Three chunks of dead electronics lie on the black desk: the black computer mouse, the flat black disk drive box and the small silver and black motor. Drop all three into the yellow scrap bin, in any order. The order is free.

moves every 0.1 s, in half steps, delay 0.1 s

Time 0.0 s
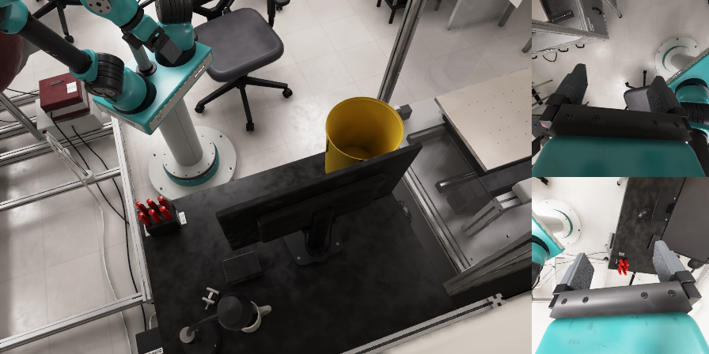C561 R428672435543590502566470431094 L485672524526591468404529504094

hold
R501508491503500500500
R503520475506502499500
R507534459509504497500
R508546442512506496500
R509556431513506495500
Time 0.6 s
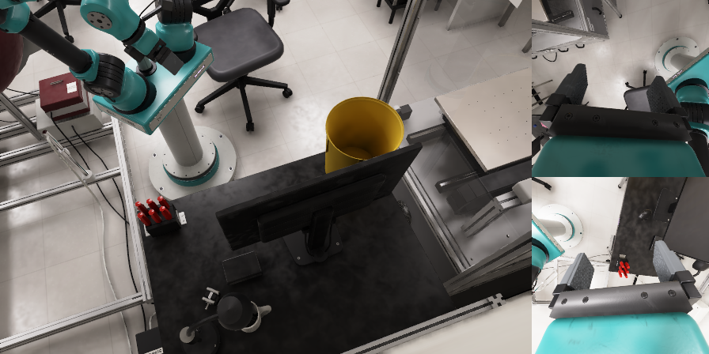C561 R429679427544589507563474427094 L485672524526591468404529504094

R509564424515506493500
R510568422516508494500
R510568422516508494500
R510568422513508495500
R509570421512508494500
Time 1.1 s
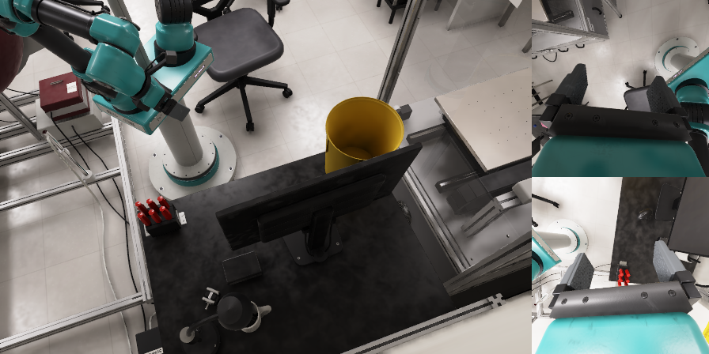C561 R431697405551585517557482420094 L485672524526591468404529504094

R508572422512508494500
R508570422512508496500
R508572425512508496500
R507574424511508495500
R507572424509508494500
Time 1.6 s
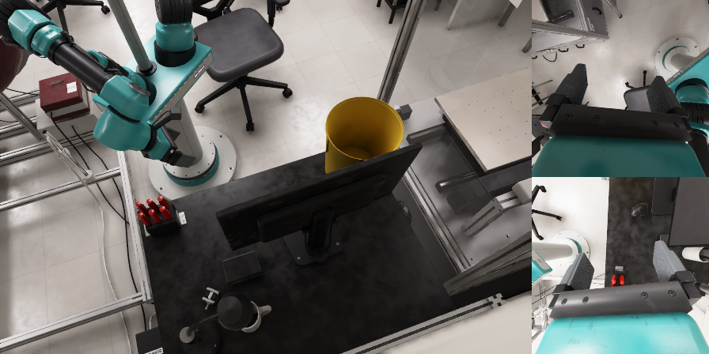C561 R433717384556580522550489414094 L485672524526591468404529504094

R509574424509508494500
R508576425508508496500
R507576427508508496500
R509576428508508496500
R509576428508506496500
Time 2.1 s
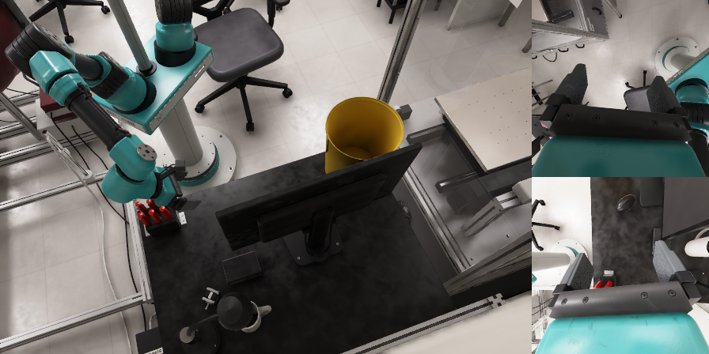C561 R435737363562575525543494410094 L485672524526591468404529504094

R510578429508506496500
R512580430505508496500
R514582431505508496500
R516582435505508496500
R519586438505508496500
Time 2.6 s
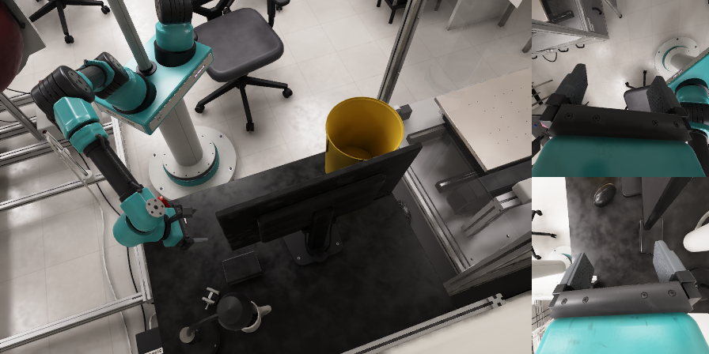C561 R438757346565571525538498408094 L485672524526591468404529504094

R524584441502506497500
R528588446502506497500
R536588452502508497500
R539582461
R538570473501504498500
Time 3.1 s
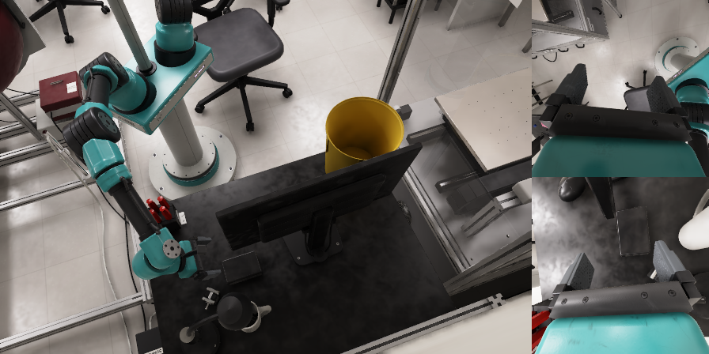C561 R446781331569569523532500405094 L485672524526591468404529504094

R531554483500504500500
R524538490500504500500
R515520496
hold
hold
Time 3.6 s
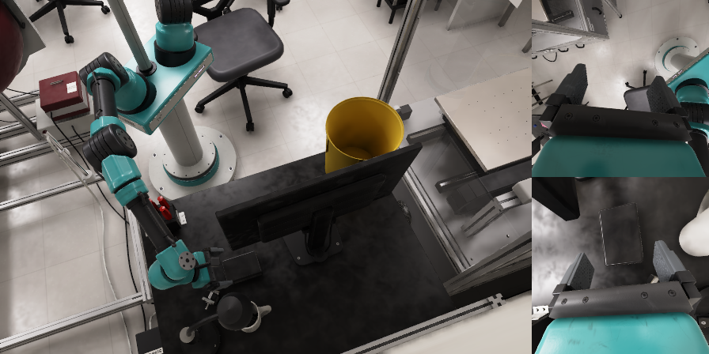C561 R452792328570568522530500405094 L485672524526591468404529504094

hold
R517516507
R533534516
R539546517
R534546514
R531546512
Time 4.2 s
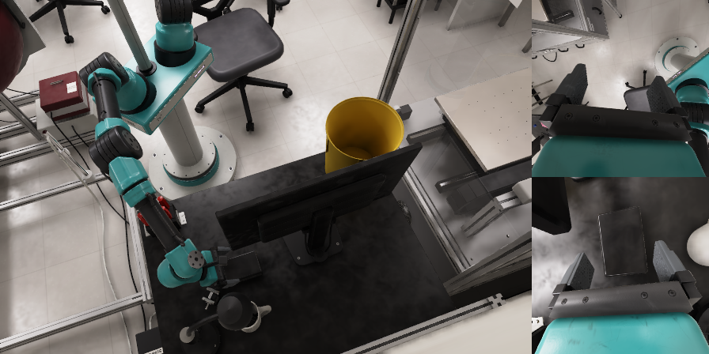C561 R458798330570568522530500405094 L485672524526591468404529504094

R524536507
R517528504
R512520504
hold
hold
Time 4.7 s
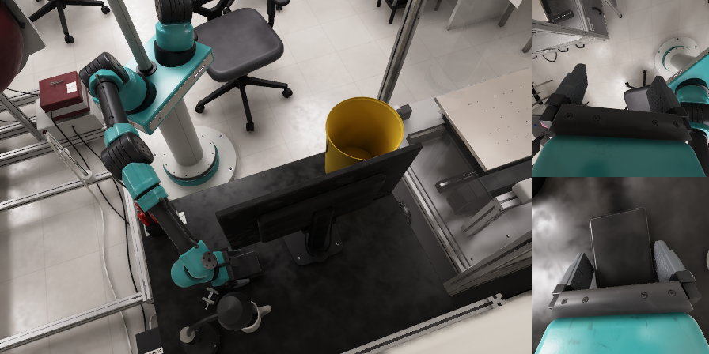C561 R464807332570568522530500405094 L485672524526591468404529504094

hold
hold
R500500500500500500460
R500500500500500500460
R500500500500500500460
R500500500500500500460
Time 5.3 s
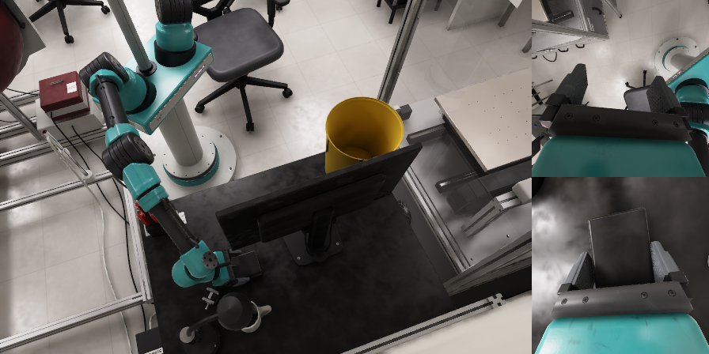C561 R464808332570568522530500405080 L485672524526591468404529504094

R500500500500500500490
R500500500500500500490
R500500500500500500490
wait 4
R491492503500504500500
R477480508502506501500
R459464513503510502500
R446456518503514502500
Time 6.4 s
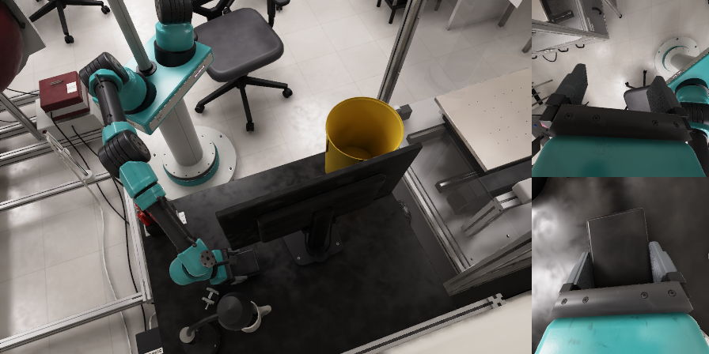C561 R462806333570568521528501404080 L485672524526591468404529504094

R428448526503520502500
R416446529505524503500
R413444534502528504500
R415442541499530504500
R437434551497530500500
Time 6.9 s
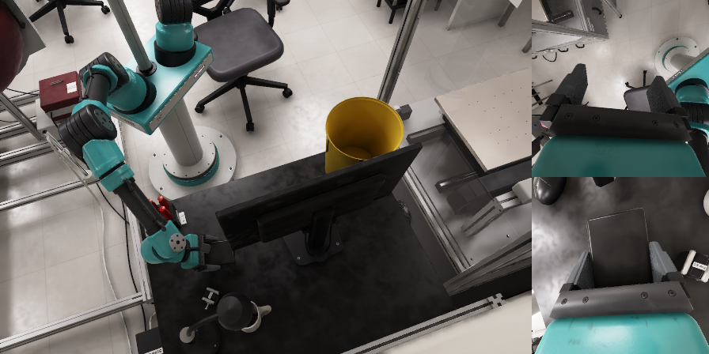C561 R442792340571570508507504400080 L485672524526591468404529504094

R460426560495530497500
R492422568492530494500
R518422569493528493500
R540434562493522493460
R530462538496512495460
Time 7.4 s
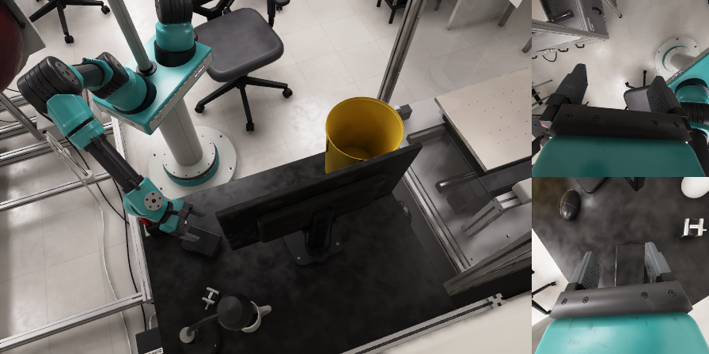C561 R436771359572566481476498403070 L485672524526591468404529504094

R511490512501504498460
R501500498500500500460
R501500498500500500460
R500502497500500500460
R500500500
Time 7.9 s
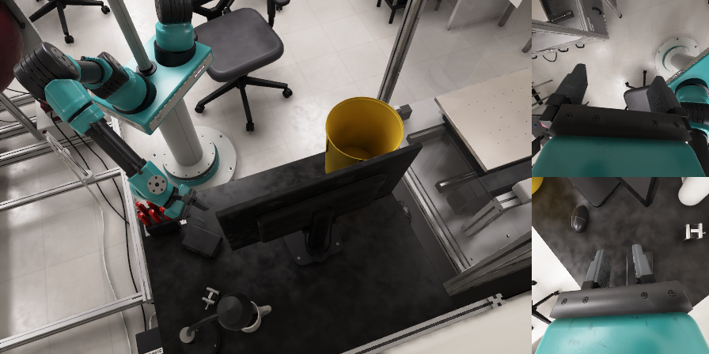C561 R439768362572565478473497404032 L485672524526591468404529504094

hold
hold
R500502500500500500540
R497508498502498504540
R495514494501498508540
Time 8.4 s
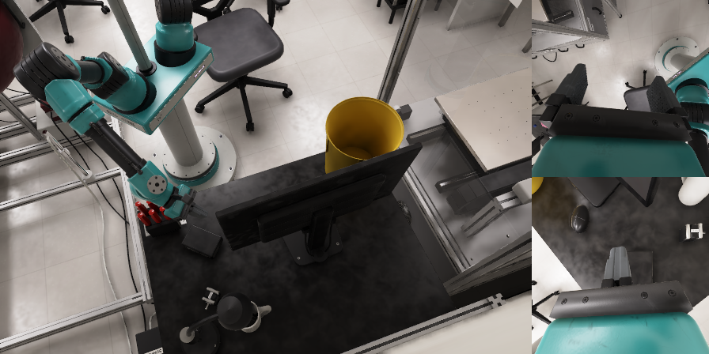C561 R439768362572565478473497404000 L485672524526591468404529504094

R492522490504498512540
R489528488507498515540
R489532488507498517540
R489534485508498520540
R489538480508500523540
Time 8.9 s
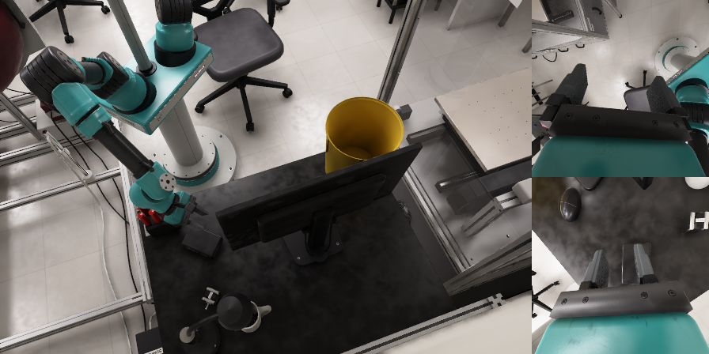C561 R436775359563576484475499403050 L485672524526591468404529504094

R489540480508502523540
R491542482511508522500
R490544483514514522500
R490538490513516516500
R491532499513516509500
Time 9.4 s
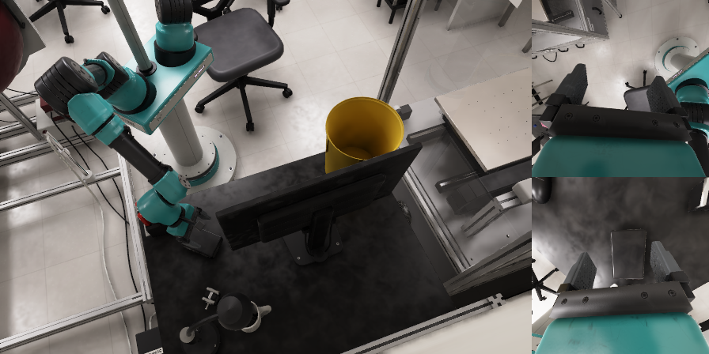C561 R433786354546588490469505405094 L485672524526591468404529504094

R494522501511512505500
R494516501508508503500
R497506500503504502500
R500502500502502501500
hold
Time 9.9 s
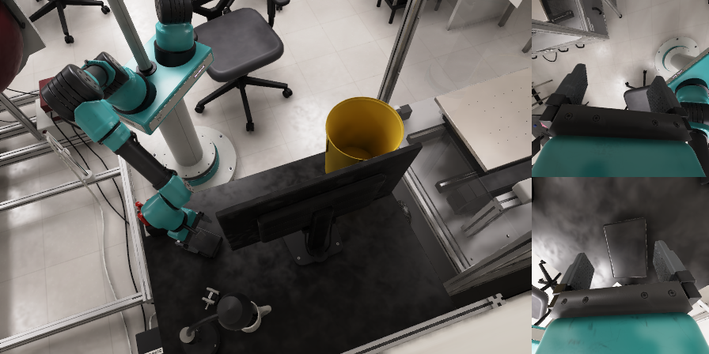C561 R432791354541591493461510409094 L485672524526591468404529504094

hold
R500520500
R501542498
R503552500
R504552501
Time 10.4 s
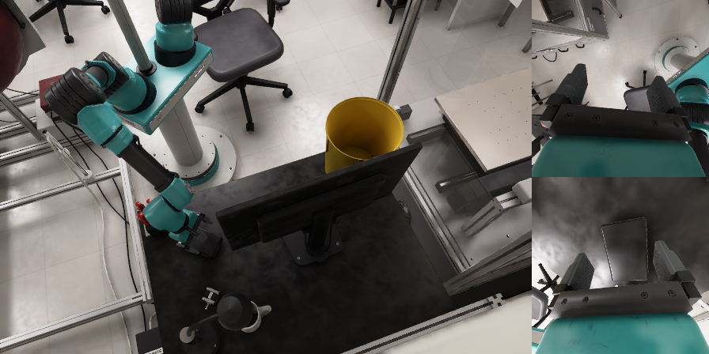C561 R432797354541591493461511409094 L485672524526591468404529504094

R504546501
R504538498
R501528498
R501520498
R500510500
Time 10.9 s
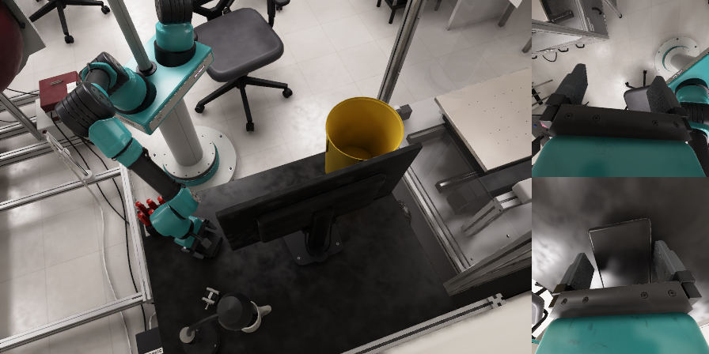C561 R433807354541591493461511409094 L485672524526591468404529504094

R500504500
hold
hold
R500500500500500500460
R500500500500500500460
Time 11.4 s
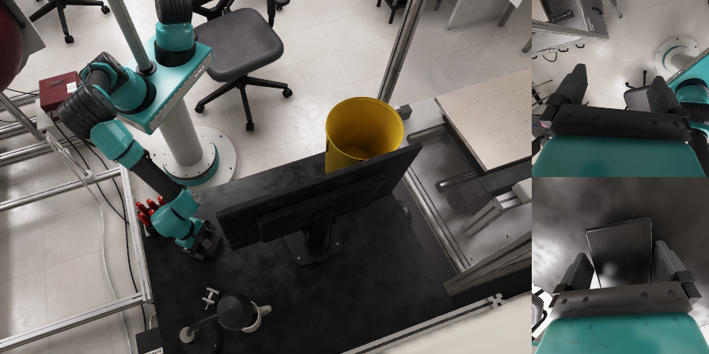C561 R433808354541591493461511409094 L485672524526591468404529504094

R500500500500500500460
R500500500500500500460
R500500500500500500490
R500500500500500500490
R500500500500500500490
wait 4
R503486502498500499500
R507470505497498498500
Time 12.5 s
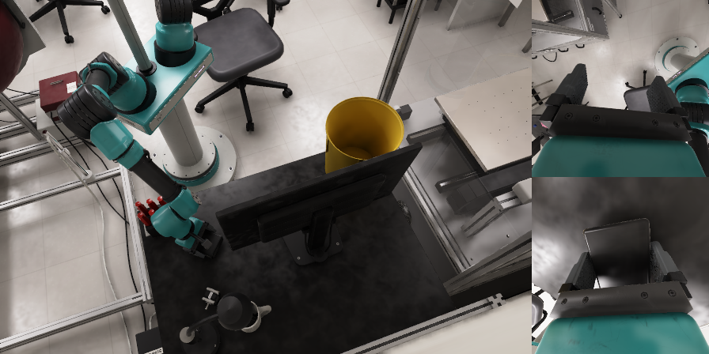C561 R433808354541591493461511409082 L485672524526591468404529504094

R512450511497496498500
R519434518495494497500
R532418527495492494500
R542412534496490492500
R551414538496490492500
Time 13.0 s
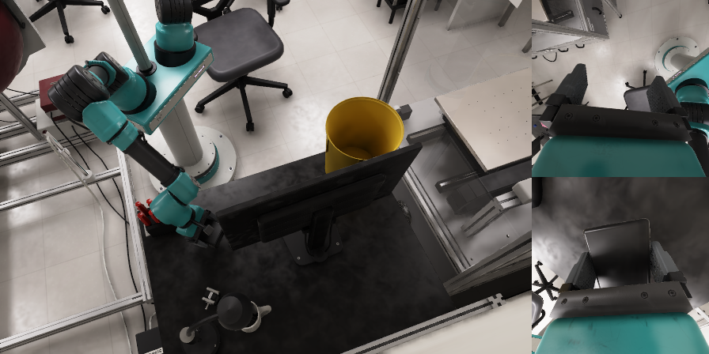C561 R440789360546588491467508406082 L485672524526591468404529504094

R559418541496490492500
R566424541497490493500
R571426542497490493500
R574432541499490492500
R577436539499490492500
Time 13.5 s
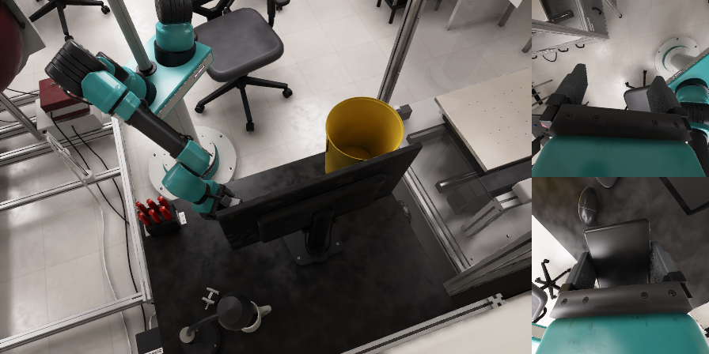C561 R458768371553585493476507403082 L485672524526591468404529504094

R582438540497490493500
R581440542497490493500
R582442543497490493500
R583446541497490493500
R585446542497492493500
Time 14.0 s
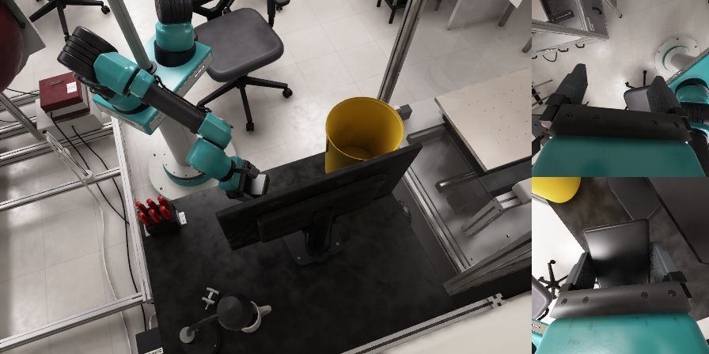C561 R481752382558581496486505401082 L485672524526591468404529504094

R583448541500492493500
R585450542500492493500
R587452543497492493500
R587452543497492493500
R587452543497492493500
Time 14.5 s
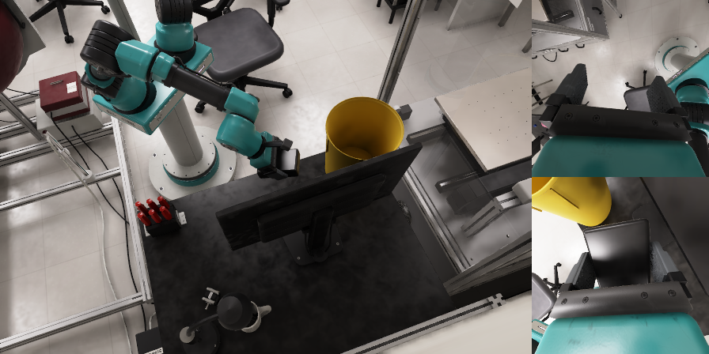C561 R503740392563578499493505400082 L485672524526591468404529504094

R588456545497492493500
R589458547497492493500
R587460546497494493500
R589460547499494492500
R591466548497494491500
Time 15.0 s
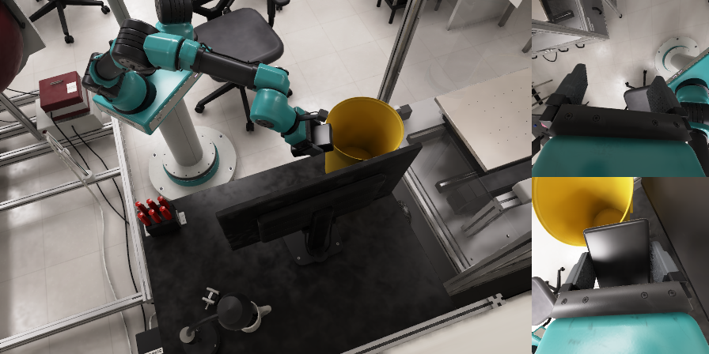C561 R527728404567574502500503400082 L485672524526591468404529504094

R594470551497494491500
R592480550497494491500
R592490550496494488500
R591506551496492488500
R585526549497490491500
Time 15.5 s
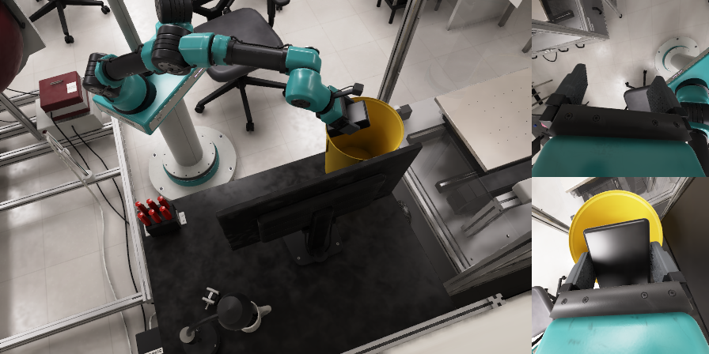C561 R553723418573568504506499400082 L485672524526591468404529504094

R567556540497490493500
R548580529498488499500
R525586513499488504500
R508580503503490507500
R497564498503492507500
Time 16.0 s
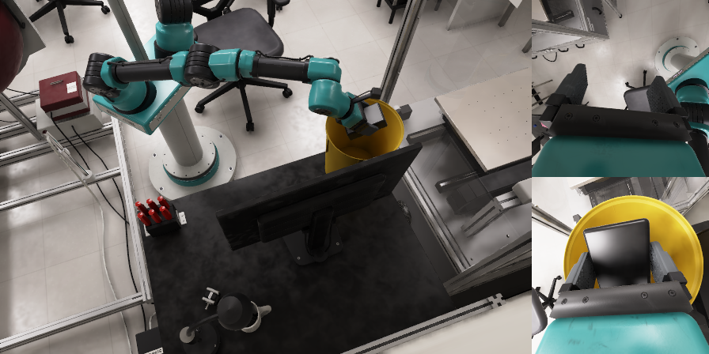C561 R566741426573567511517498401082 L485672524526591468404529504094

R496554499500494507500
R496536499501496506500
R497524498
R497512498499498502500
hold
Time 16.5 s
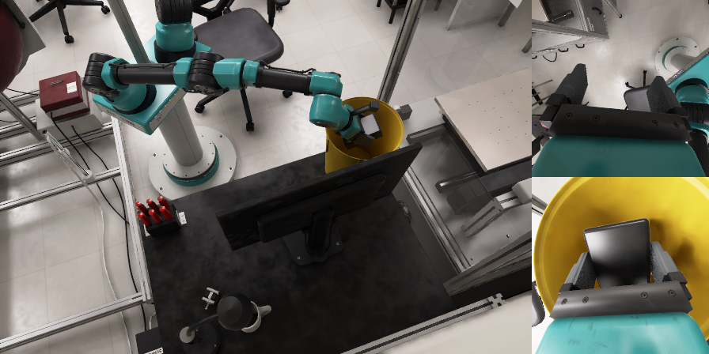C561 R565752425569571515521500402082 L485672524526591468404529504094

hold
hold
R502500501500500500512
hold
hold
hold
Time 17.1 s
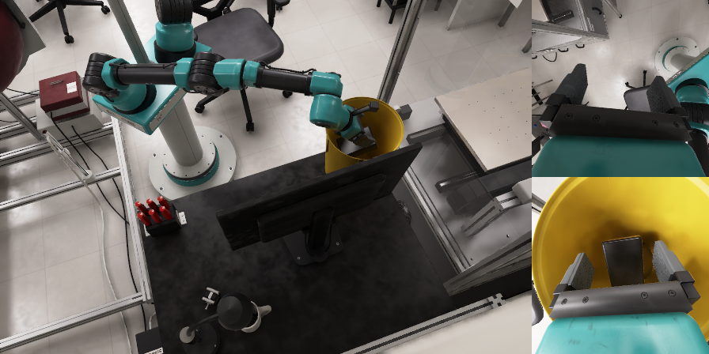C561 R566753425569571515522500402094 L485672524526591468404529504094

hold
hold
R492480497500502500490
R482458495
R469438493500502500500
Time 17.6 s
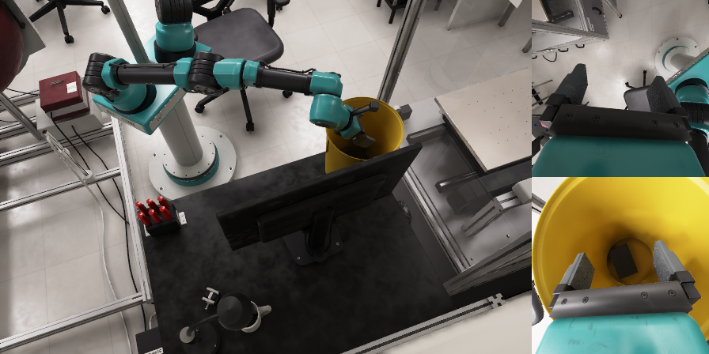C561 R565751425569571515521500402089 L485672524526591468404529504094

R456434489500504500500
R438428481501504498500
R422438475502506497500
R408458468502508497500
R400482465504508498500
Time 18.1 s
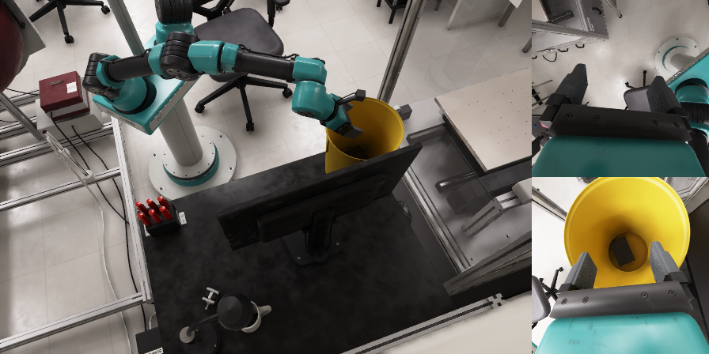C561 R551734421571569512517500401084 L485672524526591468404529504094

R401512463504508498500
R404534463504510498500
R410550464504512498500
R415560465502512497500
R422568468502514497500
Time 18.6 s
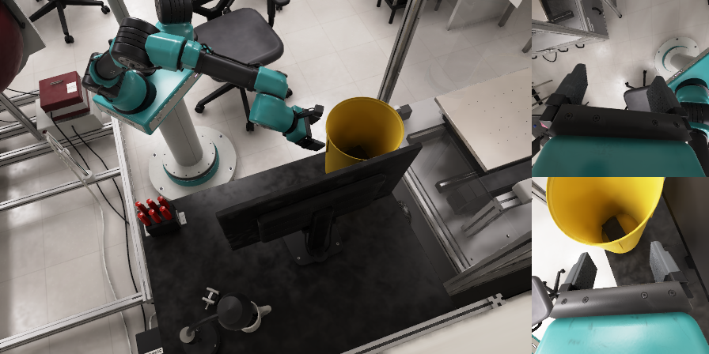C561 R524738411574567508508503400084 L485672524526591468404529504094

R425572467502518497500
R427576469502520497500
R430578468501522498500
R436576470500524500500
R442574472499526502500
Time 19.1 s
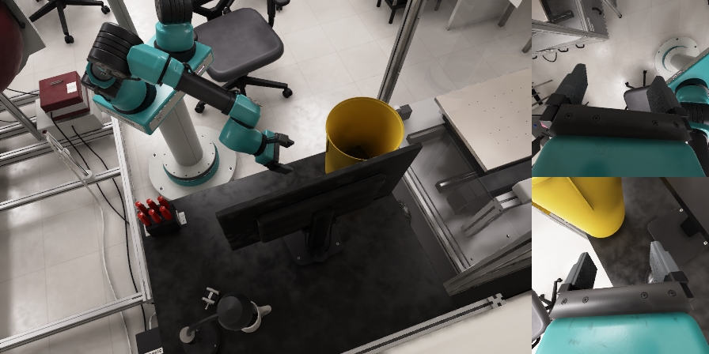C561 R504758403577564495491504401084 L485672524526591468404529504094

R449564475500524503500
R462552481500520503500
R468548483499520504500
R473544483499520504500
R470550479500524507500
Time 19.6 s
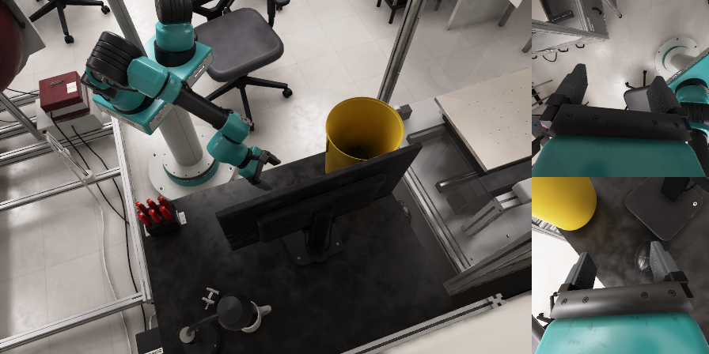C561 R491775396572565478467504406084 L485672524526591468404529504094

R468562475501532508500
R476562476500532507500
R488552479500528507500
R496536485500522507500
R500522490499516504500
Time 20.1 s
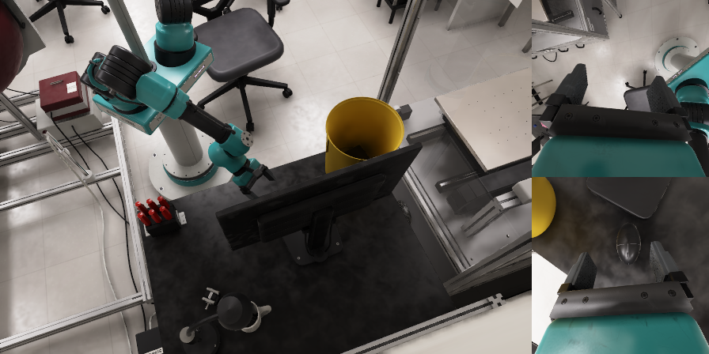C561 R485789390559570460443501418084 L485672524526591468404529504094

R502512494
R501504498500502500500
hold
hold
R515520493
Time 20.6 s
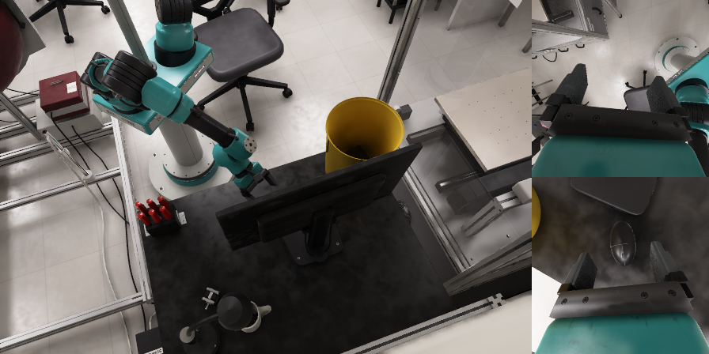C561 R485792389556570457439500421084 L485672524526591468404529504094

R529540486
R531550483
R528548481
R524546483
R519538487
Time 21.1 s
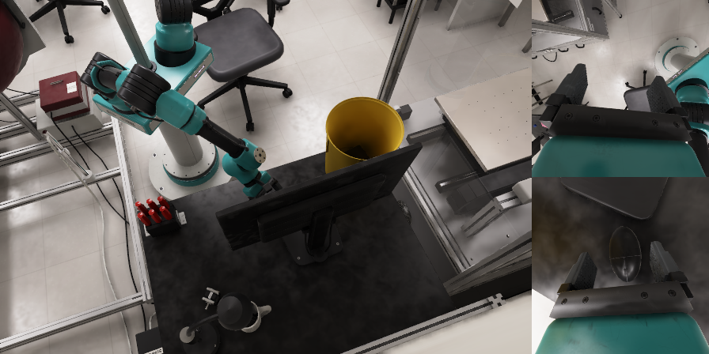C561 R492803385556571457439500421084 L485672524526591468404529504094

R514526490
R510518492
hold
R501504498
hold
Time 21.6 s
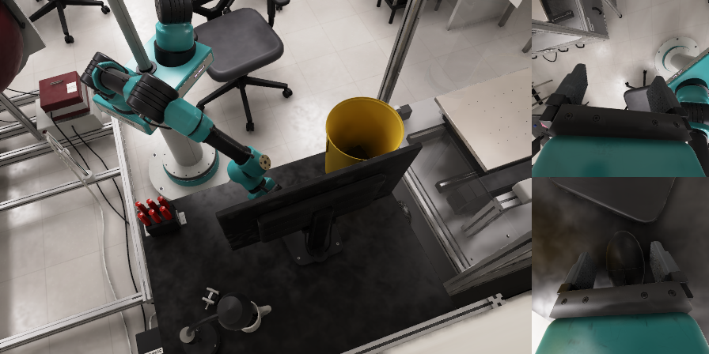C561 R495808383556570457439500421084 L485672524526591468404529504094

R500500500
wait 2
R500500500500500500493
hold
R500500500500500500493
hold
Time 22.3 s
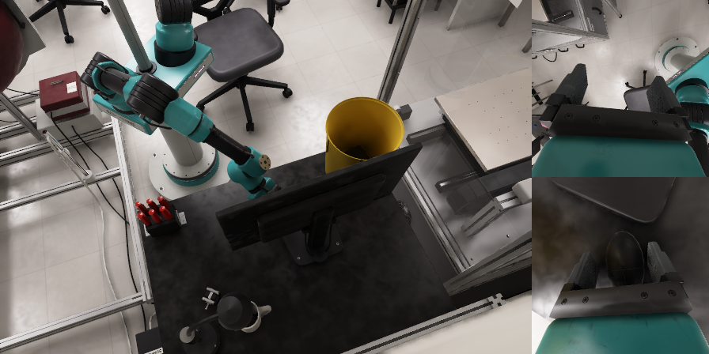C561 R495808383556570457439500421077 L485672524526591468404529504094

R500500500500500500493
hold
R500500500500500500493
hold
R500500500500500500493
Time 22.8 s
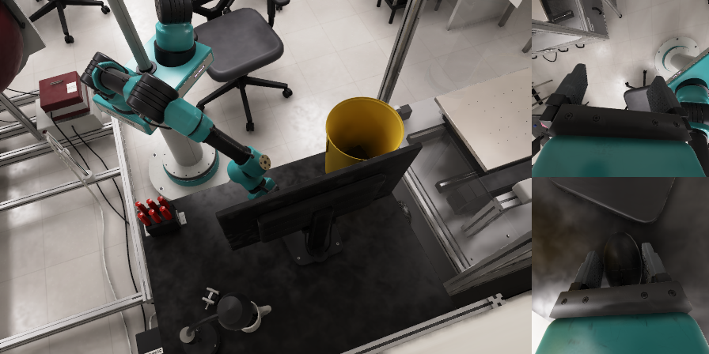C561 R495808383556570457439500421060 L485672524526591468404529504094

hold
R500500500500500500493
R500500500500500500504
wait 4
R498486503500502500500
R495470507
R495448511500502500500
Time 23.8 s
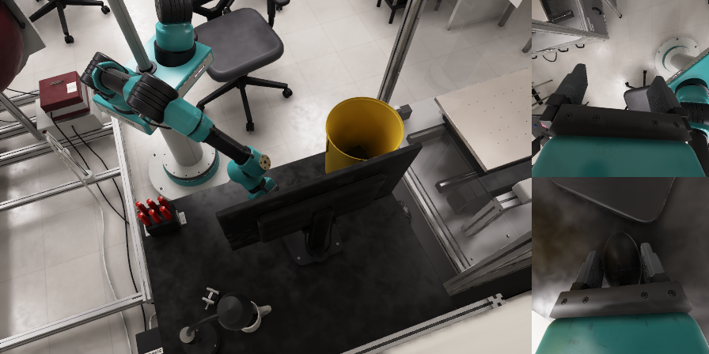C561 R494807383556570456439500421059 L485672524526591468404529504094

R496432517500504503500
R503412519499506502500
R511400522498506499500
R522396525
R529398525498502499500
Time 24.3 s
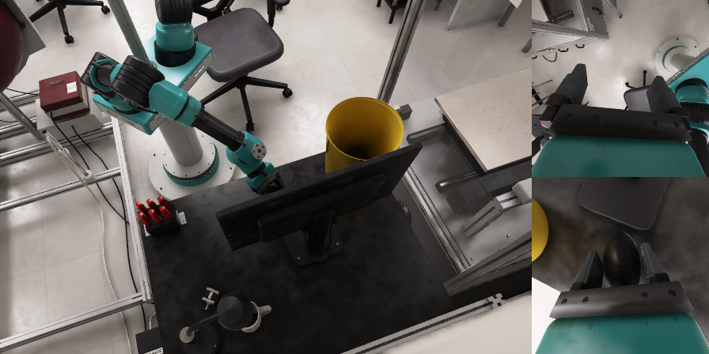C561 R495784389554570453435499424059 L485672524526591468404529504094

R536400522500504497500
R541400526500502497500
R544404524
R549406524498500499500
R553408525
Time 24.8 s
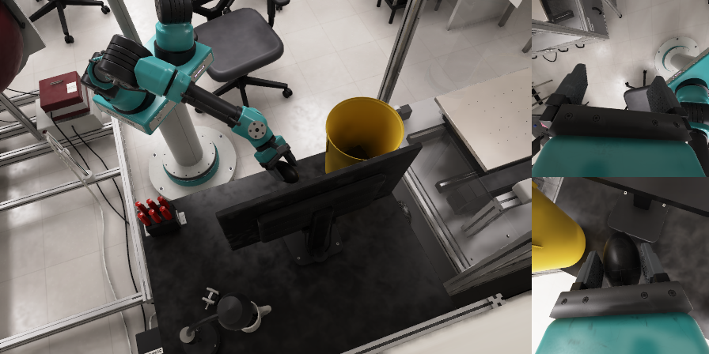C561 R505759395554569452434499425059 L485672524526591468404529504094

R558410528500500497500
R565418529501498498500
R573426531501496498500
R581436534501496498500
R587448536500494500500
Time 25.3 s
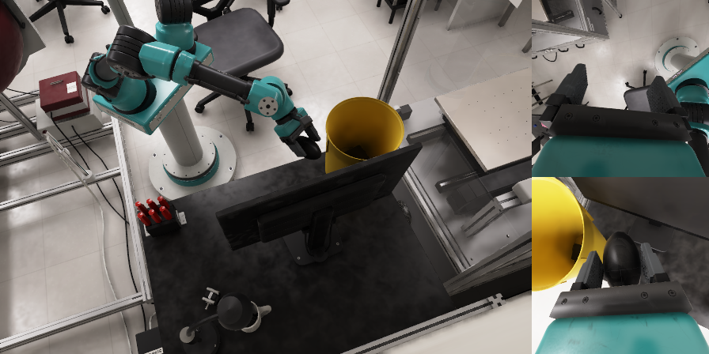C561 R522736402555569453435500424059 L485672524526591468404529504094

R595468539500494500500
R598486541501492498500
R598508541500492497500
R596526540500492497500
R587552536500492500500
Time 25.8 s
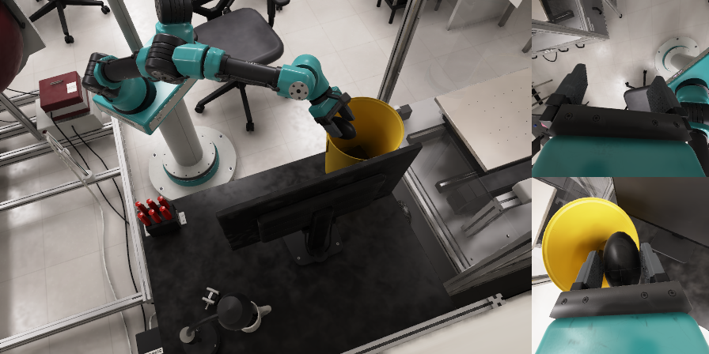C561 R548729413558569457440501420059 L485672524526591468404529504094

R573568529500492500500
R556576524500494500500
R539572517500496500500
R524562512500496500500
R514552508
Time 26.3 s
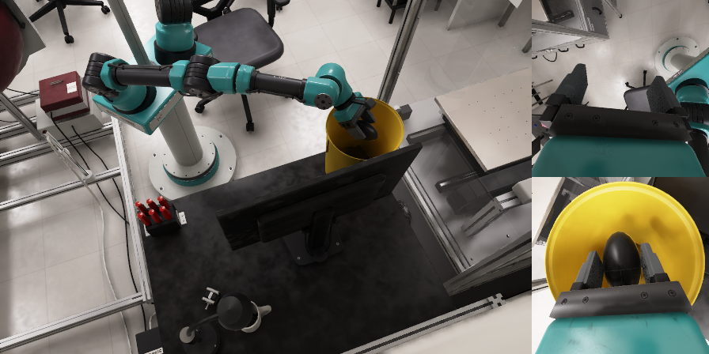C561 R566746420560570461445500417059 L485672524526591468404529504094

R509536504500498503500
R506524502
R502512501
hold
hold
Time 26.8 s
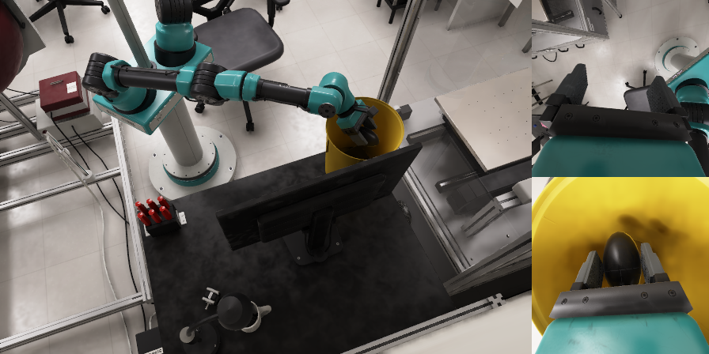C561 R568756421560571462446500416059 L485672524526591468404529504094

hold
R500500500500500500527
hold
hold
hold
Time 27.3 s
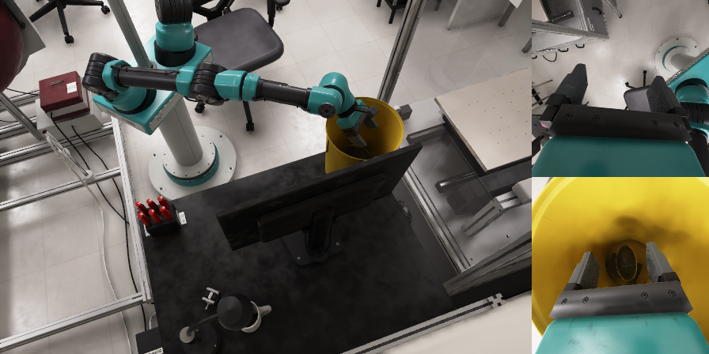C561 R568755421560571462446500416082 L485672524526591468404529504094

hold
hold
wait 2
R494480501500502500493
R489458502501504498500
R480436501500506497493
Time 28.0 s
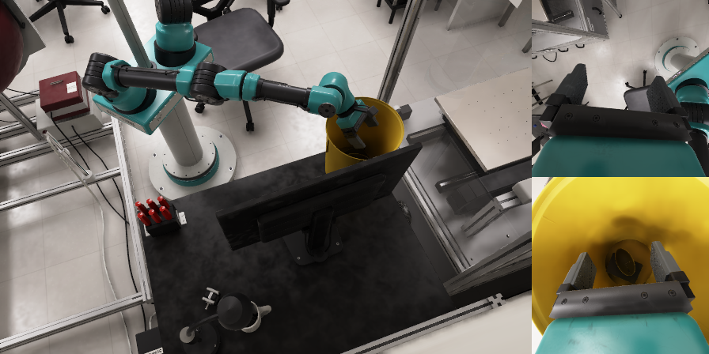C561 R567753422559570461445500416079 L485672524526591468404529504094

R471428499498508499493
R454418492498510499500
R438422481498514499500
R420436468500516500500
R410458462502516501500
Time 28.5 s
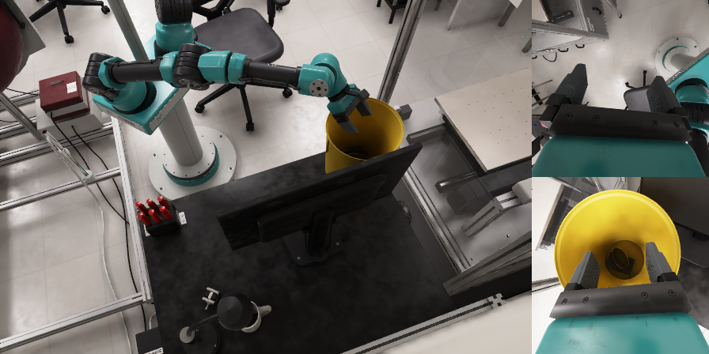C561 R557734420557569455438500421072 L485672524526591468404529504094

R407476452500516503500
R403490450500516503500
R405500448500514503500
R405506448500514503500
R405514448502514501500
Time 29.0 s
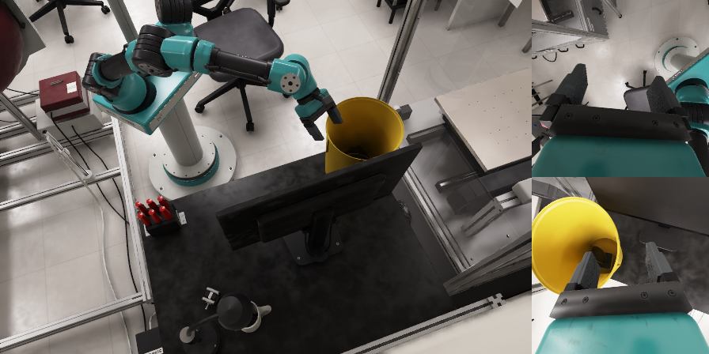C561 R531728408549570448428500431072 L485672524526591468404529504094

R405516448502514501500
R407518448500514503500
R409520449500512503500
R406522446502512501500
R407524448500512500500
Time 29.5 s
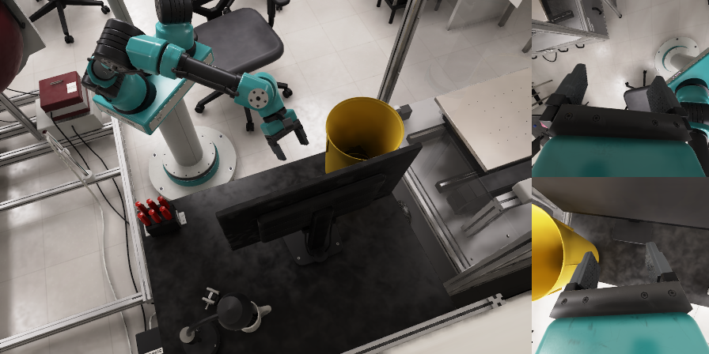C561 R503733392541570442419499441072 L485672524526591468404529504094

R409526449500512500500
R409528449502514501500
R410530447500514503500
R410532447499512502500
R411532445500512500500
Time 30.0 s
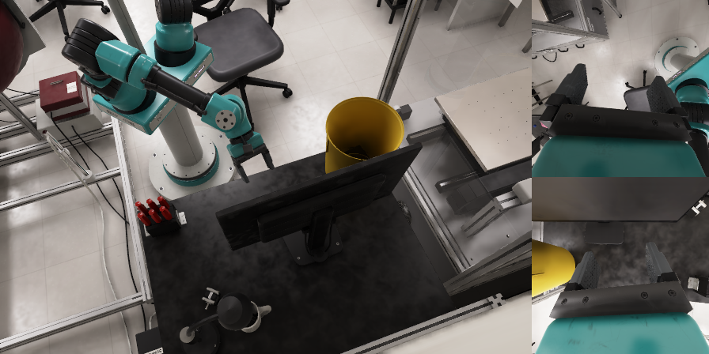C561 R480740379535571438413499451072 L485672524526591468404529504094

R411534445502514501500
R414536445502514501500
R415538443500514503500
R419540438499514502500
R423544439500514500500
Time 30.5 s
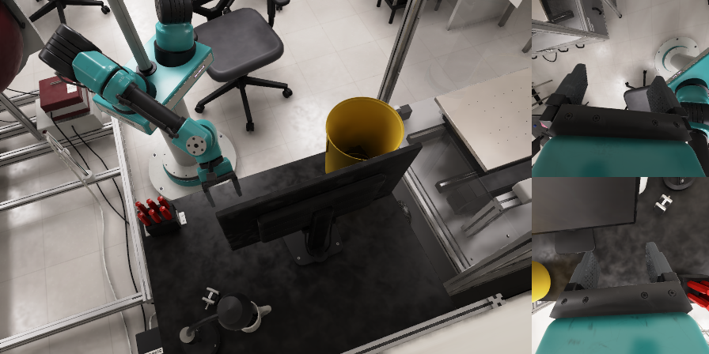C561 R456750364526571435408499462072 L485672524526591468404529504094

R428546435500516500500
R432550430502518501500
R443554428500518500500
R453558424497518500500
R470562421497518500500
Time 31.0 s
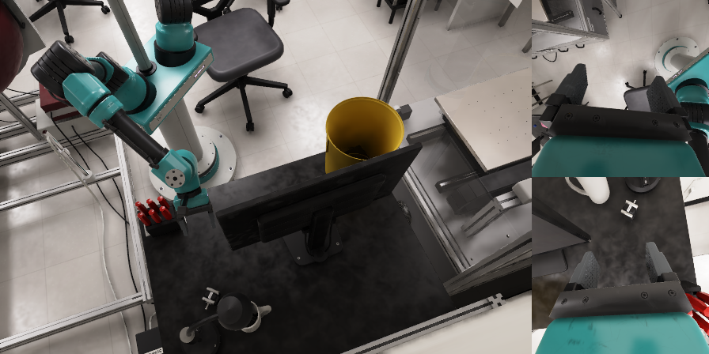C561 R435765344515571431403499478072 L485672524526591468404529504094

R486566419498518499500
R508570422497518498500
R524570427496516499500
R532562440496514499500
R533552452496512499500
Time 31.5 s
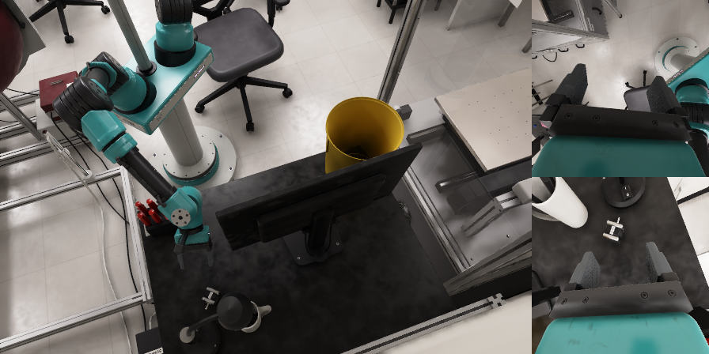C561 R434781325505570429400499492072 L485672524526591468404529504094

R531538470496508499500
R524526483496504499500
R512510494
R504502498
hold
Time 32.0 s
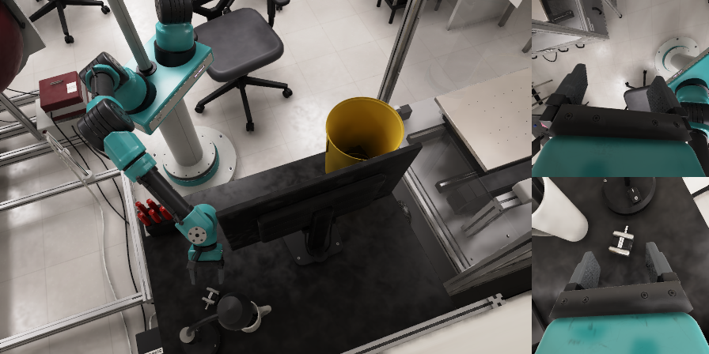C561 R440791317501567426400500499072 L485672524526591468404529504094

hold
R504518488
R507538473500502500500
R507550466
R504550466
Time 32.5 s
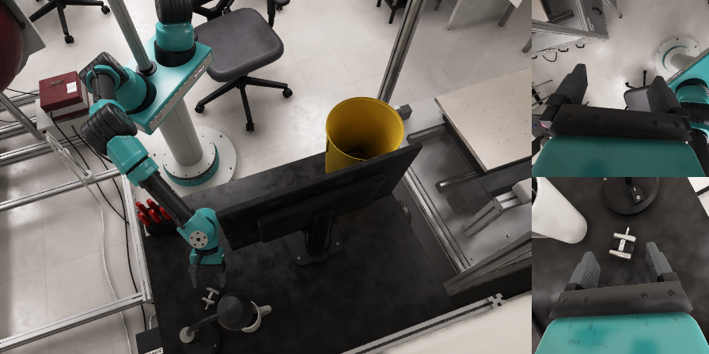C561 R441795314500567426400500500072 L485672524526591468404529504094

R501546471
R500536476
R500526483
R499520487
hold
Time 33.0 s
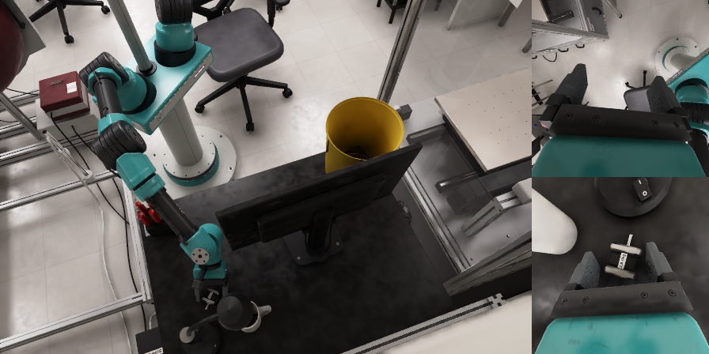C561 R441806307500567426400500500072 L485672524526591468404529504094

R501504498
hold
hold
R500500500500500500460
R500500500500500500460
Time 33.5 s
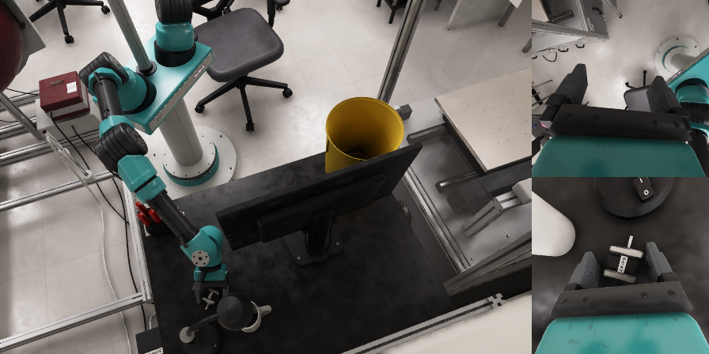C561 R441807306500567426400500500072 L485672524526591468404529504094

R500500500500500500460
R500500500500498500460
R500500500500500500490
R500500500500500500460
R500500500500500500490
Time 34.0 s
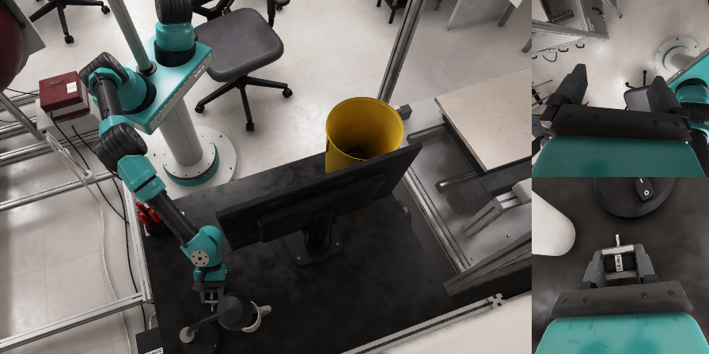C561 R441807306500567426400500500042 L485672524526591468404529504094

R500500500500500500490
R500500500500500500490
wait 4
R495488507500498500500
R492474514502494501500
R490454525503492500500
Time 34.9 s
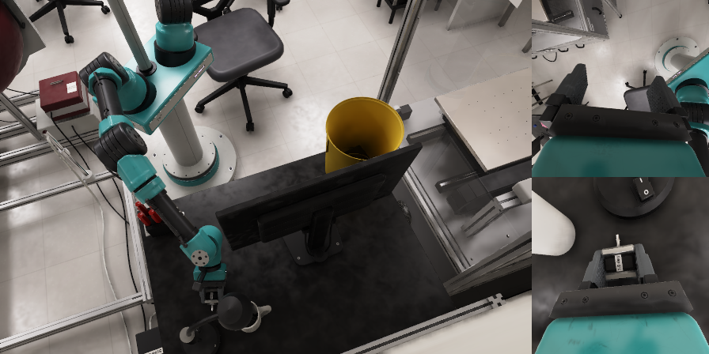C561 R441806307501567426400500498042 L485672524526591468404529504094

R485440536503490500500
R482426551504486501500
R481420562506484502500
R482418571504484501500
R487422574504484501500
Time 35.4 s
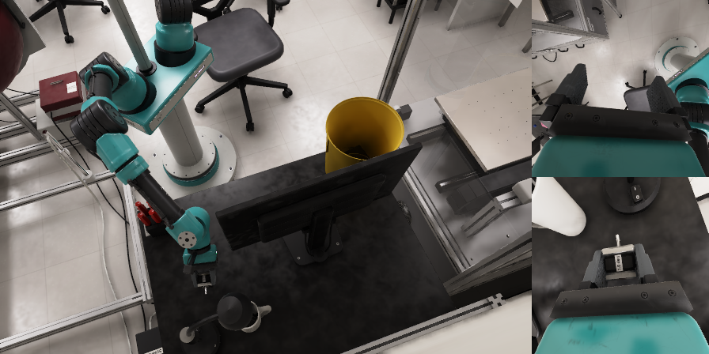C561 R437790318509570429401500488042 L485672524526591468404529504094

R497424578503486502500
R507426581503486502500
R519428581502486501500
R527430580502486501500
R539434581502486501500
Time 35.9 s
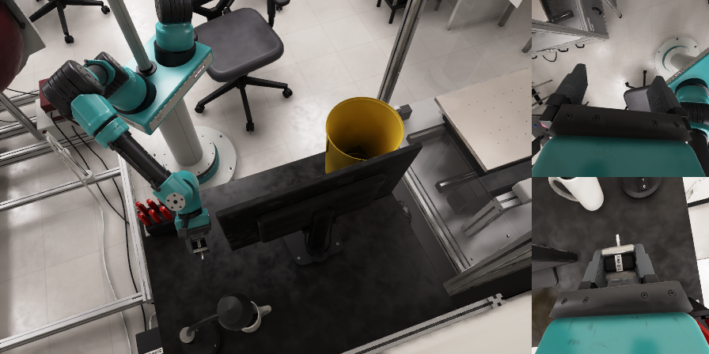C561 R438768341518572433404499473042 L485672524526591468404529504094

R548438578502486501500
R560442571500486500500
R568444567500486500500
R575448564500486500500
R580450560500486497500
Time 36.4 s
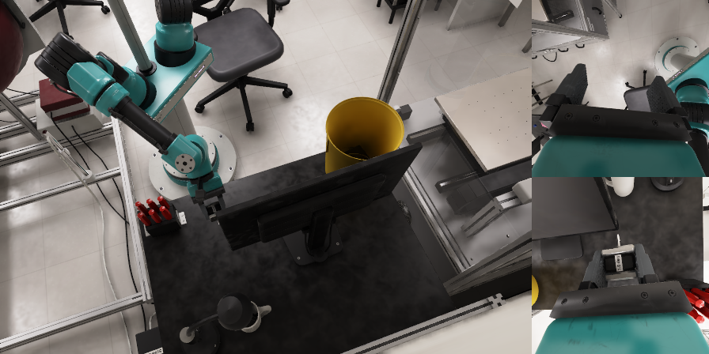C561 R452753359526572436408499462042 L485672524526591468404529504094

R583454556500488497500
R585458552498488499500
R588462552498488499500
R587462551498488499500
R589462550498488499500
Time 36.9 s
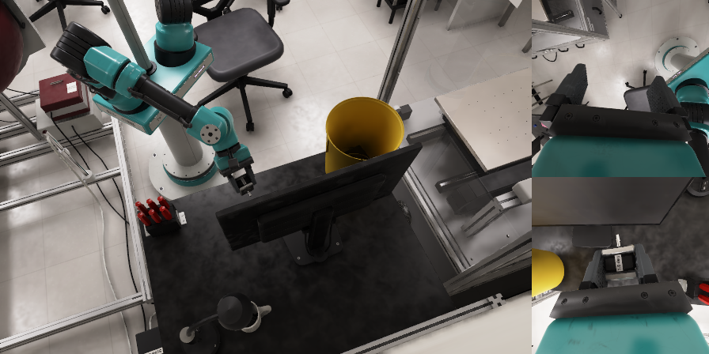C561 R475742374534571439413499451042 L485672524526591468404529504094

R591466548500490497500
R592468550500488497500
R593468548500488500500
R594472546500488500500
R596476547498488499500
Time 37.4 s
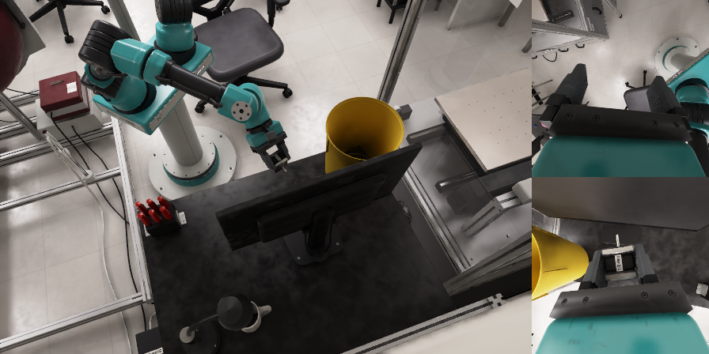C561 R500732387541571443419500442042 L485672524526591468404529504094

R595478549500488497500
R597480550500488497500
R596486547500488497500
R598492549500488497500
R598498549498486496500
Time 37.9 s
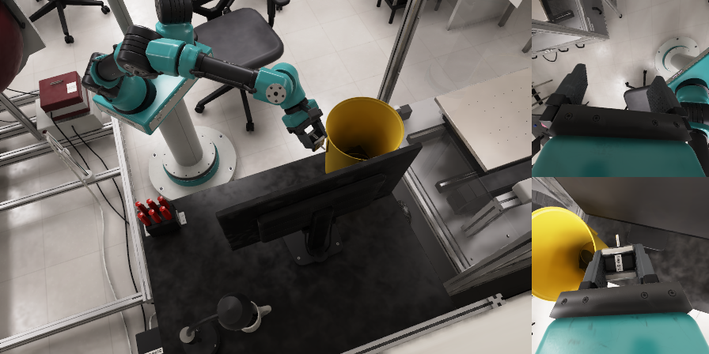C561 R527727400548570447426500433042 L485672524526591468404529504094

R597508550498484496500
R592522547500484497500
R588538545498486499500
R582556540500486500500
R571568538500486500500
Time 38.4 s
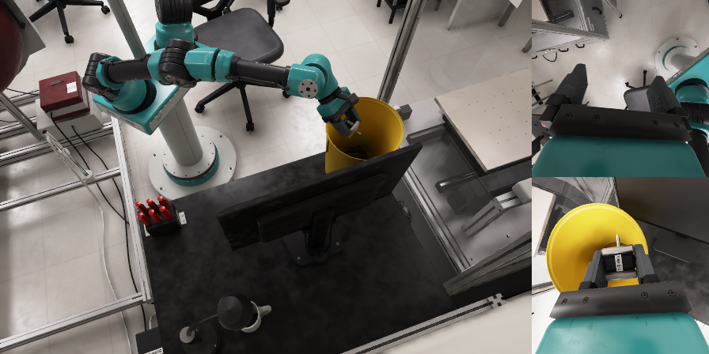C561 R553731413555569454435501424042 L485672524526591468404529504094

R554572528500488500500
R540570523500488500500
R527560514499492502500
R518546510500494503500
R511534508
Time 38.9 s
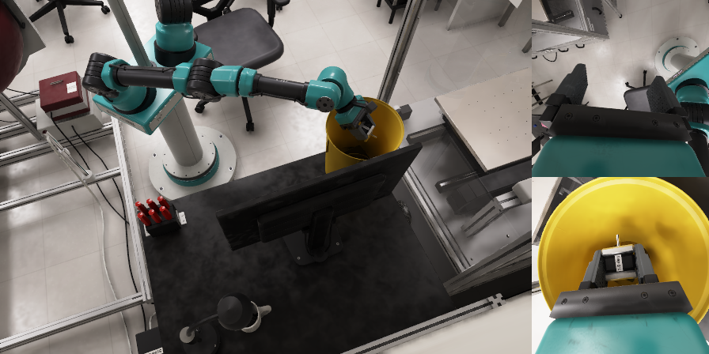C561 R567750420559570460444500417042 L485672524526591468404529504094

R507522505500498500500
R502510504500498500500
R500504500
hold
hold
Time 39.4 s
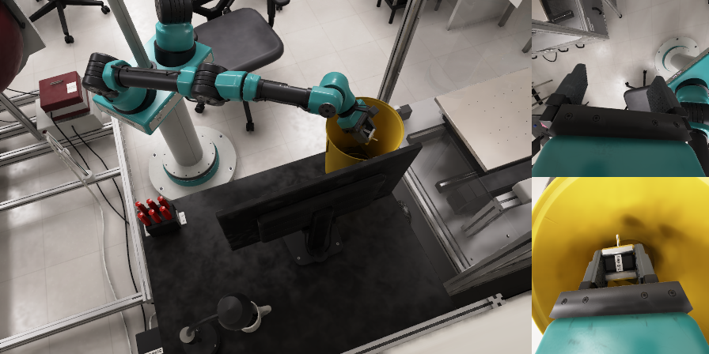C561 R569755422560571462446500416042 L485672524526591468404529504094

R500500500500500500526
hold
hold
hold
hold
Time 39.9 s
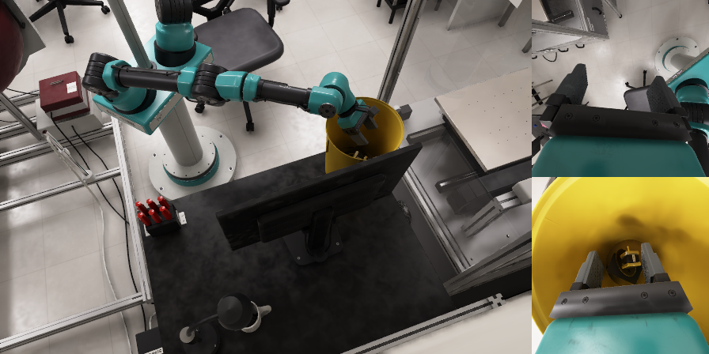C561 R569755422560571462446500416064 L485672524526591468404529504094

hold
hold
hold
R496480502500500500526
R492458504502500501500
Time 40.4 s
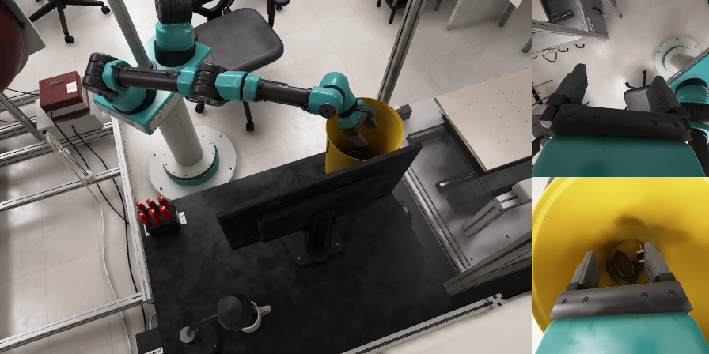C561 R569755422560571462446500416068 L485672524526591468404529504094

R488434506
R483422507501500498500
R464414516498500499500
R445420523
R428434533
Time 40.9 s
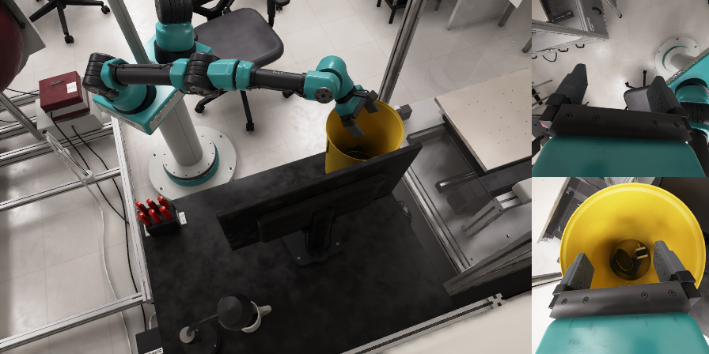C561 R564738424560571462446500416094 L485672524526591468404529504094

R420452537
R422464536
R432476531
R450484523
R464490514
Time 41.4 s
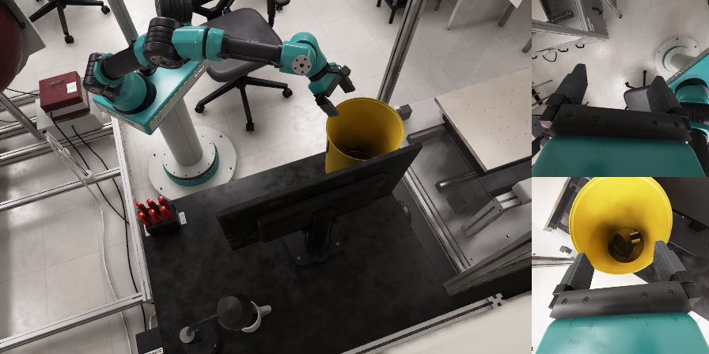C561 R543724434560570462446500416094 L485672524526591468404529504094

R481498506
hold
hold
hold
hold
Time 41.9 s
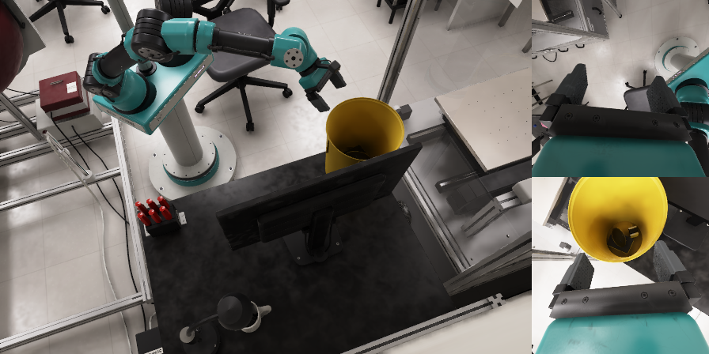C561 R539724435560571462446500416094 L485672524526591468404529504094

hold
hold
hold
hold
hold
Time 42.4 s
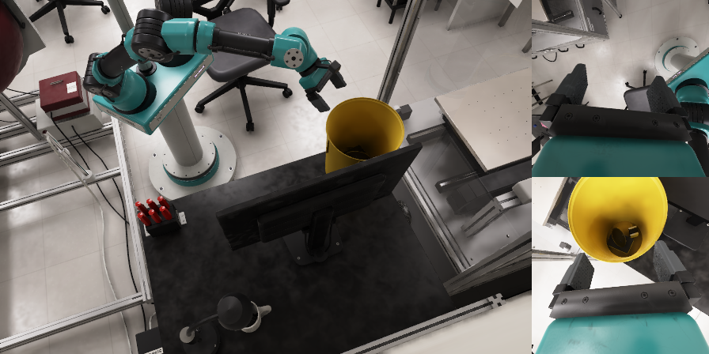C561 R539724435560571462446500416094 L485672524526591468404529504094

done
